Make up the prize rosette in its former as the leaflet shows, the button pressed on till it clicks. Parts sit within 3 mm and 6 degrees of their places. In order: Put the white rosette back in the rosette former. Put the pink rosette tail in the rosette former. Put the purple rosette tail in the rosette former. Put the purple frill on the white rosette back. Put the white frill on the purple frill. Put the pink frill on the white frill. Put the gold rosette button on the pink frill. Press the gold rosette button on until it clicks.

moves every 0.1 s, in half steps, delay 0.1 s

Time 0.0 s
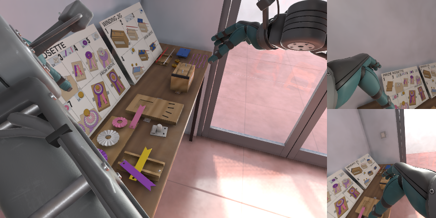C538 R538556390431568525526491596096t515488623i521606624m504606625r487607622e652548367 L451541328501569572583540461096t515512623i521394624m504394625r487393622e534546225

hold
R500502500 L500498500
R500508500e500508500 Le497506500
R500518500e500518500 Le494516502
R500524500e500526500 Le491522501
R500530500e500532500 Le490526503
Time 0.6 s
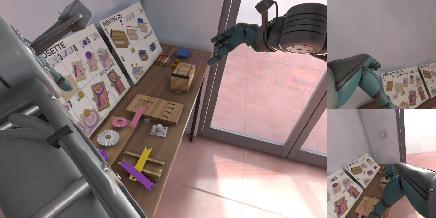C538 R538558390431568525526491596096t515488623i521606624m504606625r487607622e652549367 L451541328501569572583540461096t515512623i521394624m504394625r487393622e534547225

R500534500e500536500 Le488530504
R500538500e500540500 Le486532505
R500538500e500540500 Le484532505
R500538500e500540500 Le484530505
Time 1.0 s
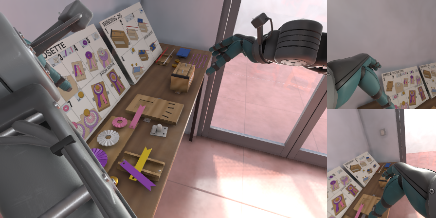C538 R538566390431568525526491596096t515488623i521606624m504606625r487607622e652557367 L451541328501569572583540461096t515512623i521394624m504394625r487393622e531553226

R500536500e500536500 Le485528503
R500530500e500532500 L500500500e488524504
R500524500e500526500 Le490520503
R500518500e500518500
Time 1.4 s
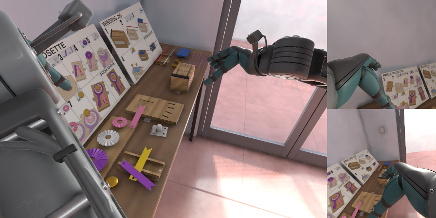C538 R538573390431568525525491596096t515488623i521606624m504606625r487607622e652564367 L452540328501569572583540461096t515512623i521394624m504394625r487393622e528559227

R500510500e500508500
hold
hold
hold
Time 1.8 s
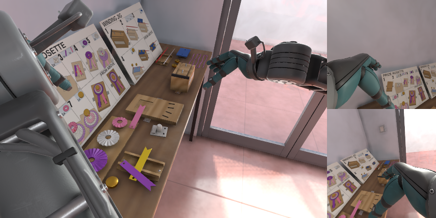C538 R538576390431568525526491596096t515488623i521606624m504606625r487607622e652567367 L451540328501569572583540461096t515512623i521394624m504394625r487393622e527561227

hold
Ri499500500m500491500r500498500
Ri497500500m500470494r500475500
Ri495500500m501447474r501445484
Ri495500500m502450453r502441459
Rm502471457r503462446
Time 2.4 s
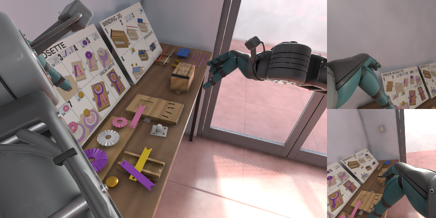C538 R538576390431568525526491596092t515488623i519606624m504585622r487590622e652567367 L452540328501569572583540461096t515512623i521394624m504394625r487393622e527561227

Rr501489464
Rr501499484
Rm500499498r500500496
hold
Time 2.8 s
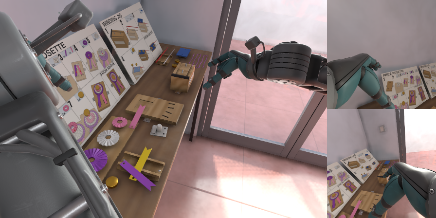C538 R538576390431568525526491596072t515488623i515605624m506544575r490541569e652567367 L452541328501569572583540461096t515512623i521394624m504394625r487393622e527561227

Rr500500499
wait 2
R491518501500498500500t500509502i500485502
R481540501497496500500t500512502i500483502
R470560502496494501500t500512501i500485501
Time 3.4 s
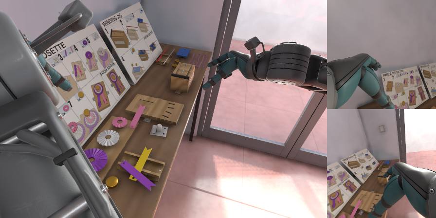C538 R538577390431568524525491596068t515490624i515602625m506543574r490540566e652567367 L452541328501569572583540461096t515512623i521394624m504394625r487393622e527561227

R464572504496492501500t500510500i500489500
R460580507494490499500t500509500i500489500e480510520
R459584505494490499500t500510500i500496500e474512522
R456586505496490501500t500510500i500496500e471512518
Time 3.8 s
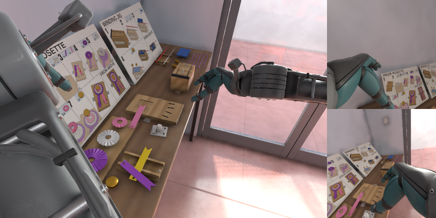C538 R531590390430569519521493598046t515503625i515584626m506543574r490540566e648569369 L451541328501569572583540461096t515512623i521394624m504394625r487393622e527561227

R458586503494490499500t500504500i500499500e471512514
R462580506494490499500t500507499i501486498m500500499r500500498e469510512
R466570505494492499500t500502500i500498500m500500501r500500499e470510510
R472554503496494501500t500503500m500500501
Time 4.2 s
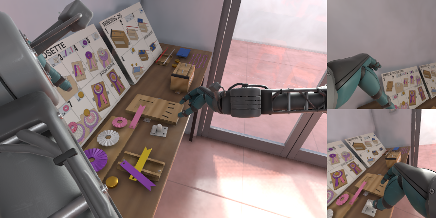C538 R522608391429570512513497599034t515513625i515579626m506543574r490540566e642571372 L451540328501569572583540461096t515512623i521394624m504394625r487393622e527561227

R480540503496496501500m500500501r500500501
R491522501
R498506501500498500500
hold
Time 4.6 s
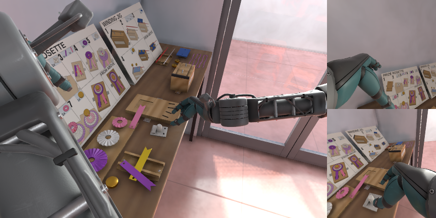C538 R517619391428569507509500600029t515516625i515577626m506543575r490540566e638573373 L451541328501569572583540461096t515512623i521394624m504394625r487393622e527561227

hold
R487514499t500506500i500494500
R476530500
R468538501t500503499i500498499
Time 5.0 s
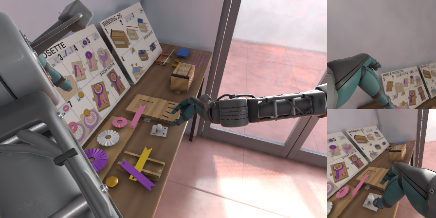C538 R516620391428569506509500600028t515517625i515576626m506543575r490540566e637573373 L452541328501569572583540461096t515512623i521394624m504394625r487393622e527561227

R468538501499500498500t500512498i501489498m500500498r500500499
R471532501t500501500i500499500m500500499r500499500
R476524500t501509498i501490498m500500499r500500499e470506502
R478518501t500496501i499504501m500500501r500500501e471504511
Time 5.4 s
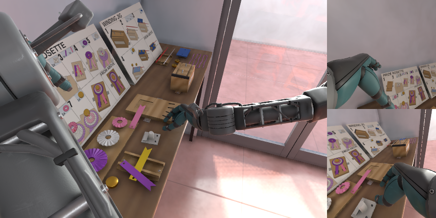C538 R509628391429570506509500600014t515527624i516567625m506543573r490540566e629575371 L452541328501569572583540461096t515512623i521394624m504394625r487393622e527561227

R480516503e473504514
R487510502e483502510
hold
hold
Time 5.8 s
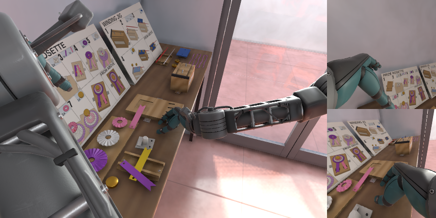C538 R505631392429570506509500600019t515523625i515571626m506543574r490540566e624576374 L451541328501569572583540461096t515512623i521394624m504394625r487393622e527561227

hold
R496498498500488500500
R491496494500472500500
R489496491500460500500
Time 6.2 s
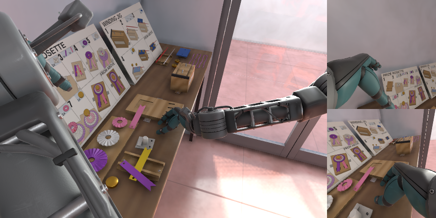C538 R505631391429570504505500600019t515523625i515571626m506543574r490540567e625575375 L451540328501569572583540461096t515512623i521394624m504394625r487393622e527561227

R487496489500456500500
R483494487500452500500e507476577
R481494487498448501500e498470588
R480494490500446500500e490466591
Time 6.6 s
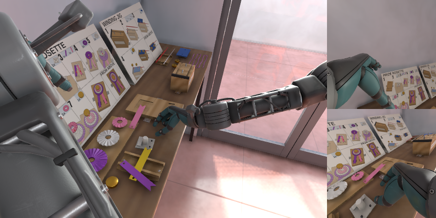C538 R502630388431570481474500597019t515523625i515571626m506543574r490540567e627572387 L452541328501569572583540461096t515512623i521394624m504394625r487393622e527561227

R483496487500446500500e479462590
R482494486500448500500
R482494489500450500500
R483496490497454500500
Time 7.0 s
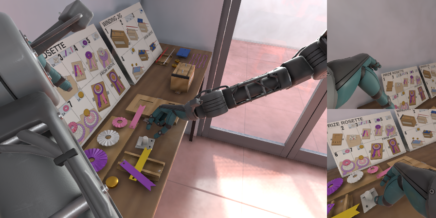C538 R499629383443570457439500580019t515523625i515571626m506543574r490540567e623564405 L452541328501569572583540461096t515512623i521394624m504394625r487393622e527561227

R484500492499460498500
R486502491500472500500
R485506486500482500500
R487512479
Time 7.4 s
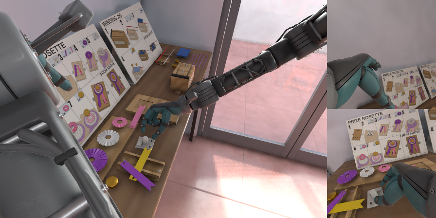C538 R496629381457569442420500559019t515523625i515571626m506543574r490540567e614556418 L451540329501569572583541461096t515512623i521394624m504394625r487393622e527561227

R486514481
R492510486
R496504495
hold
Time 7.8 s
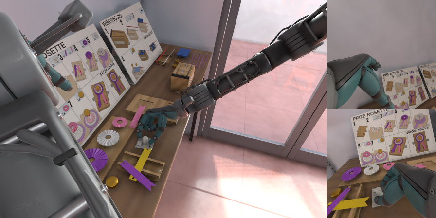C538 R493631377460569440417500556019t515523625i515571626m506543574r490540567e610557416 L451541328501569572583540461096t515512623i521394624m504394625r487393622e527561227

hold
R499500496t500507500i500494500
R500500493
R501500494500498500500t500507500i500494500
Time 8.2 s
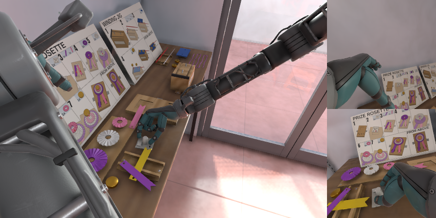C538 R493631377459569440417500556019t515523625i515571626m506543574r490540567e609557416 L452541328501569572583540461096t515512623i521394624m504394625r487393622e527561227

Rt500505500i501493500
R500500500500500500500t500505500i501493500
R500500500t500505500i501493500
Rt500508497i501491497r500500499
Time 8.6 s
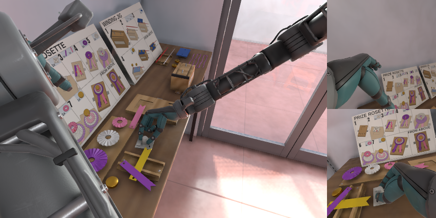C538 R493631376460569440417500556006t515532625i516562626m506543574r490540567e609557416 L451540328501569572583540461096t515512623i521394624m504394625r487393622e527561227

Rt502525490i504475489m500500497r500500497
Rt505539480i508463478
R500496500t506543475i509460474m500500497r500500497
R501482504t506543475i509460474m500500497r500500497
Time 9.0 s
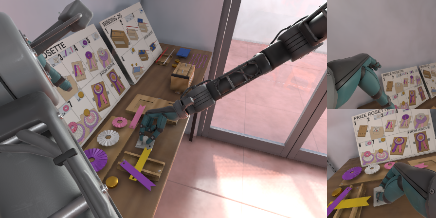C538 R493631376460569440417500556003t515533624i516559625m506543572r490540564e609557416 L452541328501569572583540461096t515512623i521394624m504394625r487393622e527561227

R499466513m500500497r500500497
R497462540500504500500t506541477i509458474m500500497r500500497
R496466565500506500500i509457473m500500497r500500497
R495478588500506500500
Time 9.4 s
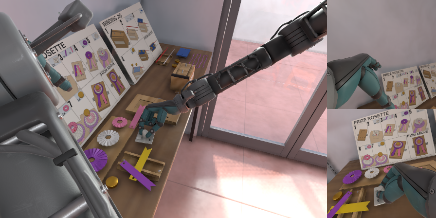C538 R493626379459569441418500557001t515536623i516561625m506544569r490540561e610554420 L451540328501569572583540461096t515512623i521394624m504394625r487393622e527561227

R495490602500508500500t507540477m500500497r500501497
R495496608500508500500
R495498608500508500500i509457473m500500497
R492498605500508500500m500501498r500501499
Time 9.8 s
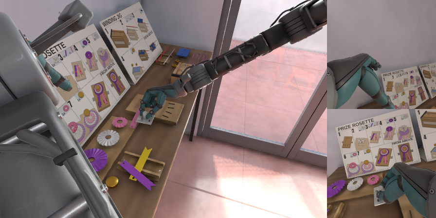C538 R492623400456569443421501561002t515536623i516561625m506544565r490541557e610546427 L452541328501569572583540461096t515512623i521394624m504394625r487393622e527561227

R494500596500508500500
R496500582500506500500
R497500567500504500500
R497498557
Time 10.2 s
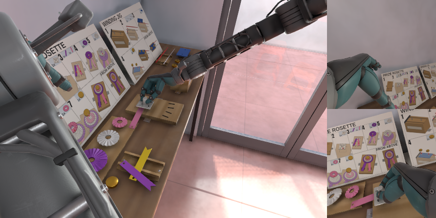C538 R490623420453569445424501565002t515536623i516561625m507545563r490542556e606540431 L452541328501569572583540461096t515512623i521394624m504394625r487393622e527561227

R497498547
R498498528
hold
hold
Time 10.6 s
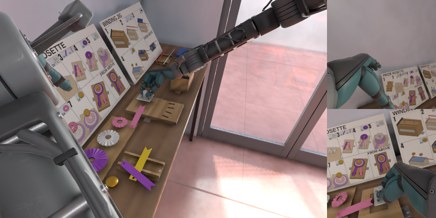C538 R490623430453569445425501566002t515536623i516561625m507545563r490542556e603537433 L451540329501569572583540461096t515512623i521394624m504394625r487393622e527561227

hold
hold
hold
R501506494504502502500
R503512490506504505500
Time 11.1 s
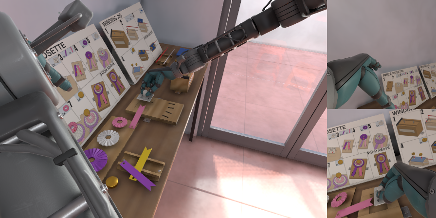C538 R490623430453569445425501566002t515536623i516561625m507545563r490542556e603537433 L452541328501569572583540461096t515512623i521394624m504394625r487393622e527561227

R505518489508502504500
R504514495507502502500
R502510499508500504500 L498500501
R502512499508500504500
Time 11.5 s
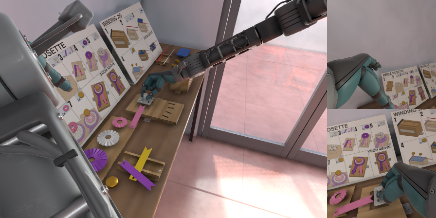C538 R490625428450570449426496567002t515536623i516561625m507545563r490542556e606543429 L452541328501569572583540461096t515512623i521394624m504394625r487393622e527561227

R502512496
R500506497
R498502497502500499500
R497500492
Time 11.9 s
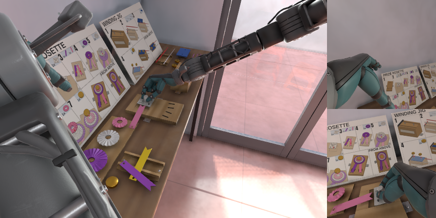C538 R491628428449571452426492567002t515536623i516561625m507545563r490542556e608547426 L451541328501569572583540461096t515512623i521394624m504394625r487393622e527561227

R496500488
R496502488t508539478m500500499r500501500
R496500488
R496500488
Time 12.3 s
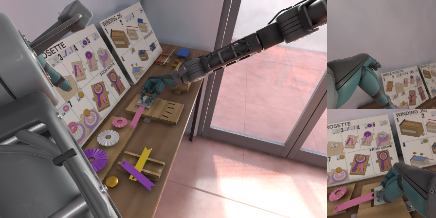C538 R490628426449572453426492567002t515536623i516561625m507545563r490542556e608547426 L451541328501569572583540461096t515512623i521394624m504394625r487393622e527561227

R499500491
R501500494497500500500
R502500496
R502502496497500500500
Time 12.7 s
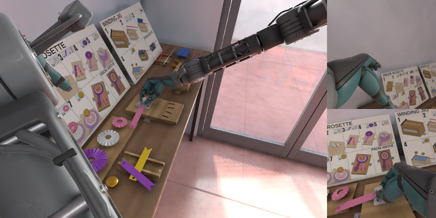C538 R490628425449572453426492567002t516536624i516561625m507545562r490543556e608548425 L451541328501569572583540461096t515512623i521394624m504394625r487393622e527561227

R502504496494500499500
R502506499490500497500
R500508500490500497500
R500510503492500496500
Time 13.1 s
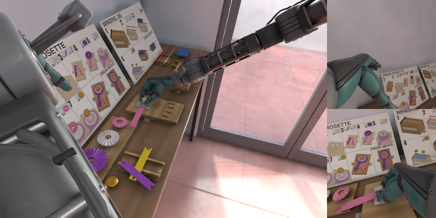C538 R490628424450570449426495567002t516537623i516562626m507545562r490543556e607547426 L451541329501569572583540461096t515512623i521394624m504394625r487393622e527561227

hold
Rt505537479i510456472
R500504500500500500500
hold
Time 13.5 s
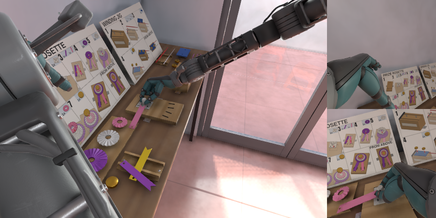C538 R489629425451569447426499567002t517537623i516561625m507545562r490543556e604545427 L451541328501569572583540461096t515512623i521394624m504394625r487393622e527561227

hold
R500502500
R498500501500498500500
R496500501
R496500501501498502500
R497502500501498504500
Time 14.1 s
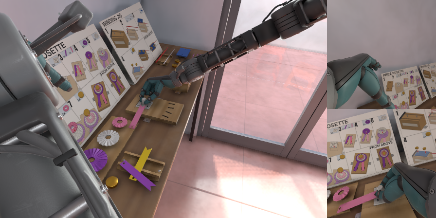C538 R489629425451569446425499566002t517536623i515561625m507545562r490543556e603544428 L451541328501569572583540461096t515512623i521394624m504394625r487393622e527561227

R500504500502498506500
R502506499503500508500
R502506499503500508500
hold
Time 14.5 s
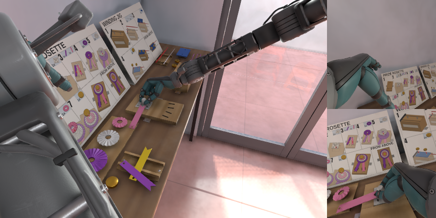C538 R489629425449568447425495566002t517536623i515561625m507545562r490543556e605547426 L451541329501569572583540461096t515512623i521394624m504394625r487393622e527561227

hold
Rt503533483i509460477
Rt502529486i506470486m500500501
Rt499508499i501492499m500500502r500500501
Rt498475504i499523503m500499507r500498504
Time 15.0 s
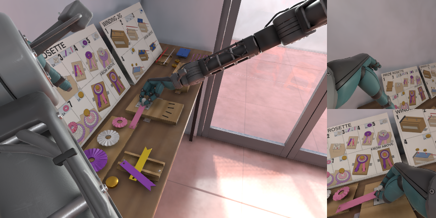C538 R489629425448567447425493565002t517536623i515561625m507545563r490543556e605548425 L451541329501569572583540461096t515512623i521394624m504394625r487393622e527561227

Rt498463502i499536501m500499509r500497507
Rt499458499i498534499r500499507
R504506492t500467498i501521497m500500505r500499506
Rt501464495i501513496
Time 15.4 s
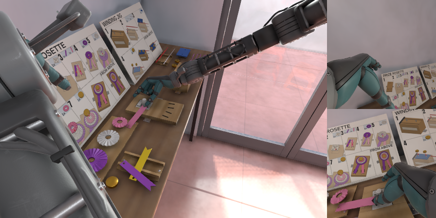C538 R488629426447567448425492566032t515522627i514593627m507543571r490540563e605548425 L451540329500569573583541461096t515512623i521394624m504394625r487393622e527561227

Rt501459492
Rt498481494
Rt497491497
Rt498502501
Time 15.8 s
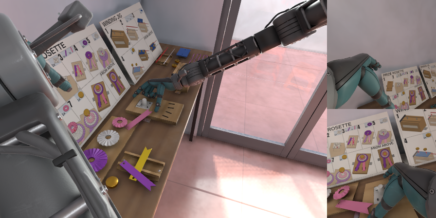C538 R489630424448567447425493566077t516483621i515605623m507543574r490540566e605549424 L451541328501569572583540461096t515512623i521394624m504394625r487393622e527561227

Rt500506502
hold
Rt500504502
hold
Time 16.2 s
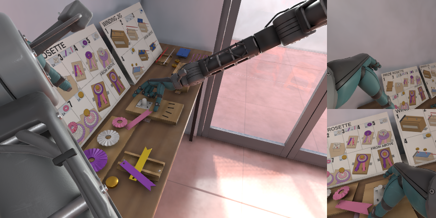C538 R489630425448567447425493565073t516487622i515606623m507543574r490540566e605549425 L451541328501569572583540461096t515512623i521394624m504394625r487393622e527561227

hold
hold
hold
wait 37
R504478502t500509501i500490502
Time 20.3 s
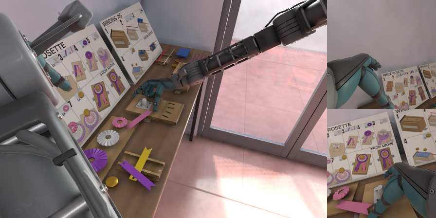C538 R489630425448567447425493565072t515488623i515606623m507543574r490540566e605549425 L451541328501569572583540461096t515512623i521394624m504394625r487393622e527561227

R507458502t500515502i500481497
R500460497510496493500i500483495
R494478485521490487500i501485485
R487490472530486480500i501488486
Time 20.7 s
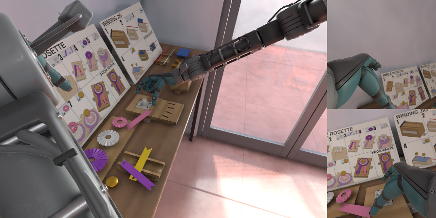C538 R490624425450569449424493565051t515500624i515588621m507543574r490540566e608544428 L452541329501569572583540461096t515512623i521394624m504394625r487393622e527561227

R487500465537484476500i501489490e451444528
R483502460541480475500t500493499i500499499
R481502457544480473500t500514500i501489496m500500498r500501498
R483504453545480470500t500503498i501496500m500500501r500501500
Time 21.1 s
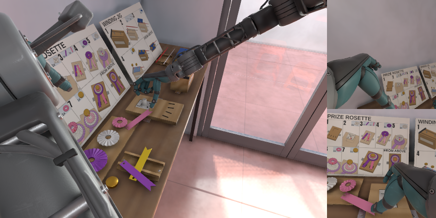C538 R487624418467587464416490552043t515502625i516575608m507543574r490540566e599534433 L451541328501569572583540461096t515512623i521394624m504394625r487393622e527561227

R484506455545478470500t500504493r500500501
R485506459542478472500t500501488
R484504462540480473500t501510483
R487504465535484477500t501511487e438488476
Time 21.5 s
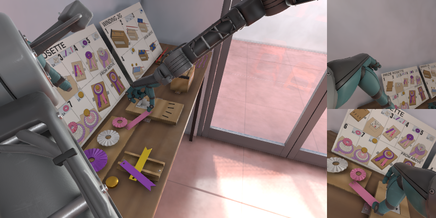C538 R485625411488598488408493538034t516508622i517571608m507543574r490540566e584528432 L451541328501569572583540461096t515512623i521394624m504394625r487393622e527561227

R488504469529488482500t501510492e445490476
R493502483516494488500t499503501i500494498m500500499r500500499
Rt500511498i502485494m500500497r500500497
Rt501502499i500501500m499500500r500500499
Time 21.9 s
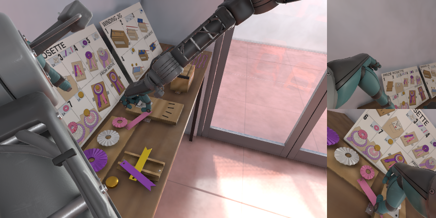C538 R483626405503599511404500526021t516521607i517570608m507543575r490540566e573526428 L451541328501569572583540461096t515512623i521394624m504394625r487393622e527561227

Rr500500501
Rt500497500
hold
R500502497
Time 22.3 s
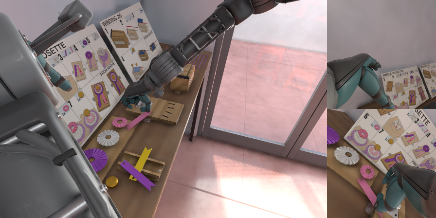C538 R483626405504599511404500526018t517524606i517570608m506543574r490540566e573526428 L451541328501569572583540461096t515512623i521394624m504394625r487393622e527561227

hold
R499502498
hold
hold
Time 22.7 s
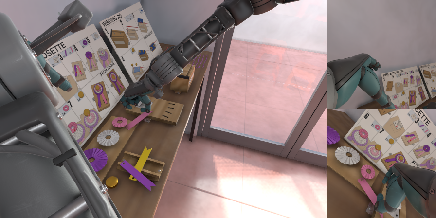C538 R483626405504599511404500526019t516523606i517571608m506543574r490540566e573526427 L451541328501569572583540461096t515512623i521394624m504394625r487393622e527561227

hold
R502504496498514501500
R504508492498528501500
R505510489498536501500
R503510490498536501500
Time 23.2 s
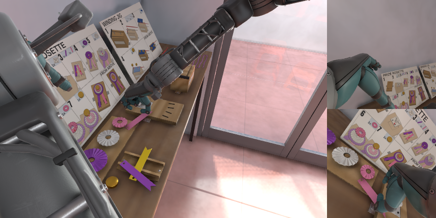C538 R484627404504599510407500536019t516523606i517571608m506543574r490540566e573528426 L451541329501569572583540461096t515512623i521394624m504394625r487393622e527561227

R504510492498536501500
R504512492500534500500
R502514493500524500500
R502516496500514500500
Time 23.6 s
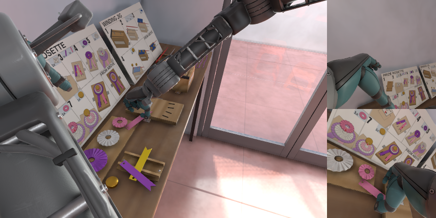C538 R484629402506600508419500559019t516523606i517571608m506543574r490540566e570533422 L451541328501569572583540461096t515512623i521394624m504394625r487393622e527561227

R502518499e490504490
R500520500
R500518500
R499518498
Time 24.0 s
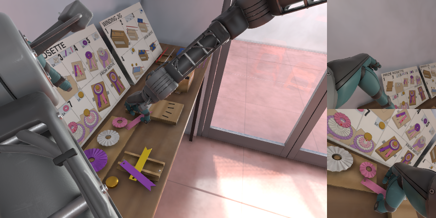C538 R485633402507600507423500564019t516523606i517571608m506543574r490540566e569535419 L451541328501569572583540461096t515512623i521394624m504394625r487393622e527561227

R500512500
hold
hold
hold
hold
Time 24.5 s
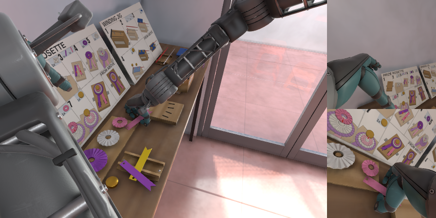C538 R485636401507600507423500564019t516523606i517571608m506543574r490540566e568536418 L451541328501569572583540461096t515512623i521394624m504394625r487393622e527561227

hold
R501498502
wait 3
R499502498t501505500i500495500
R497504500
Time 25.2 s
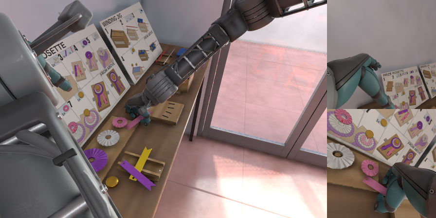C538 R485635402506600507423500564019t516523606i517571608m506543574r490540566e568536419 L451541328501569572583540461096t515512623i521394624m504394625r487393622e527561227

R500504500i501495500
Ri500495500
Rt500501500i500495500
Rt500502500i500495500
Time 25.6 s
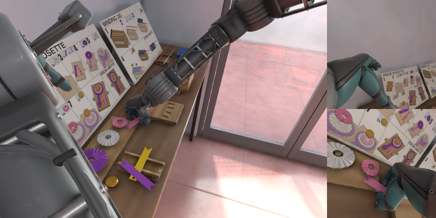C538 R485636401507600507423500564010t517528606i518564608m506543574r490540566e568536418 L451541328501569572583540461096t515512623i521394624m504394625r487393622e527561227

Rt500503500i501495500
Rt500499500i500499500
Rt500501499i500497498m501500499r500500499
Rt500503498i500496497m501500497r500500497
hold
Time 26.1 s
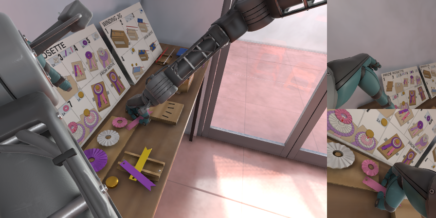C538 R485636402506600507423500564009t517529607i518562608m506543574r490540566e568536418 L451541328501569572583540461096t515512623i521394624m504394625r487393622e527561227

Rt501504498m500500497r500500497
R502494499i501495498m500500497r500500497
R508488497m500500497
R516488495m500500497r500500497
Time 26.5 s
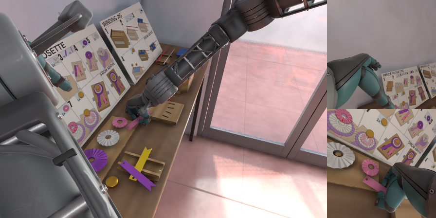C538 R485635401507600507423500564007t518530606i518562608m507543570r490540562e568536419 L451541328501569572583540461096t515512623i521394624m504394625r487393622e527561227

R522492493
R523492491m500500497r500501498
R520488493499502498500
R512480499500506500500
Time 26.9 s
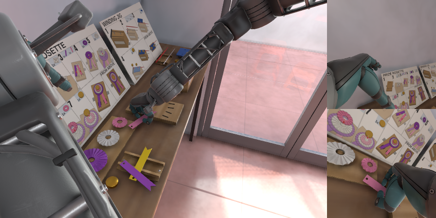C538 R489633400506600507423500564007t518530607i518562608m507543567r490541559e571535421 L451541328501569572583540461096t515512623i521394624m504394625r487393622e527561227

R508474507500512500500t499503498m500501499r500501499
R511474515498522501500
R517476523498534504500e507492510
R522484531498544504500e506496505
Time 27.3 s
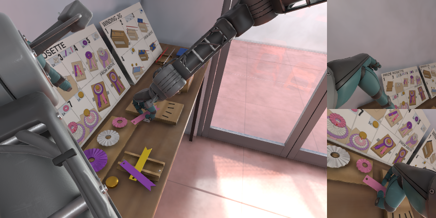C538 R491628401507600506429500571007t518531607i518562608m507544565r490542558e573533424 L451541328501569572583540461096t515512623i521394624m504394625r487393622e527561227

R526492536498550504500t500502500i500497500e507504502
R528498539498552504500t500502500e510508500
R531500542499554506500t500503502i500497502m499499510r500498508e510508500
R532500544499556506500t500504501i500497501
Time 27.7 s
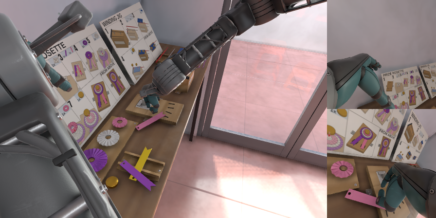C538 R497626408505600502458500591001t517534605i519556606m507544565r490542558e575534425 L451541328501569572583540461096t515512623i521394624m504394625r487393622e527561227

R528500539498550504500i500496501
R517500523500528503500t500503500m500501502
Rt500504500i500497500
R500500500
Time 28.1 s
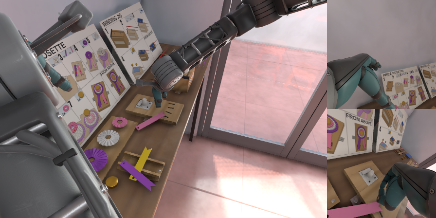C538 R502626416502600500489500599000t517538606i519553608m506543574r490540566e577535425 L451541328501569572583540461096t515512623i521394624m504394625r487393622e527561227

Rt500504500
R498500494500494500500t500490500i499512499
R493502483500482497500t499484501i498518499
R490502473501474494500t499484501
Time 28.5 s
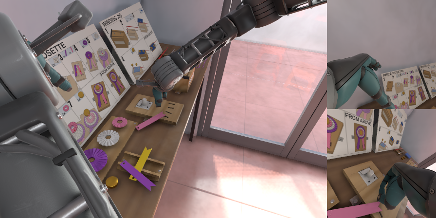C538 R502626415502600501488500599000t517539607i519554608m506544574r490540566e577535425 L451541328501569572583540461096t515512623i521394624m504394625r487393622e527561227

R486500468502470493500
R486500468502468493500t500497499
R486502468501468494500
R486502468501470494500
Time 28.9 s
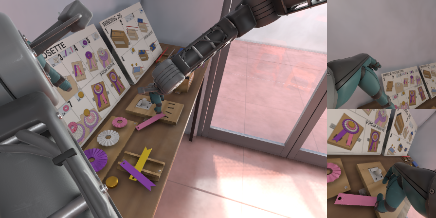C538 R499626409506600503468499595018t516524607i517570608m506544574r490540566e576535424 L451541328501569572583540461096t515512623i521394624m504394625r487393622e527561227

R488500469502470496500
R488500469502470496500e489492498
R489500471501470494500
R490500475501476494500
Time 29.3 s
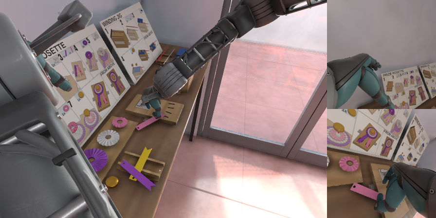C538 R497626403509599506447500585018t517524607i517570608m506544574r490540566e574534423 L451541328501569572583540461096t515512623i521394624m504394625r487393622e527561227

R495500486500488497500
hold
hold
R500518503
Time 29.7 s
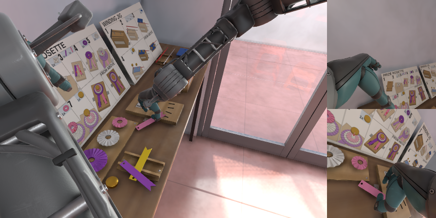C538 R496626400510599507438501579018t517524607i517570608m506544574r490540566e573534423 L451541328501569572583540461096t515512623i521394624m504394625r487393622e527561227

R500536503498500501500
R501538502
R501528502
R498522501
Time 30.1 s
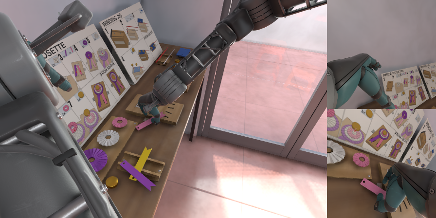C538 R496632400510599506438501579018t517524607i517570608m506544574r490540566e573536421 L451541328501569572583540461096t515512623i521394624m504394625r487393622e527561227

R498518501
R500512500
hold
hold
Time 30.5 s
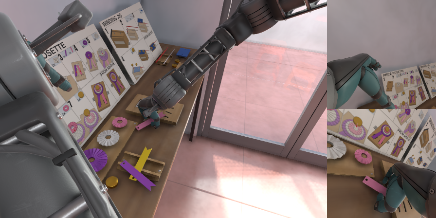C538 R495636400510599506438501579018t517524607i517570608m506544574r490540566e572538419 L451541328501569572583540461096t515512623i521394624m504394625r487393622e527561227

hold
R502500499t501505500i501495500
R502502499
Ri501495500
Ri500495500
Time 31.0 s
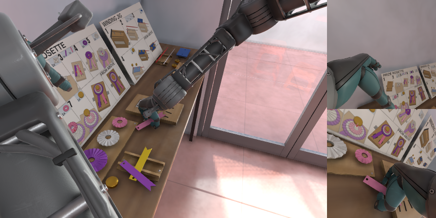C538 R496636400510599506438501579015t517526607i517568608m506544574r490540566e572538419 L451541328501569572583540461096t515512623i521394624m504394625r487393622e527561227

Rt500501500i500495500
Rt500502500i500495500
Ri500499500
Rt500501499i500498499
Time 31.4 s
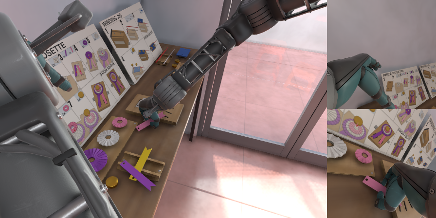C538 R496636400510599507438501579009t518529607i518562608m506544574r490540566e572538419 L451541328501569572583540461096t515512623i521394624m504394625r487393622e527561227

Rt500502498i501497498m500500497r500500497
hold
Rt501504498i501495498m500500497r500500497
R500498500m500500497r500500497
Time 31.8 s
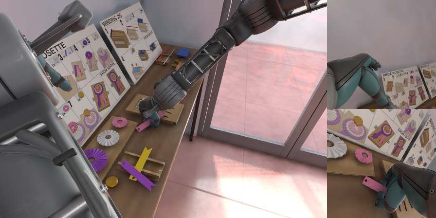C538 R496636400510599506438501579008t518530606i518561607m506544572r490540563e572538419 L451541328501569572583540461096t515512623i521394624m504394625r487393622e527561227

R500492500i500496499m500500497
R500484500500502500500m500500497r500500497e498488507
R501478502
R501476504501506502500m500500497r500501498
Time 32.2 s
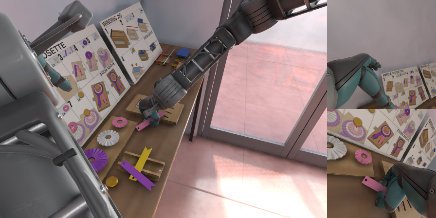C538 R496635400510599506438501579007t518530607i518561607m506544569r490540561e572537420 L451541328501569572583540461096t515512623i521394624m504394625r487393622e527561227

R504470509500518503500
R509466516498532504500
R515468531498542507500t499503498m500501499r500501499
R522478543499550508500
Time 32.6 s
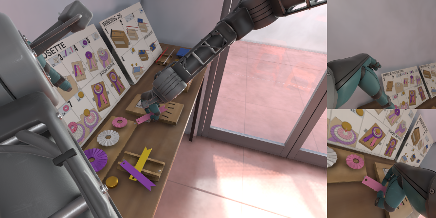C538 R496629401509599505446500584007t518530607i518561608m506544565r490541558e573536422 L451541328501569572583540461096t515512623i521394624m504394625r487393622e527561227

R529488553498554507500e513498511
R530496558498554507500e514498509
R527500557498550507500e516500508
R527504550499544506500
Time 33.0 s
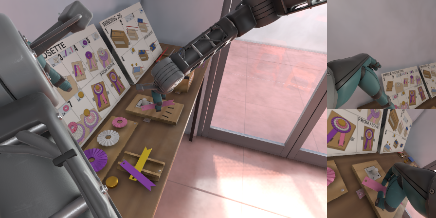C538 R501625411505600501480500598008t517530607i518561608m506545565r490542558e577535424 L451541328501569572583540461096t515512623i521394624m504394625r487393622e527561227

R523510542501536504500
R520518537500524503500
R515526531500512503500
R513530525
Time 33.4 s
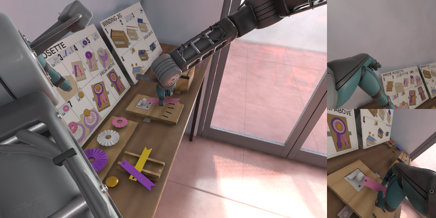C538 R507627422500600499512501599008t517530607i518561608m506545565r490542558e579536425 L451541328501569572583540461096t515512623i521394624m504394625r487393622e527561227

R507522512
R502508503
hold
hold
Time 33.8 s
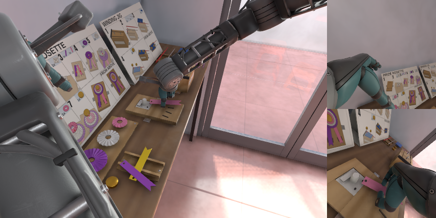C538 R508631425500600499514501599008t517530607i518561608m506545565r490542558e581538425 L451541328501569572583540461096t515512623i521394624m504394625r487393622e527561227

R497502500501502502500
R493504500501502504500
R493504500501502504500
R494504502501502504500t501504497
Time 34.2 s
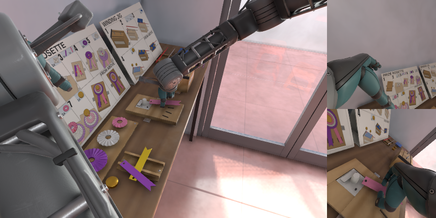C538 R508632425498600500514500599008t517530607i518561608m506545565r490542558e580538424 L451541328501569572583540461096t515512623i521394624m504394625r487393622e527561227

R497506500
R500506500
R500506500
R500506500
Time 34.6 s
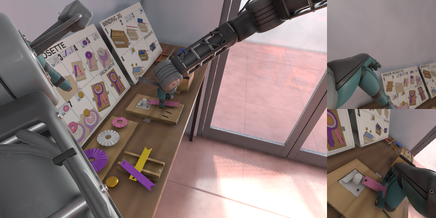C538 R507633425496600500515500599008t518530607i518561608m506545565r490542558e580539424 L451541328501569572583540461096t515512623i521394624m504394625r487393622e527561227

R500508500
R500508500
hold
R500502500
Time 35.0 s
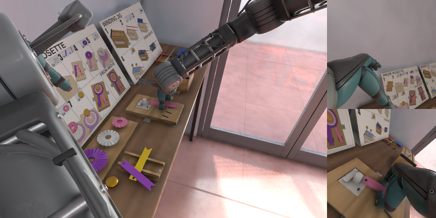C538 R507634425496600500515500599008t518530607i518561608m506545565r490542558e580539423 L451541328501569572583540461096t515512623i521394624m504394625r487393622e527561227

hold
hold
hold
R502502499
hold
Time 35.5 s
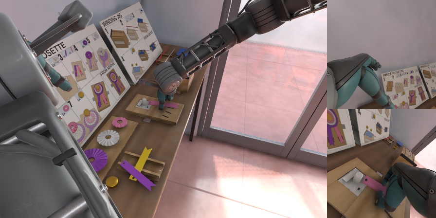C538 R507635425496600500515500599008t518530607i518562608m506545565r490542558e580540423 L451541328501569572583540461096t515512623i521394624m504394625r487393622e527561227

hold
Rt499503498i500497500
R502500499t500501499i500499500
Rt500499500i500501500
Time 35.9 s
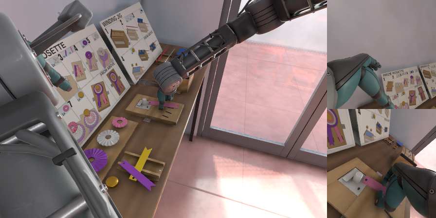C538 R507635425496600500515500599008t518531607i518562608m506545565r490542558e580540423 L451541328501569572583540461096t515512623i521394624m504394625r487393622e527561227

R500496500t500496501i500503500
R499476498t500494500i500505499
R498456494t499493500i499508499m500499504r500499504e503478518
R497460485500488500500t499496499m500499507r500499505
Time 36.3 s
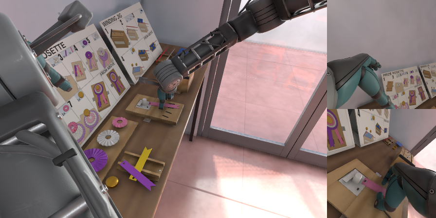C538 R507631425496600500515500599015t518526607i518566608m506545565r490542558e580539424 L451541328501569572583540461096t515512623i521394624m504394625r487393622e527561227

R493478470500472500500i499503500m500499507r500499506
R493492456500458500500m500500505r500499504
R487496445500450500500m500500503r500499503
R484498440502444499500r500500502
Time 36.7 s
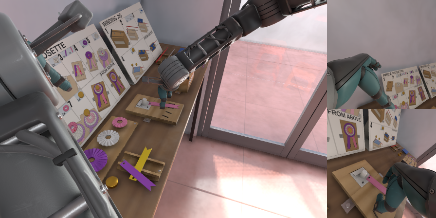C538 R506627417496600499492500600019t517523606i517571607m506543573r490540564e582535427 L451541328501569572583540461096t515512623i521394624m504394625r487393622e527561227

R484498437502442499500e499490506
R486498436502442499500e496488505
R486498436500442500500e496490505
R483498433499442498500e497492502
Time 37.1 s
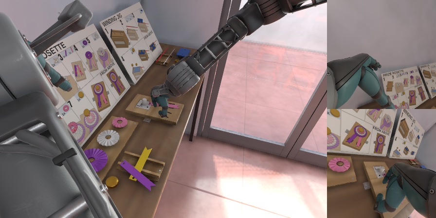C538 R502626404497600499452499588019t517523606i517571607m506543574r490540566e582534428 L451541328501569572583540461096t515512623i521394624m504394625r487393622e527561227

R483498433499442498500e494492502
R484498430499440498500e490492500
R485498432500440500500e490492500
R483498433500442500500e486490498
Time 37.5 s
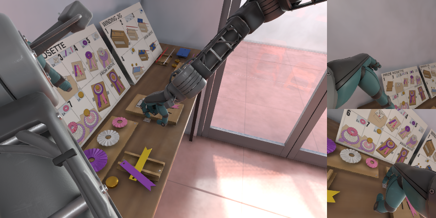C538 R499626391499600498422500563019t517523606i517571607m506543574r490540566e581532428 L451541328501569572583540461096t515512623i521394624m504394625r487393622e527561227

R483498436500442500500e483490497
R484498437500442500500e480488497
R487498438500442500500e476486495
R485496439500442500500e471482491
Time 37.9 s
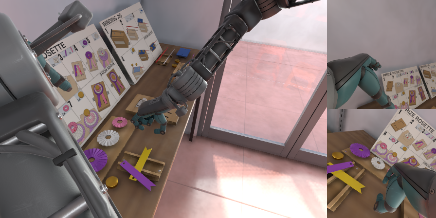C538 R496625376500600498402500519019t517523606i517571607m506543574r490540566e577530428 L451541328501569572583540461096t515512623i521394624m504394625r487393622e527561227

R484496437500442500500e463478487
R484498435500442500500
R486498436500442500500
R484496435500442500500
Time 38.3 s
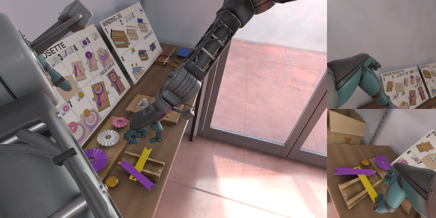C538 R493625362500600499403500476019t517523606i517571607m506543574r490540566e569526425 L451541328501569572583540461096t515512623i521394624m504394625r487393622e527561227

R483496436500442500500
R484496437500444500500
R486496443500450500500
R487496452502458499500
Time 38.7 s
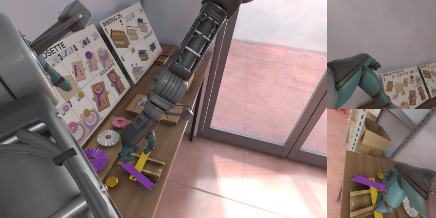C538 R490624348500600499421499438019t517523606i517571607m506543574r490540566e555517417 L451541328501569572583540461096t515512623i521394624m504394625r487393622e527561227

R490498463502466499500
R493498480500480500500
hold
hold
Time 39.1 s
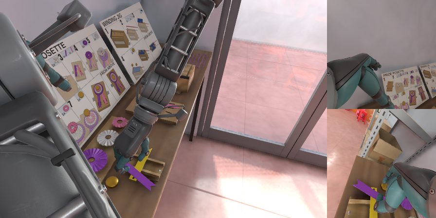C538 R488624342500600499436500424019t517523606i517571607m506543574r490540566e542505403 L451541328501569572583540461096t515512623i521394624m504394625r487393622e527561227

hold
hold
hold
hold
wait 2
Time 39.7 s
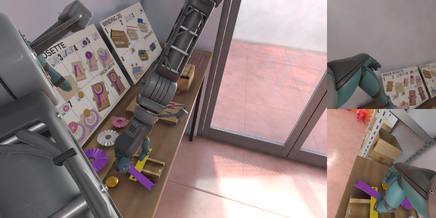C538 R488624342500600499435500424019t517523606i517571607m506543574r490540566e542505402 L451541328501569572583540461096t515512623i521394624m504394625r487393622e527561227

hold
Re500500500
Re509514513
Re522528526
Re534544540
R503500500e538552539
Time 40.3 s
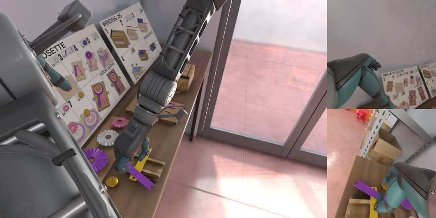C538 R488624342500600499435500424019t517523606i517571607m506543574r490540566e544508405 L451540328501569572583540461096t515512623i521394624m504394625r487393622e527561227

Re539558533
R502502499500500500500e544560530
Re544562523
Re545560517
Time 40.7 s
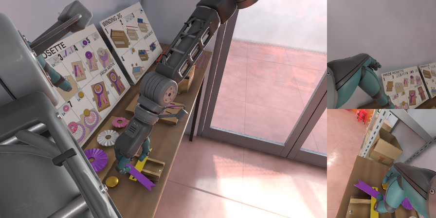C538 R488624342501600499435500424019t517523606i517571607m506543574r490540566e552520412 L451541328501569572583540461096t515512623i521394624m504394625r487393622e527561227

R500500503500500500500e543560511
Re542560504
R500502500e540560498
Re541558492
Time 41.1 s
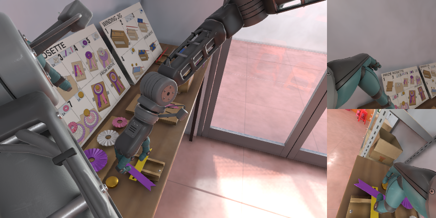C538 R488624342501600499435500424019t517523606i517571607m506543574r490540566e561532415 L451540328501569572583540461096t515512623i521394624m504394625r487393622e527561227

Re541558488
Re538552484
hold
R502500499
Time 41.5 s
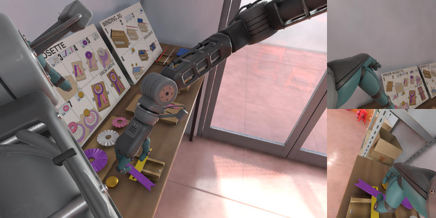C538 R488624342501600499435500424019t517523606i517571607m506543574r490540566e570544412 L451541328501569572583540461096t515512623i521394624m504394625r487393622e527561227

hold
hold
hold
R498516501
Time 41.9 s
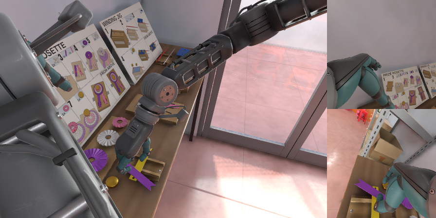C538 R488624342500600499435500424019t517523606i517571607m506543574r490540566e571545412 L451541328501569572583540461096t515512623i521394624m504394625r487393622e527561227

R498534501
R500536500
R500526500
R498520501
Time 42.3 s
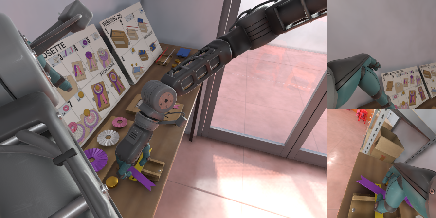C538 R488630342501600499435500424019t517523606i517571607m506543574r490540566e570547410 L451541328501569572583540461096t515512623i521394624m504394625r487393622e527561227

R500518500
hold
R500504500
hold
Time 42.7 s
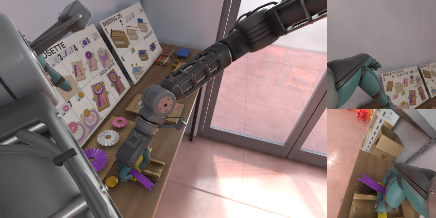C538 R488633342500600499435500424019t517523606i517571607m506543574r490540566e570548408 L451541328501569572583540461096t515512623i521394624m504394625r487393622e527561227

hold
R500502500t500505500i500495500
hold
hold
Rt500502500i500495500
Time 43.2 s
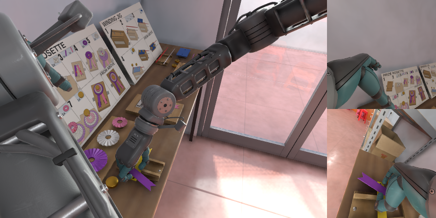C538 R488633342500600499435500424014t517526606i517567607m506543574r490540566e570548408 L451541328501569572583540461096t515512623i521394624m504394625r487393622e527561227

hold
Rt500502500i500495500
Rt500503500i500495500
Rt500503500i500495500
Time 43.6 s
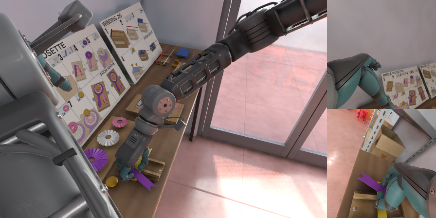C538 R488633342500600499435500424009t517529607i518562608m506543574r490540566e570548408 L451541328501569572583540461096t515512623i521394624m504394625r487393622e527561227

Rt500500499i500498499
Rt501503498i501496497m500500497r500500497
hold
Rt500505498i501495497m500500497r500500497
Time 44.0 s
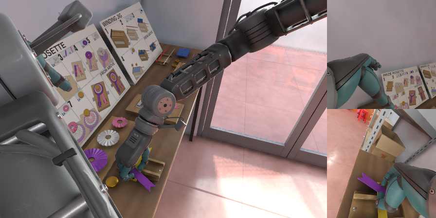C538 R488633342500600499435500424009t517529607i518562608m506543573r490540565e570548408 L451541328501569572583540461096t515512623i521394624m504394625r487393622e527561227

R500492500m500500497r500500497
R501484502m500500497
R500480507m500500497r500500497
R502482513
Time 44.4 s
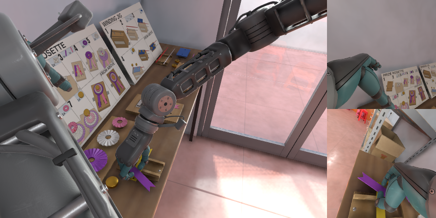C538 R488632342500600499435500424008t518530607i518562608m506543569r490540561e570548409 L451541328501569572583540461096t515512623i521394624m504394625r487393622e527561227

R506486532500498500500m500500497r500501498
R512492553500494500500
R518494579500490500500
R521496593499488498500m500501499r500501499
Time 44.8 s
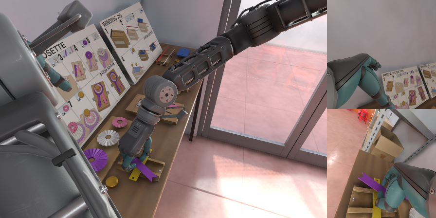C538 R489629349500600499437500423008t518530607i518562608m506543566r490541559e573546414 L451541328501569572583540461096t515512623i521394624m504394625r487393622e527561227

R523498602499488498500
R524500604500488500500
R525500606502488499500
R525500606502488499500
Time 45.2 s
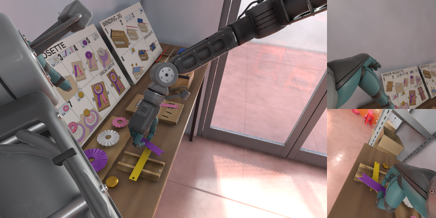C538 R494628370500600499444499417009t518530607i518562608m506544565r490542558e581542422 L451541328501569572583540461096t515512623i521394624m504394625r487393622e527561227

R522500605500488500500
R523502602500488500500
R520502592500490500500e512488513
R516504580502492499500e505490511
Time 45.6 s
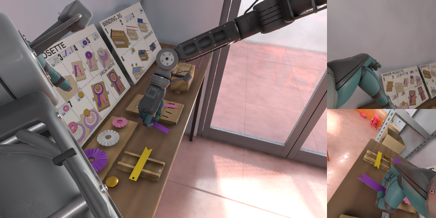C538 R499628392500600500451500413009t518530607i518562608m506544565r490542558e587540426 L451541328501569572583540461096t515512623i521394624m504394625r487393622e527561227

R514506569e502494506
R512510558
R512512551
R511512542
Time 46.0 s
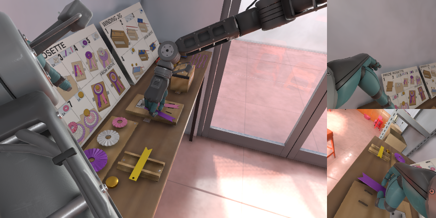C538 R502630408501600500454500411009t518530607i518562608m506544565r490542558e588539427 L451540328501569572583541461096t515512623i521394624m504394625r487393622e527561227

R505506524
R500502507
hold
hold
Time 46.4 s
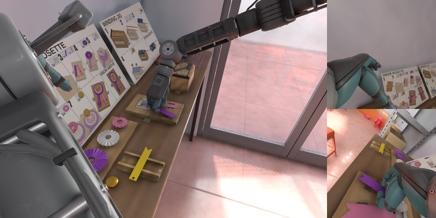C538 R504631413501600500454500411009t518530607i518562608m506544565r490542558e588539427 L451541328501569572583540461096t515512623i521394624m504394625r487393622e527561227

R498502501499496498500
R497504502496494498500
R494506502496492498500
R495506504498492497500
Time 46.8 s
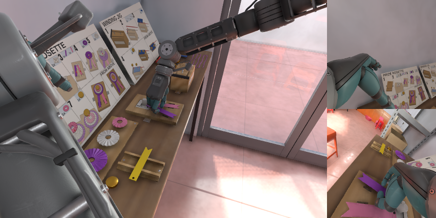C538 R503632414502600499456500410009t518530607i518562608m506544565r490542558e586540426 L451541328501569572583540461096t515512623i521394624m504394625r487393622e527561227

R497506502
R498506501
R502506499
R502508499
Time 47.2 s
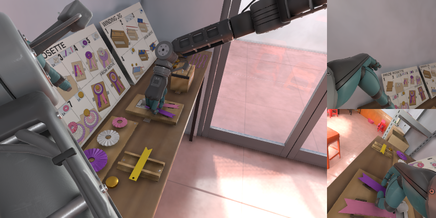C538 R503633414503600498460499409009t518530607i518562608m506544565r490542558e583541424 L451541328501569572583540461096t515512623i521394624m504394625r487393622e527561227

R500508500
R500508500
hold
hold
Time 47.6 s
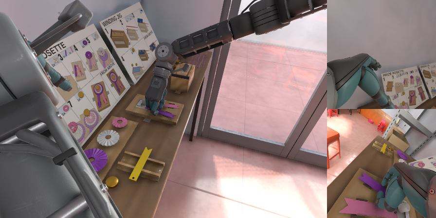C538 R503634414503600498459499409009t518530607i518562608m506544565r490542558e583541423 L451541329501569572583540461096t515512623i521394624m504394625r487393622e527561227

hold
R501502502500498500500
R502500503500496500500
R502500503500496500500
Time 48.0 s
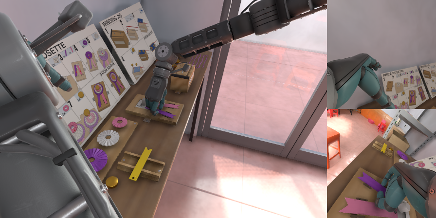C538 R503634414503600498460499408009t518530607i518562608m506544565r490542558e583542423 L451541328501569572583540461096t515512623i521394624m504394625r487393622e527561227

R501500502
R500502500
R500504500
hold
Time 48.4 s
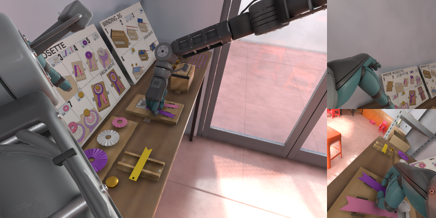C538 R503634414503600498461499408009t518530607i518563608m506544565r490542558e582542423 L451541328501569572583540461096t515512623i521394624m504394625r487393622e527561227

hold
hold
R500500500t499502499i500497499
Rt500500501i500499500
Rt500498500i500502500
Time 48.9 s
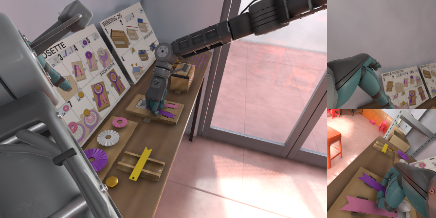C538 R503634414503600498461499408009t518530607i518563608m506544565r490542558e582542423 L451541328501569572583540461096t515512623i521394624m504394625r487393622e527561227

R499496498t500495500i500505499
R498476497t499490499i499511499m500500502r500499502
R495458494500504500500t497484507i497520509m500499505r500499505
R489460488496516498500t498481515i497527518m500499507r500499505
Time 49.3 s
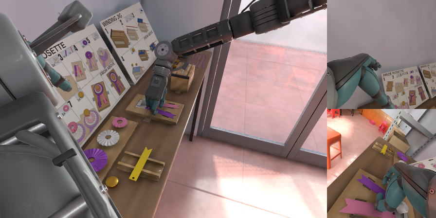C538 R502631414503600498461499408020t517523607i517571608m506544566r490542559e583541424 L451541328501569572583540461096t515512623i521394624m504394625r487393622e527561227

R482474479491528494500t499473516i499530514m500500506r500499505
R475482466487540492500t502476509m500500504e508496507
R471482460484548492500t500485502m500500503r500499503e510496507
R469482458484552492500e513496508
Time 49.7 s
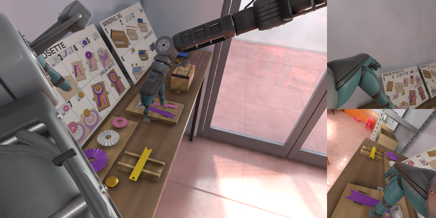C538 R499626409506600492445496417063t516495624i515603624m506544572r490540564e586539426 L451541328501569572583540461096t515512623i521394624m504394625r487393622e527561227

R468482456483554490500t499498500r500500501
R467482455483554490500t499499500
R467482455483554490500
R467484455485554489500
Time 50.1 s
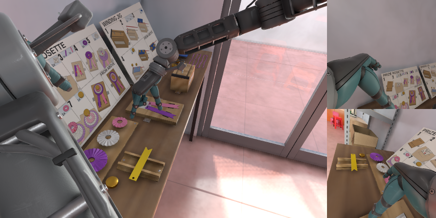C538 R492622400507597477417493445070t515489623i515604624m506543574r490540566e588538428 L451541328501569572583540461096t515512623i521394624m504394625r487393622e527561227

R467486455486554491500
R468488456484552492500
R472492458484550492500
R472494458485548493500e494510492
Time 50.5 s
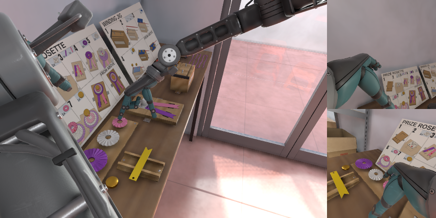C538 R484619389502593463401497486070t515489623i515604624m506543574r490540566e587536429 L451541328501569572583540461096t515512623i521394624m504394625r487393622e527561227

R472496458484548499500e506534481
R474500457485548503500e519554469
R474502454486550508500
R474504454485552511500
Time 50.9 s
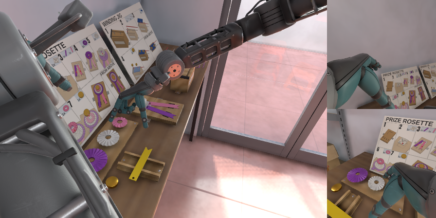C538 R478618379488589455402498521070t515489623i515604624m506543574r490540566e587542425 L451541328501569572583540461096t515512623i521394624m504394625r487393622e527561227

R473506453487554512500
R473510453487554512500
R472514451485556513500
R472516451484556512500e510574364
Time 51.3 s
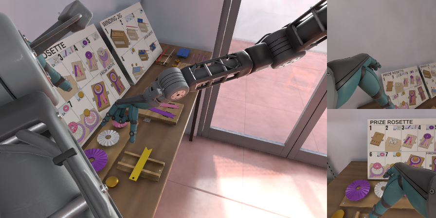C538 R471618369464582455418494557070t515489623i515604624m506543574r490540566e594561408 L451541328501569572583540461096t515512623i521394624m504394625r487393622e527561227

R473518450485556511500e497554364
R472516451485556511500e480532384
R472516451487554509500e466514409
R473512456490548510500e457502427
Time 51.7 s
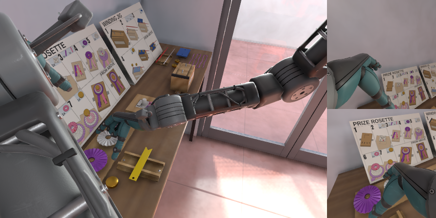C538 R465621359441573465447498585070t515489623i515604624m506543574r490540566e593572382 L451541328501569572583540461096t515512623i521394624m504394625r487393622e527561227

R477510465490540510500e462496434
R481514474491530509500e465492446
R479524481495516504500e459488471
R478524487500506500500e457484492
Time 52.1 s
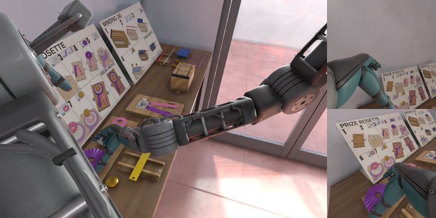C538 R459624352429567477471502596070t515489623i515604624m506543574r490540566e585572368 L451541328501569572583540461096t515512623i521394624m504394625r487393622e527561227

R486514495e473490500
hold
R502502499
hold
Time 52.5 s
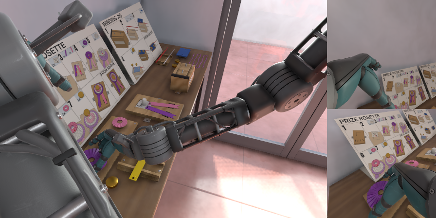C538 R457626351429567479472501596070t515489623i515604624m506543574r490540566e580570367 L451541328501569572583540461096t515512623i521394624m504394625r487393622e527561227

R497504502
R497516502
R495524504502500499500e484492502
R497516502e486494505
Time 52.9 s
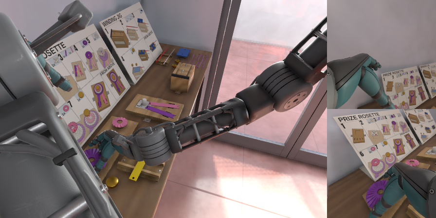C538 R456629352430568479472501596070t515489623i515604624m506543574r490540566e579569366 L451541328501569572583540461096t515512623i521394624m504394625r487393622e527561227

hold
hold
hold
hold
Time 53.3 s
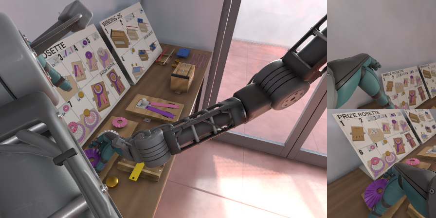C538 R456630352430568479472501596070t515489623i515604624m506543574r490540566e577569367 L451541328501569572583540461096t515512623i521394624m504394625r487393622e527561227

R502500499499500508500
R503502498498500514500
hold
hold
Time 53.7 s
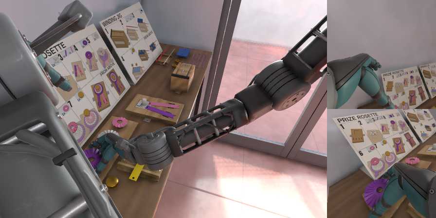C538 R456630351426564478472500596070t515489623i515604624m506543574r490540566e578569367 L452541328501569572583540461096t515512623i521394624m504394625r487393622e527561227

hold
hold
R501500502495500511500
R501500502491500519500
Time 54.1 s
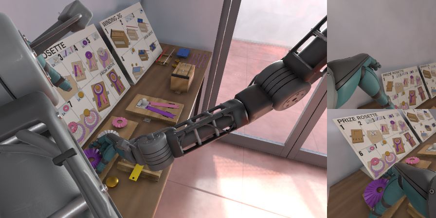C538 R456630351425563478472500596070t515489623i515604624m506543574r490540566e578569367 L451541328501569572583540461096t515512623i521394624m504394625r487393622e527561227

R501502502493500515500
R500500500
hold
hold
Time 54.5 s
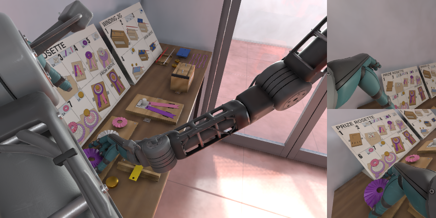C538 R456630352420555476472501596070t515489623i515604624m506543574r490540566e579570368 L451541328501569572583540461096t515512623i521394624m504394625r487393622e527561227

hold
hold
R498498501504500485500
R497496500509500471500
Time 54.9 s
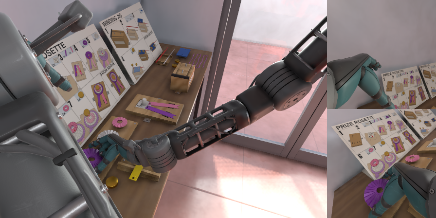C538 R456630352421556476472501596070t515489623i515604624m506543574r490540566e579570368 L451541328501569572583540461096t515512623i521394624m504394625r487393622e527561227

R493494498511500465500e474488499
R494496499511500465500e465482506
R497498500506500478500
hold
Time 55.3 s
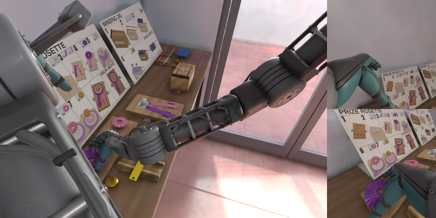C538 R456629352437575481472501596070t515489623i515604624m506543574r490540566e575568368 L451541328501569572583540461096t515512623i521394624m504394625r487393622e527561227

R503502498500500497500
hold
hold
hold
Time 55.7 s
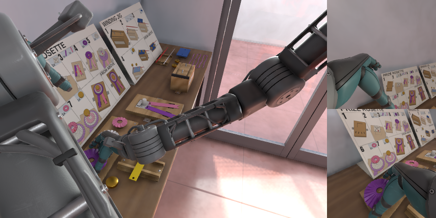C538 R456630352438576481472501596070t515489623i515604624m506543574r490540566e574567368 L451541328501569572583540461096t515512623i521394624m504394625r487393622e527561227

hold
Rt500507501i500495501
R497500500
Rt500507501i500493501
Rt500501500i500497500
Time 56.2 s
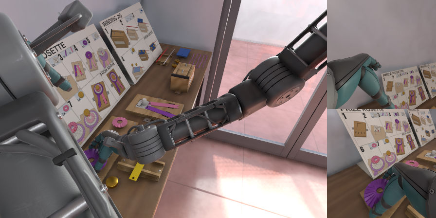C538 R456630352438576481472501596062t515494624i515600625m506543574r490540566e574567368 L451541328501569572583540461096t515512623i521394624m504394625r487393622e527561227

Rt500504501i500495501m500500499r500500499
Rm500500497r500500497
Rt500507501i500495501
Rt500506501m500500497r500500497
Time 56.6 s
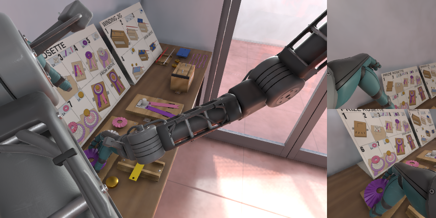C538 R456630352438576481472501596061t515495624i515598625m506543573r490540565e573567367 L451541328501569572583540461096t515512623i521394624m504394625r487393622e527561227

R502490499m500500497r500501498
R501480502r500501498
R505478511
R509480523
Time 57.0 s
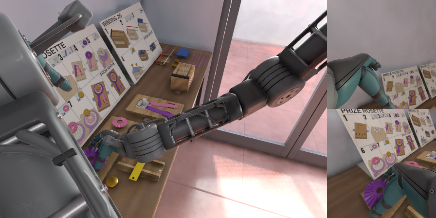C538 R456628351438576481472501596061t515495625i515598625m506543569r490541562e574567368 L451541328501569572583540461096t515512623i521394624m504394625r487393622e527561227

R519484543
R529486560500502500500e537510550
R537490577500504500500e542508558
R541496587500504500500e548506559
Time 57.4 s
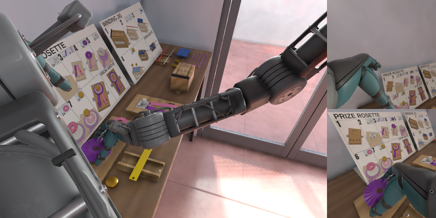C538 R460624360438576482473501596061t515495625i515598625m506543569r490541561e580569375 L451541328501569572583540461096t515512623i521394624m504394625r487393622e527561227

R542498591500504500500e550504558
R542500591e548500556
R540500592500504500500e547496555
R542500591500504500500e546492553
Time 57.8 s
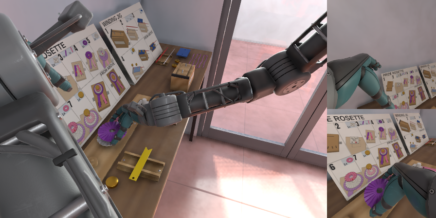C538 R469623379438576483475501597061t515495625i515598625m506543569r490541561e590570388 L451541328501569572583540461096t515512623i521394624m504394625r487393622e527561227

R542500591500504500500e547490550
R542500591500504500500e545486549
R540500589500504500500e543484548
R538498586e540482545
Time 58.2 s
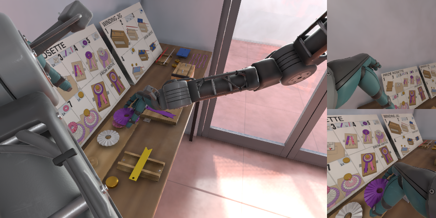C538 R478624399437577485478501598061t515495625i515598625m506543569r490541561e600568398 L451541328501569572583540461096t515512623i521394624m504394625r487393622e527561227

R534500574500502500500e534482537
R529498563e527484530
R523500552500502500500e522486526
R524500550e520486525
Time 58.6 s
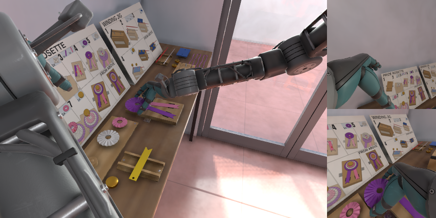C538 R485623415437576486480501598061t515495625i515598625m506543569r490541561e608564407 L451541328501569572583540461096t515512623i521394624m504394625r487393622e527561227

R520500545e518486521
R517500537e515486517
R509500523
hold
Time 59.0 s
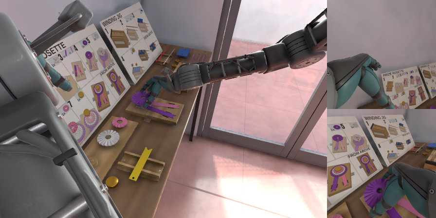C538 R489623424437576487480501598061t515495625i515598625m506543569r490541561e611561411 L451541328501569572583540461096t515512623i521394624m504394625r487393622e527561227

hold
hold
R500504500499500498500
R500508500496500498500
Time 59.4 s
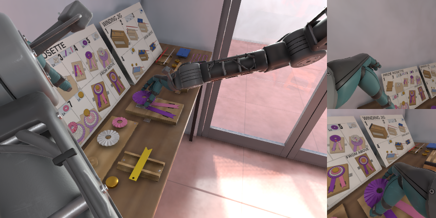C538 R490623425437576487481501598061t515495625i515598625m506543569r490541561e612561412 L451541328501569572583540461096t515512623i521394624m504394625r487393622e527561227

R500510500
R500510500
R500510500
R500510500
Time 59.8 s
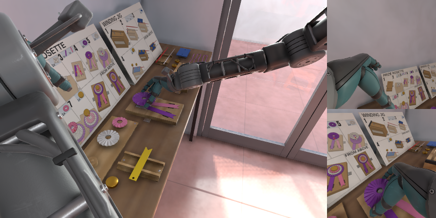C538 R490625425438577485480503598061t515495625i515598625m506543569r490541561e611561411 L451541328501569572583540461096t515512623i521394624m504394625r487393622e527561227

R500512500
R500514500
R500516500
R500514500
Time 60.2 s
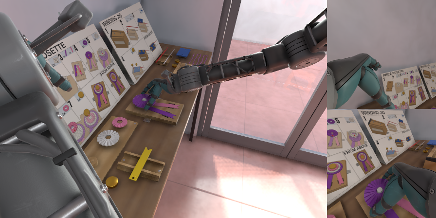C538 R490628425438577485481503598061t515495625i515598625m506543569r490541561e610562410 L451541328501569572583540461096t515512623i521394624m504394625r487393622e527561227

R500508500
hold
hold
hold
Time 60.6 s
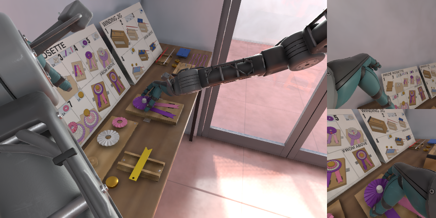C538 R490630425438577485480503598061t515495625i515598625m506543569r490541561e610562409 L451541328501569572583540461096t515512623i521394624m504394625r487393622e527561227

Rt500505501m500500499
Rt500502501i500498501m500501500
Rt500498500i500502500m500500502r500500501
Rt500494499i500503500m500500505r500499503
Rt500493498i500505499m500500505r500499505
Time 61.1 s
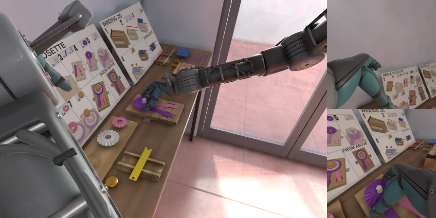C538 R490630425438577485481503598063t515494625i515600625m506544570r490541562e610562409 L451541328501569572583540461096t515512623i521394624m504394625r487393622e527561227

Ri500505499
hold
hold
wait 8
R503478498t500509502i500495501
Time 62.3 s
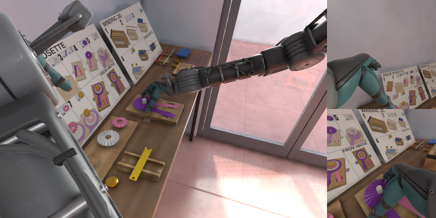C538 R490630425438577485481503598071t515487623i515604624m506544574r490540566e610562409 L451541328501569572583540461096t515512623i521394624m504394625r487393622e527561227

R504458492
R492452471500502503500i500495500e503496508
R476458443499502506500t500503500i500500499e487508489
R463460423499504506500i500503499e477520472
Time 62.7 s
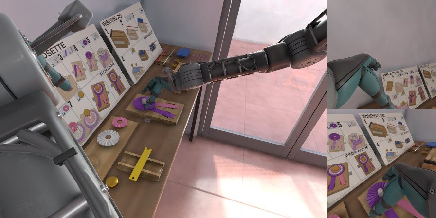C538 R490624424438577486481503598060t515495624i515596627m506544574r490540566e612561411 L451541329501569572583540461096t515512623i521394624m504394625r487393622e527561227

R459466413499504506500i500504498e468526459
R457476410500504507500i500504498e462528451
R456488409500504507500i500504498e459526443
R458506409500504507500t500504501i500506499e454524437
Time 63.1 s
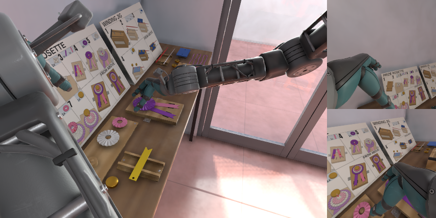C538 R481616406433573487484502599057t515497624i515593627m506544574r490540566e605566403 L451541328501569572583540461096t515512623i521394624m504394625r487393622e527561227

R458522409502504506500t500515502i500494501m500500498r500500498e453522433
R459534413502504506500t500499500i500504498m500499500r499500500e450518432
R461542419499504506500m500500501r500500501e450512432
R464542434499504506500r500500501e454504440
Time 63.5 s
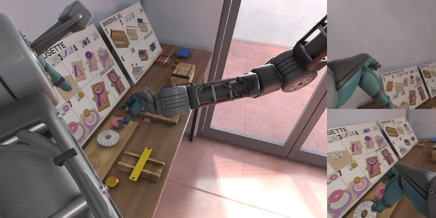C538 R473618389430571490486501599048t515505626i515591628m506544573r490540565e595571389 L451541328501569572583540461096t515512623i521394624m504394625r487393622e527561227

R469542451501504504500e457500452
R474538472
R482534489t500501500i500505498
R489520498t500516501i500492501m500500498r500500498
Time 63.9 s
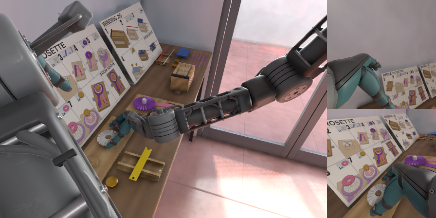C538 R465628376427568492489500599057t515497625i515593627m506544574r490540566e586571379 L451541328501569572583540461096t515512623i521394624m504394625r487393622e527561227

R497508500t501532500i501476501m500500497r500500497
Rt502541496i502465498m500500497r500500497
Rt500502500i499508499m500500501r500500501
Rt501512500i500501500m500500499r500501500
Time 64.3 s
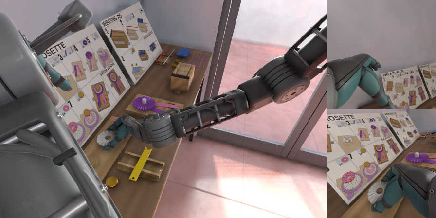C538 R464630375427568492489500599045t515505625i516585628m506544572r490540563e584571377 L451541328501569572583540461096t515512623i521394624m504394625r487393622e527561227

R500500497t501514500i500498500m500500497r500500497
Rt500505500i500495501m500500497r500500497
R500500497t500502499i500497500m500500497r500500497
Rt500500499i500499500m500500497r500500497
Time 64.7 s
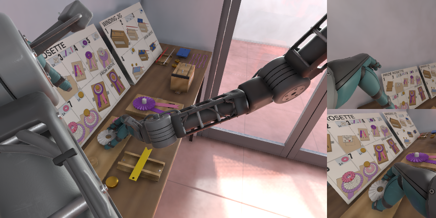C538 R464630375427568492489500599043t515509625i516591628m506544570r490540562e584571377 L451541328501569572583540461096t515512623i521394624m504394625r487393622e527561227

Rm500500497
Rt500502500i500498499m500500497r500501497
Rt500502500r500501499
Ri500499499r500502499
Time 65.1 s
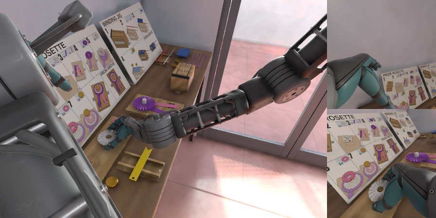C538 R464631375427568492489500599045t515507625i515591627m506544566r490541558e584571377 L451541328501569572583540461096t515512623i521394624m504394625r487393622e527561227

Rt500503500i500498500r500501501
R500498500i500498500m500500501r500500501
R500488500
R501478502m500500502r500499501
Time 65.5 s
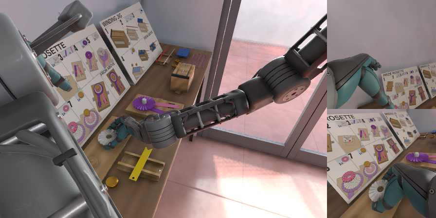C538 R464630375427568492489500599044t515508625i515590626m506544565r490542558e584571377 L451541328501569572583540461096t515512623i521394624m504394625r487393622e527561227

R505474511
R513476525r500500501
R525480548
R535484568r500500501
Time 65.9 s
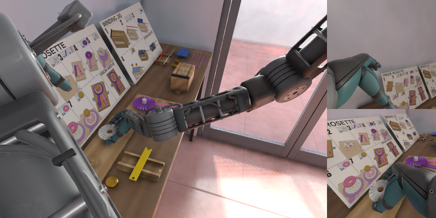C538 R465625377427568492489500599044t515508625i515590626m506544567r490541559e587571380 L451541328501569572583540461096t515512623i521394624m504394625r487393622e527561227

R542492585m500500501e549494561
R546496593e551488567
R548498596
R550500595
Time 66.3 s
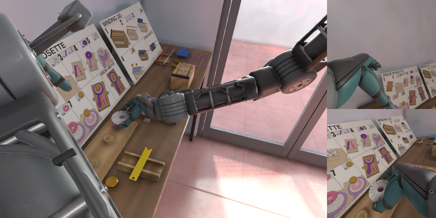C538 R472623391427568492489500599044t515508625i515590626m506544568r490541560e597570391 L451541328501569572583540461096t515512623i521394624m504394625r487393622e527561227

R546500590
R543500583e542478551
R535498571
R531500559
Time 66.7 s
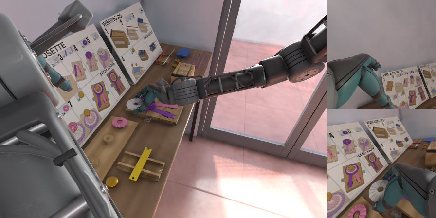C538 R484623413427568492489500599044t515508625i515590626m506544568r490541560e608567402 L451541328501569572583540461096t515512623i521394624m504394625r487393622e527561227

R524500547
R521500539
R512500526
hold
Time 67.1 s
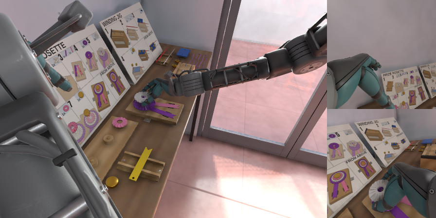C538 R489623423427568492489501599044t515508625i515590626m506544568r490541560e613564408 L451541328501569572583540461096t515512623i521394624m504394625r487393622e527561227

hold
hold
R499506498495500496500
R498512497491500494500
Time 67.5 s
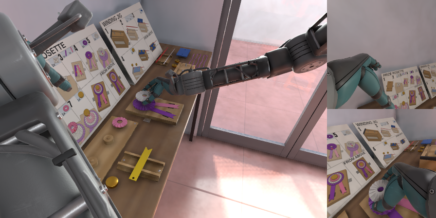C538 R490623425427568492489500599044t515508625i515590626m506544568r490541560e613563408 L451541328501569572583540461096t515512623i521394624m504394625r487393622e527561227

R498512497
R500512497
R502512499
R500512500
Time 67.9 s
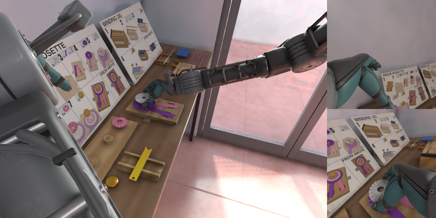C538 R489626425429570489489505599044t515508625i515590626m506544568r490541560e612563408 L451541328501569572583540461096t515512623i521394624m504394625r487393622e527561227

hold
hold
hold
Rt500502500i500499500
R500498500t500501500
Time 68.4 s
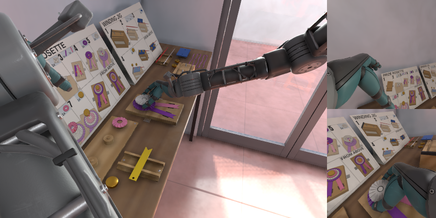C538 R489627425429570489489505599044t515508625i515590626m506544568r490541560e611564407 L451541328501569572583540461096t515512623i521394624m504394625r487393622e527561227

Rt500499500i500501500
R500496500t500498500i500502500
R503480498e508490514
R503464490
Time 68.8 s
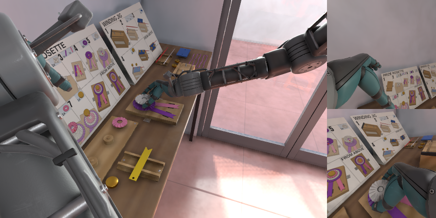C538 R489626424429570489489505599046t515507625i515592626m506544568r490541560e612564408 L451541328501569572583540461096t515512623i521394624m504394625r487393622e527561227

R489468471500498500500t500495500m500500502r500500501
R470484445501494502500i500499500m500500504r500499503
R455498424502492503500t500496500r500499504
R453508418502494503500m500500503e457520462
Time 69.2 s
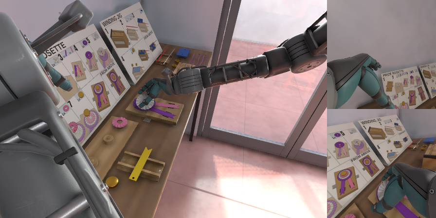C538 R486621416429569488486504599051t515502625i516592626m506544571r490541562e611564408 L451541329501569572583540461096t515512623i521394624m504394625r487393622e527561227

R451514419504494502500t500499500i499500500r500500502
R451520427504494502500m500500502r500500502
R460526438501494502500i500501499
R467530455501496502500
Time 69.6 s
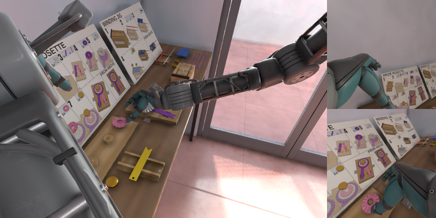C538 R475624400428568486482501598052t515501625i515592626m506544573r490540565e602568398 L451541328501569572583540461096t515512623i521394624m504394625r487393622e527561227

R474532474
R479530488
R489520495
hold
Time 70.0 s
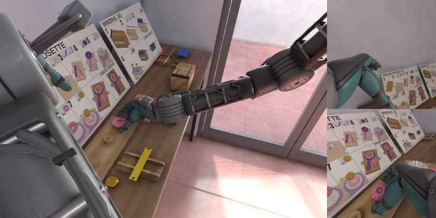C538 R470631395428568486481501598052t515501625i515593625m506544574r490540566e594570391 L451541328501569572583540461096t515512623i521394624m504394625r487393622e527561227

R500500500
hold
R500496500t500494500i500506500
R507478502e510496520
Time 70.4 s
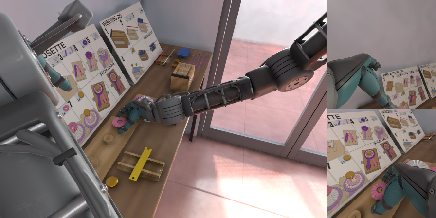C538 R470631395428568485481501598052t515501625i515593625m506544574r490540566e594570391 L451541328501569572583540461096t515512623i521394624m504394625r487393622e527561227

R513462508502498499500i500504500e521492532
R513466515506488495500
R512478516513476491500
R514486522518466487500
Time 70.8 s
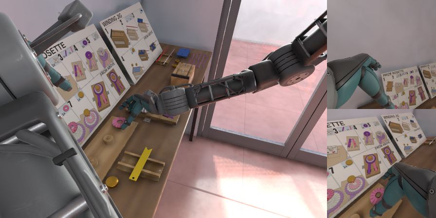C538 R472625397431570484475498597061t515495625i515598625m506544574r490540566e597568396 L451541328501569572583540461096t515512623i521394624m504394625r487393622e527561227

R517488527521462485500
R521488532523458483500
R521490529524454482500
R521490532526454481500e503440575
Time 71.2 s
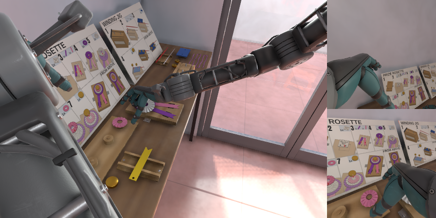C538 R477623402445580478448488584061t515495625i515598625m506544574r490540566e601562409 L451541328501569572583540461096t515512623i521394624m504394625r487393622e527561227

R521488532526454481500e497434571
R521488532524454482500e496432565
R521488529524454482500e491430559
R521490529526454481500
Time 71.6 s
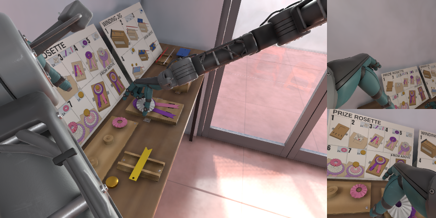C538 R482621408464591478421483559061t515495625i515598625m506544574r490540566e601549424 L451541328501569572583540461096t515512623i521394624m504394625r487393622e527561227

R520488530526454481500
R520490530524454482500
R520492527523456483500
R518494521521462485500
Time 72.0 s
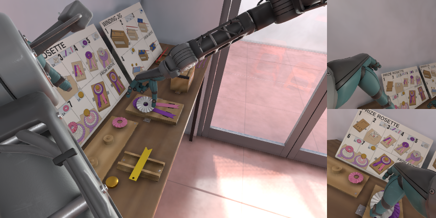C538 R487619415482598487404486526061t515495625i515598625m506544574r490540566e597534433 L451541328501569572583540461096t515512623i521394624m504394625r487393622e527561227

R513498515518468487500
R508508511511478492500
R508514511506488495500
R506512505
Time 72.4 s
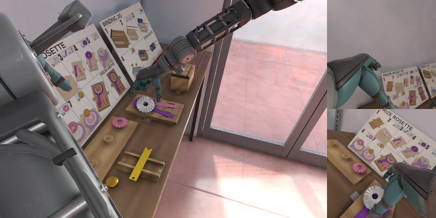C538 R490620419491600496400491504061t515495625i515598625m506544574r490540566e593525436 L451541328501569572583540461096t515512623i521394624m504394625r487393622e527561227

hold
hold
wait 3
R500502497
hold
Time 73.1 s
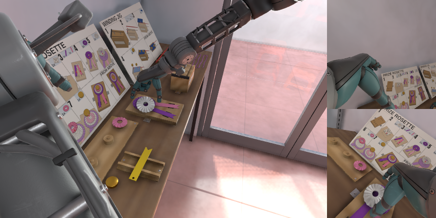C538 R491621419492600496400492503061t515495625i515598625m506544574r490540566e593525436 L451541328501569572583540461096t515512623i521394624m504394625r487393622e527561227

hold
hold
R500512500
R499522498
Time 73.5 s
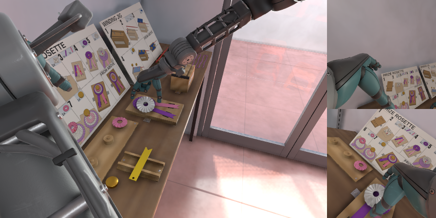C538 R491621419492600496400492503061t515495625i515598625m506544574r490540566e593525436 L451541328501569572583540461096t515512623i521394624m504394625r487393622e527561227

R499528498
R499526498501500502500
hold
R502506499
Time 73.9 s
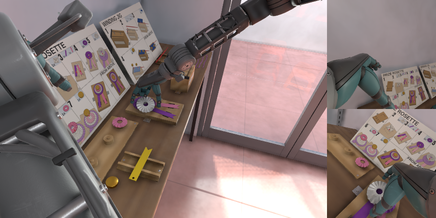C538 R490627418491600496400491503061t515495625i515598625m506544574r490540566e592528435 L451541328501569572583540461096t515512623i521394624m504394625r487393622e527561227

hold
hold
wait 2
R498498501
hold
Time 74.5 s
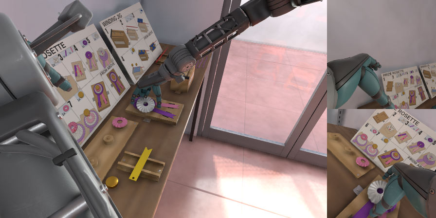C538 R491627418491600496400491503061t515495625i515598625m506544574r490540566e592529434 L451541328501569572583540461096t515512623i521394624m504394625r487393622e527561227

hold
R498500501
hold
R500500500
Rt500504500i500494500
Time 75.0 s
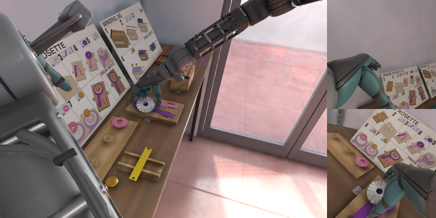C538 R490627419491600496400491503061t515495625i515598625m506544574r490540566e592529434 L451541328501569572583540461096t515512623i521394624m504394625r487393622e527561227

hold
R502500499t500504500i500495500
Rt500504500i500495500
Rt500504500i500494500
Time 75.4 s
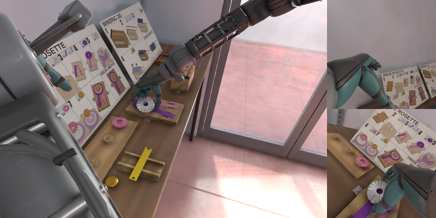C538 R490627418491600496400491503053t515500625i515592625m506544574r490540566e592529434 L451541328501569572583540461096t515512623i521394624m504394625r487393622e527561227

hold
Rt500503500i500495500
Rt500503500i500494500
Rt500499500i500499500
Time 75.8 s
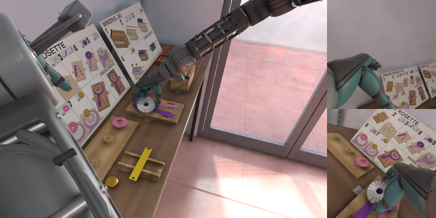C538 R491627418491600496400491503047t515503625i515586625m506544574r490540566e592529434 L451541328501569572583540461096t515512623i521394624m504394625r487393622e527561227

Rt500504500i500496500m500500499r500500499
R500496500m500500497r500500497
R500488500t500505500
R500484503498504501500t500505500i500495500m500500497r500500497
R500486503497512502500m500500497r500501498
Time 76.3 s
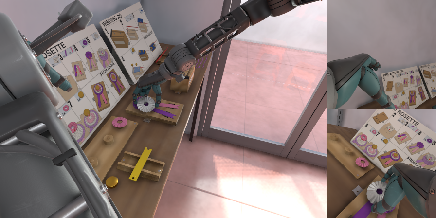C538 R491626418491600497400491503046t515504624i515585625m506544572r490540563e592528435 L451541328501569572583540461096t515512623i521394624m504394625r487393622e527561227

R501492504492522503500r500501498
R502496506488532504500e521520495
R500498507486540505500
R499498508486546508500
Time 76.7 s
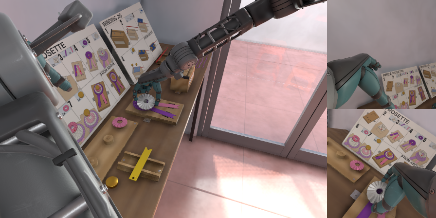C538 R490624419488599493402490519046t515504624i515585625m506544569r490541561e596531434 L451541328501569572583540461096t515512623i521394624m504394625r487393622e527561227

R500500510484548509500
R500500510484550509500
R498498511486550508500
R500498510485550506500e505524486
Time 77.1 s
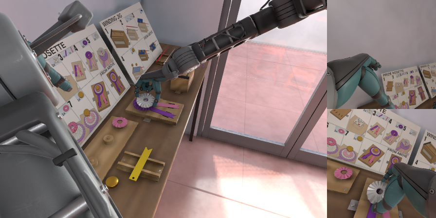C538 R490623421481597488413489548046t515504624i515585625m506544569r490541561e601538431 L451541328501569572583540461096t515512623i521394624m504394625r487393622e527561227

R500500507483550507500e502522486
R499500508484550509500
R500500507486548508500
R500500507485544506500
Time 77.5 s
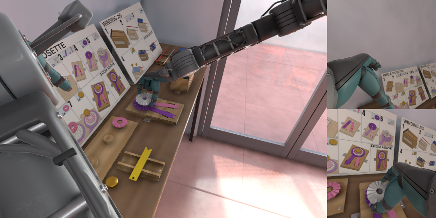C538 R490623423469594485441493581046t515504624i515585625m506544569r490541561e602544428 L451541328501569572583540461096t515512623i521394624m504394625r487393622e527561227

R500500507486538505500
R500500507491534504500
R500500503495524504500
R498500501497512502500
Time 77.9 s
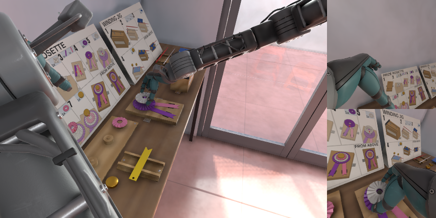C538 R489623425461591487467500595046t515504624i515585625m506544569r490541561e601548424 L451541329501569572583540461096t515512623i521394624m504394625r487393622e527561227

hold
hold
hold
R501504502499498498500
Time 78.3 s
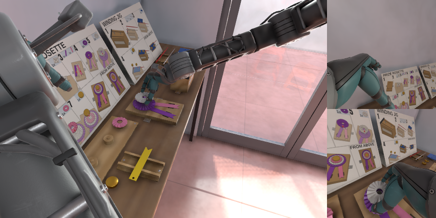C538 R489623425460591488473501596046t515504624i515585625m506544569r490541561e600549423 L451541328501569572583540461096t515512623i521394624m504394625r487393622e527561227

R501506504497498500500
R501508504497500500500
R500510503
R499510498
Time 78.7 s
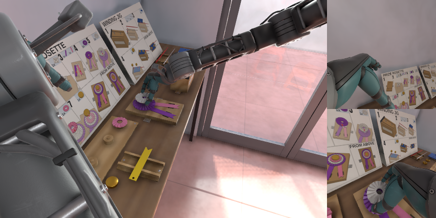C538 R489624426460591486472502596046t515504624i515585625m506544569r490541561e600549423 L451541328501569572583540461096t515512623i521394624m504394625r487393622e527561227

R500510500
R500512500
R500514500e494498499
hold
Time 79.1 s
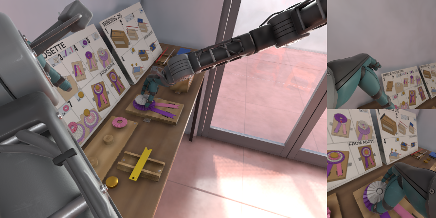C538 R489626426460591486472503596046t515504624i515585625m506544569r490541561e600550422 L451541328501569572583540461096t515512623i521394624m504394625r487393622e527561227

hold
hold
hold
Rt500503500i501496500
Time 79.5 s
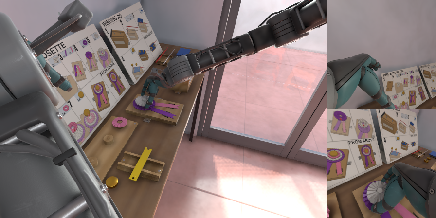C538 R489627426460591486472503596046t515504624i515585625m506544569r490541561e599550422 L451541328501569572583540461096t515512623i521394624m504394625r487393622e527561227

R500498500t500501500i500499500
Rt500499500i500501500
R500498500t500497500i500504500
Rt500495500i500505500
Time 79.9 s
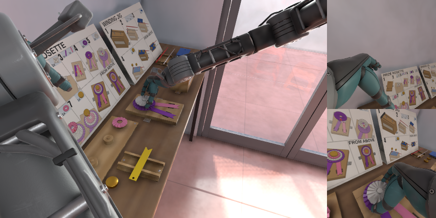C538 R489627426460591486472503596047t515503624i515586625m506544569r490541561e599550422 L451541328501569572583540461096t515512623i521394624m504394625r487393622e527561227

R500496500t500494500i500508500m500500503r500499502
R502478499t500499500m500500504r500499504
R500464493500500503500m500500504
R488470469498502511500m500500503r500500503
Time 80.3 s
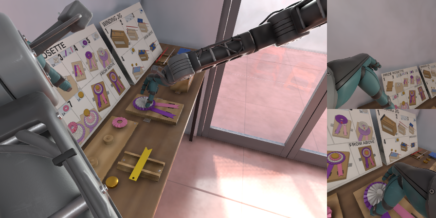C538 R489624425460591486472503596056t515498624i515594625m506544572r490540564e600549423 L451541328501569572583540461096t515512623i521394624m504394625r487393622e527561227

R474486440495504521500
R462502421494506526500
R458510415495508531500e482544451
R456516416495508531500e477544445
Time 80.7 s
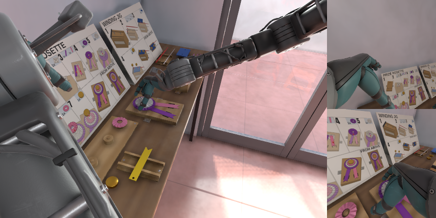C538 R483621413446583485475502597055t515500624i515595625m506544574r490540566e600553419 L451541328501569572583540461096t515512623i521394624m504394625r487393622e527561227

R459522421494506529500e477544438
R464528434496506525500e477536438
R469532451499504518500
R474532472500502510500
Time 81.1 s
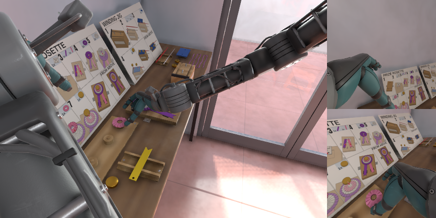C538 R475625398431571485480501598055t515500624i515595625m506544574r490540566e594562407 L451541328501569572583540461096t515512623i521394624m504394625r487393622e527561227

R478530487
R488520497
hold
hold
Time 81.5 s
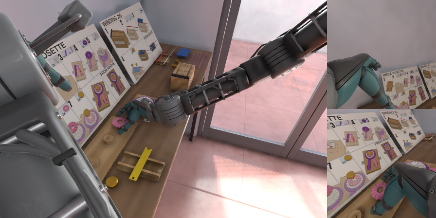C538 R470631394428568486480500598055t515500624i515595625m506544574r490540566e590564400 L451541328501569572583540461096t515512623i521394624m504394625r487393622e527561227

hold
R501498502497500500500t500505500i500494500
hold
R501498502t500505500i500495500
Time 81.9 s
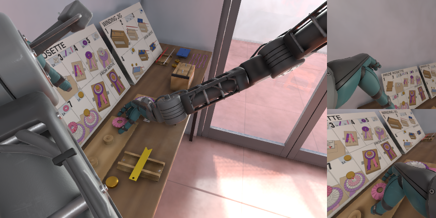C538 R470631394428568485480500598053t515500624i515593625m506544574r490540566e590564400 L451541328501569572583540461096t515512623i521394624m504394625r487393622e527561227

Rt500505500i500495500
Rt500505500i500494500
Rt500505500
Rt500504500i500495500
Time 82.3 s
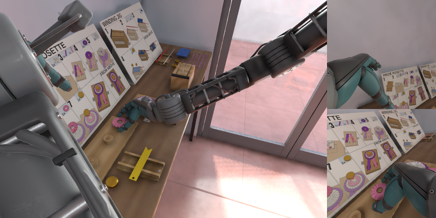C538 R470630395428568485480501598041t515508624i515584625m506544574r490540566e590564400 L451541328501569572583540461096t515512623i521394624m504394625r487393622e527561227

Rt500504500i500495500
Rt500504500i500495500
Ri500495500
Rt500499500i500499500
Rt500503500i500496500m500500499r500500499
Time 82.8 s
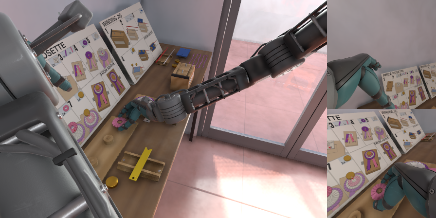C538 R470630395428568485480501598034t515512624i515579625m506544574r490540566e590564400 L451541328501569572583540461096t515512623i521394624m504394625r487393622e527561227

Rt500504500m500500497r500500497
R500498500t500506500
R500488500i501496500m500500497r500500497
R502478503m500500497r500501498
R505474511i501495500r500501498
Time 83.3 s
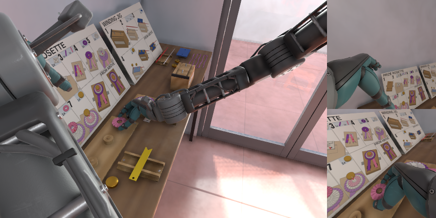C538 R470629394428568485480501598033t515513625i515578626m506544571r490540563e590564400 L451541328501569572583540461096t515512623i521394624m504394625r487393622e527561227

R513474521i500495499
R528478542e529484540
R540486562e541478549
R551494579e549476553
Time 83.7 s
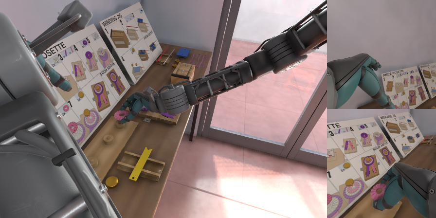C538 R473624399428568485481501598033t515513625i515578625m506544569r490541561e595562406 L451541328501569572583540461096t515512623i521394624m504394625r487393622e527561227

R554498584e552472551
R551500577
R541498567
R533500552
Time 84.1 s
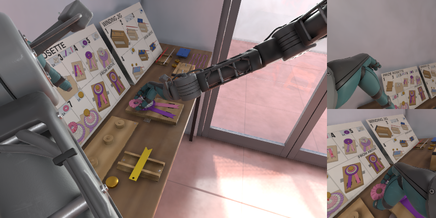C538 R484623416428568485481501598033t515513625i515578625m506544569r490541561e605557416 L451541329501569572583540461096t515512623i521394624m504394625r487393622e527561227

R525500541
R515500524
hold
hold
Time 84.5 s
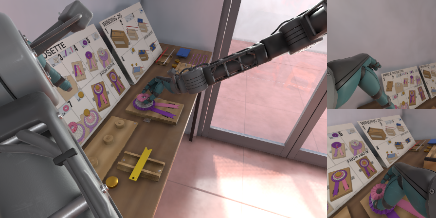C538 R490623425428568485480501598033t515513625i515578625m506544569r490541561e610553420 L451541328501569572583540461096t515512623i521394624m504394625r487393622e527561227

hold
hold
hold
R501506502497500500500
R502510503496500498500
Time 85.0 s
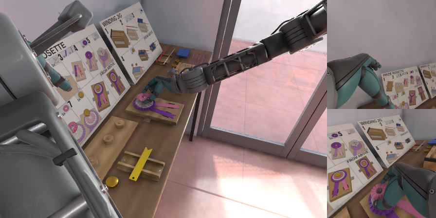C538 R490623425428568485480501598033t515513625i515578625m506544569r490541561e610553420 L451541328501569572583540461096t515512623i521394624m504394625r487393622e527561227

R502512503496500498500
R501510502
R500510500
R500510500
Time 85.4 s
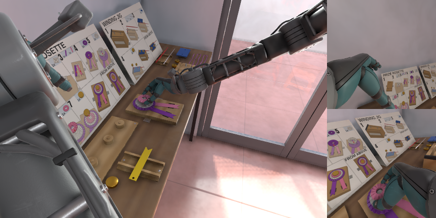C538 R490625426429568483480504598033t515513625i515578625m506544569r490541561e610554420 L451541328501569572583540461096t515512623i521394624m504394625r487393622e527561227

hold
hold
R500502500
hold
hold
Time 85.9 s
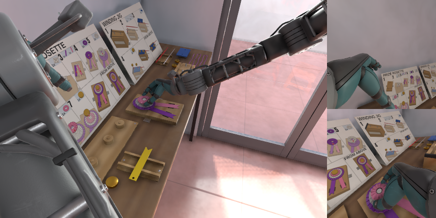C538 R490627426429568483480504598033t515513625i515578625m506544569r490541561e610554419 L451541328501569572583540461096t515512623i521394624m504394625r487393622e527561227

R500500500t500504500i500497500
Rt500501500i500499500
R500498500t500499500i500501500
Rt500497500i500503500
Rt500495500i500505500
R500496500t500494500i500507500m500500503r500499502
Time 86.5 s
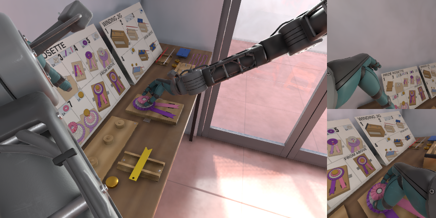C538 R490626426429568483480504598036t515511625i515579625m506544569r490541561e610554419 L451541328501569572583540461096t515512623i521394624m504394625r487393622e527561227

R505478496t500497500m500500504r500499504e505486516
R508460487500500497500m500500504r500499504
R498466457501500494500m500500503r500500503
R486484423503500490500
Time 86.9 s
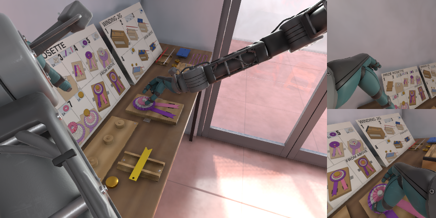C538 R491622425430569484481503598043t515506625i515586625m506544572r490540564e611552422 L451541328501569572583540461096t515512623i521394624m504394625r487393622e527561227

R480496398503500488500t500501500e469526471
R479498394503500488500e460528465
R481500395503500488500e457530457
R479500394503500488500e455532451
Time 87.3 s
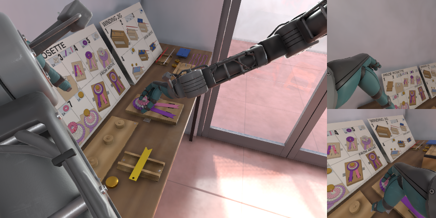C538 R488620406435575485481503598043t515507625i515586625m506544574r490541566e605556417 L451541328501569572583540461096t515512623i521394624m504394625r487393622e527561227

R478502392503498488500e453530445
R479504394503498488500e450528442
R481506395503500488500e447526437
R481508395502500486500e445522431
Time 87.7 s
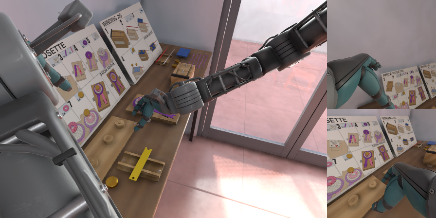C538 R484620383442581487480502598043t515507625i515586625m506544574r490541566e596563406 L451541328501569572583540461096t515512623i521394624m504394625r487393622e527561227

R479508394504500485500e444518427
R479508394505500486500e445514424
R479510394503500488500e447508420
R480510398503500488500e447502417
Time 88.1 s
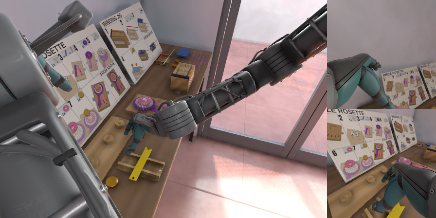C538 R480622361451586489481501598043t515507625i515586625m506544574r490541566e584567390 L451541328501569572583540461096t515512623i521394624m504394625r487393622e527561227

R479512407503500488500e451496419
R480514418502500489500e456492426
R478520447e465488442
R478526474500500497500
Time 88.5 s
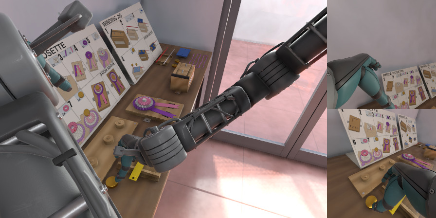C538 R476625341458591491481501598043t515507625i515586625m506544574r490541566e573566373 L451541328501569572583540461096t515512623i521394624m504394625r487393622e527561227

R487518492
R495506496
hold
hold
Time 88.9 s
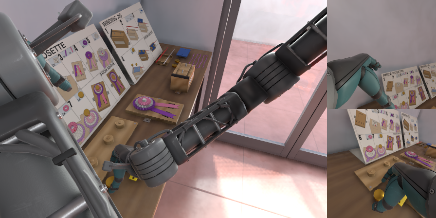C538 R473628337460591491481501598043t515507625i515586625m506544574r490541566e570564368 L451541328501569572583540461096t515512623i521394624m504394625r487393622e527561227

R500510500t500503500i500494500
R501520502e494496502
R502526499t500503500i500494500e490494503
R498522501t500503500e490494503
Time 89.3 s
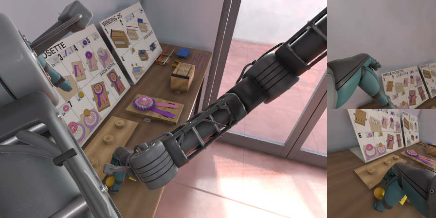C538 R473631337460591491481501598038t515510625i515581625m506544574r490541566e569564367 L451541328501569572583540461096t515512623i521394624m504394625r487393622e527561227

R500512500t500503500e494496499
R500504500t500503500
Rt500499500i500499500
R501502502501500502500t501508499i501491499m500500499r500500499
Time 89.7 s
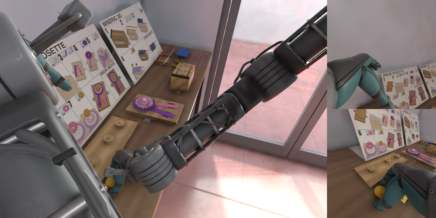C538 R473633337459591491481501598035t515512625i515579625m506544574r490541566e568563367 L451541328501569572583540461096t515512623i521394624m504394625r487393622e527561227

Rt501519497i502480497m500500497r500500497
Rt502529494i503474494
Rt499496500i499509501m500500501r500500502
Rt499490502i499515502
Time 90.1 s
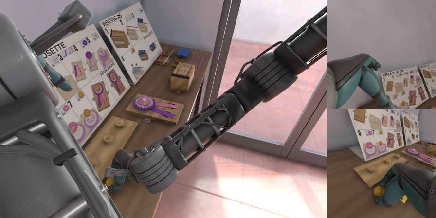C538 R473633337459591491481501598016t516523623i516566624m506544571r490541563e568563368 L451541328501569572583540461096t515512623i521394624m504394625r487393622e527561227

Rt498488501i498516501
Ri500506500m500500501
Rt499506500i500495500
R500504497500500497500t499507500i500495500
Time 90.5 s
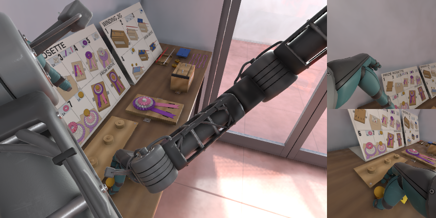C538 R473633337459591491481501598034t515514624i515581625m506544574r490541566e568563368 L451541328501569572583540461096t515512623i521394624m504394625r487393622e527561227

R500506497t500507500i500495500e490494500
Rt500505500i500495500
Rt500504500
Ri500495500
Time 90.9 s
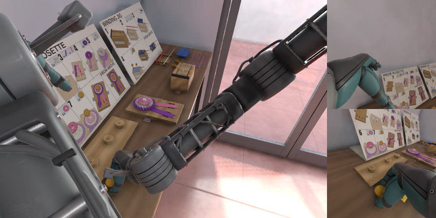C538 R473633336460591491480501598026t516518625i515574625m506544574r490541566e567563368 L451541328501569572583540461096t515512623i521394624m504394625r487393622e527561227

Rt499505500i500495500
Rt499506500i500495500
Ri500494500
Rt499507500i500494500
R499502506i500494500
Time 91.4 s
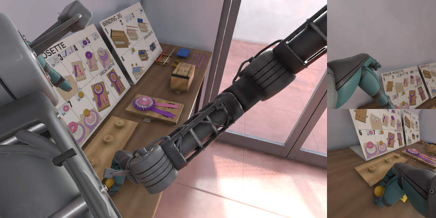C538 R473633336460591491480501598021t516520625i515569626m506544574r490541566e567563368 L451541328501569572583540461096t515512623i521394624m504394625r487393622e527561227

R501492504t499508499i500494499e494496509
R502482506t499506499i500496499r500500499e496494518
R501472512t501506498i501494498m500500498r500500497e500496524
R502468523m500500497
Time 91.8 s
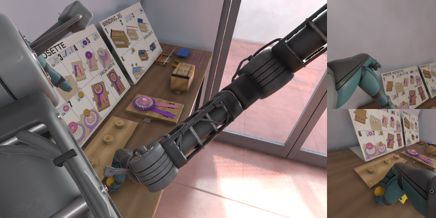C538 R473632337460591491481501598017t515523625i515567626m506544574r490541566e566562370 L451541328501569572583540461096t515512623i521394624m504394625r487393622e527561227

R506462542m500500497r500500497
R512462563t500506499m500500497r500500497
R516470583
R518480593
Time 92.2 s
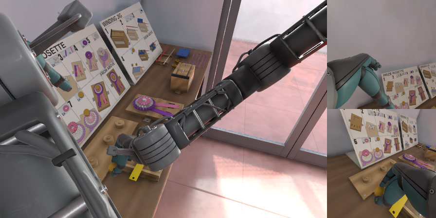C538 R474625343460591492481501598018t516523624i515566625m507544571r490541563e569562380 L451541328501569572583540461096t515512623i521394624m504394625r487393622e527561227

R519490597
R519496600
R517500601
R519500600e539484563
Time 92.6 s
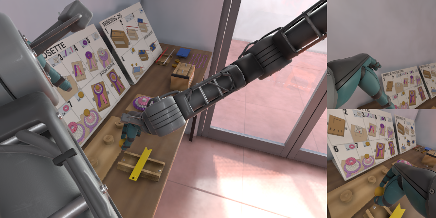C538 R478621366460591492481501598018t515523625i515566625m507544570r490541561e578562395 L451541328501569572583540461096t515512623i521394624m504394625r487393622e527561227

R519500600t501506499i500495499m500500499r500501499e536478563
R519498600e538478559
R519500600e537478554
R518500599e537476550
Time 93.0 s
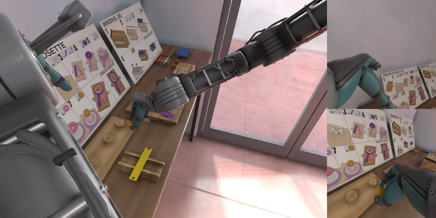C538 R482621385460591492481501598018t515523625i515566625m507544569r490541560e586558408 L451541328501569572583540461096t515512623i521394624m504394625r487393622e527561227

R518498596e535474544
R516498590e531476539
R514500574e525480531
R512500561e520482525
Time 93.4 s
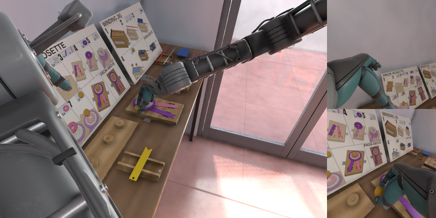C538 R486621408460591492481500598018t516523625i515567625m507544569r490542560e593553417 L451541328501569572583540461096t515512623i521394624m504394625r487393622e527561227

R510500555
R509500553
R510500547
R507500537
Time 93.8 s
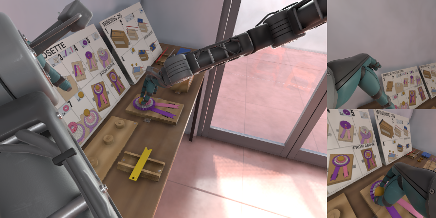C538 R488621420460591492481500598018t516523625i515567625m507544569r490542560e597550422 L451541328501569572583540461096t515512623i521394624m504394625r487393622e527561227

R504500519
hold
hold
hold
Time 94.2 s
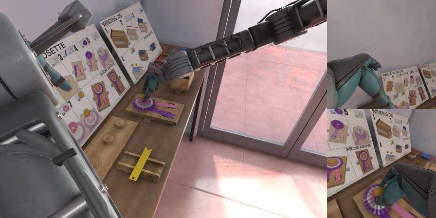C538 R489621425460591492481501598018t516523625i515567625m507544569r490542560e598548423 L451541328501569572583540461096t515512623i521394624m504394625r487393622e527561227

hold
R497504502
R492510503
R494510502
R498510501
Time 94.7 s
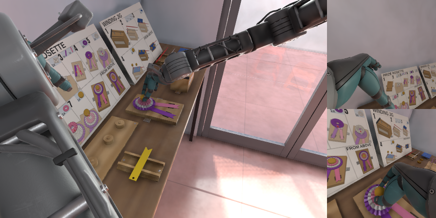C538 R488623425460591492481500598018t516523625i515567625m507544569r490542560e597549423 L451541328501569572583540461096t515512623i521394624m504394625r487393622e527561227

R501512502
R502512499
hold
R500502500
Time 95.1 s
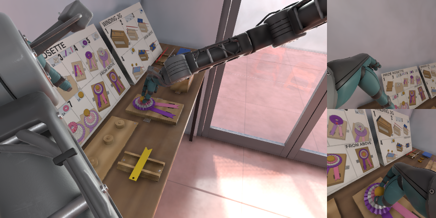C538 R488625425460591492481500598018t516523624i515567625m507544569r490542560e597550422 L451541328501569572583540461096t515512623i521394624m504394625r487393622e527561227

R500502500
hold
Rt500505499i500496499
R500500500t500502500i500499500
Rt500499500i500501500
R500498500t500496500i500503500
R500496500t500495500i500505500
R500482503t500493500i500509500m500500502r500499503
R499470506t499498500i500507500r500499504
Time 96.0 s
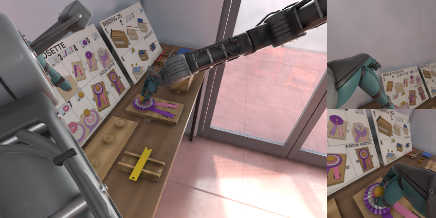C538 R489624425460591492481500598023t516519625i515570626m507544569r490542560e597550422 L451541328501569572583540461096t515512623i521394624m504394625r487393622e527561227

R497476520i500504500m500500504r500499504e501484514
R496492532m500500504r500500503
R498506531t500501500r500500502
R498514521
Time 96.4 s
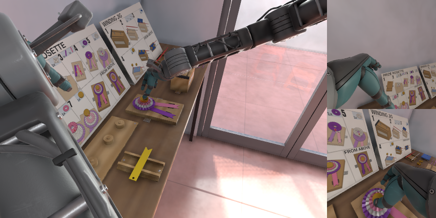C538 R488620429460591492481500598028t515517625i515577626m507544573r490540565e597547424 L451541328501569572583540461096t515512623i521394624m504394625r487393622e527561227

R499516508
R498514501
R502518499
R500522497t500503500
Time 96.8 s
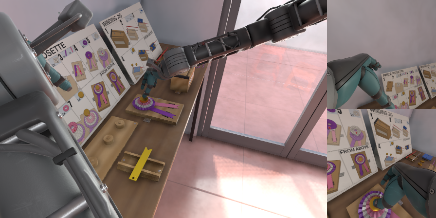C538 R488622432460591491481501598030t515515625i515577626m507544574r490540566e597547424 L451541329501569572583540461096t515512623i521394624m504394625r487393622e527561227

R502524496
Rt500505500
R502524493t500506500
R501524494t500506500
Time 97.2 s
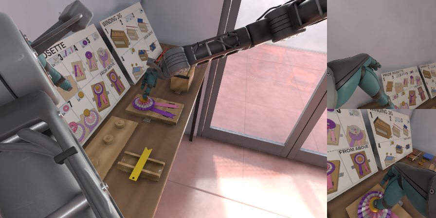C538 R488622433460591490480502598031t515514624i515577626m507544574r490540566e597547424 L451541329501569573583540461096t515512623i521394624m504394625r487393622e527561227

Rt499507500
hold
R501520494t499501500i500507500
R501500494t500491501i500514500
R504476495t500489501
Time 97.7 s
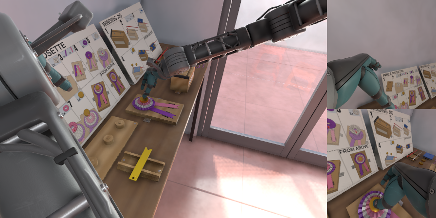C538 R488622433460591489480503598031t515515624i515577626m507544574r490540566e597547424 L451541329501569572583540461096t515512623i521394624m504394625r487393622e527561227

R516452498t499487500
R536438508t500494499e539464533
R563440516t500498499e559450544
R583446516e575442545
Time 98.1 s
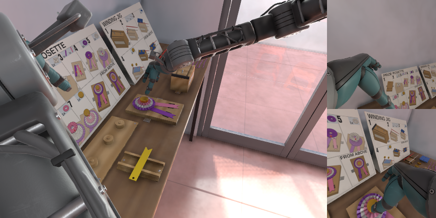C538 R490615432460591491481501598049t515503625i515590626m507544574r490540566e602543428 L451540328501569572583540461096t515512623i521394624m504394625r487393622e527561227

R588450515e577436541
R581454513e568432535
R563462511
R545474507
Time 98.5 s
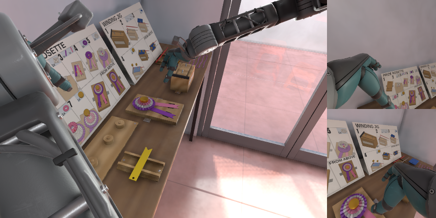C538 R509603436460591492481500598050t515502624i515590626m507544574r490540566e617530437 L451541328501569572583540461096t515512623i521394624m504394625r487393622e527561227

R522486503
hold
R500500500
hold
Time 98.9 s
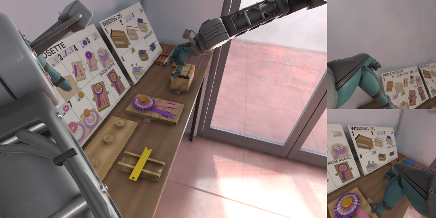C538 R515599437460591492481500598050t515502624i515590626m507544574r490540566e622524439 L451541328501569572583540461096t515512623i521394624m504394625r487393622e527561227

hold
hold
hold
hold
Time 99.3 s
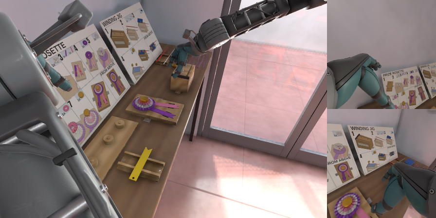C538 R515599437460591492481500598050t515502624i515590626m507544574r490540566e622524439 L451541328501569572583540461096t515512623i521394624m504394625r487393622e527561227

hold
hold
hold
hold
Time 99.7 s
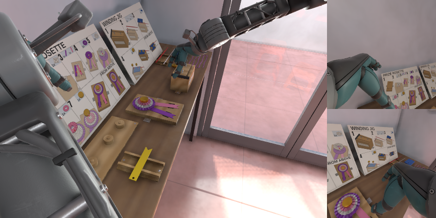C538 R515599437460591492481500598050t515502624i515590626m507544574r490540566e622524439 L451541328501569572583540461096t515512623i521394624m504394625r487393622e527561227

done
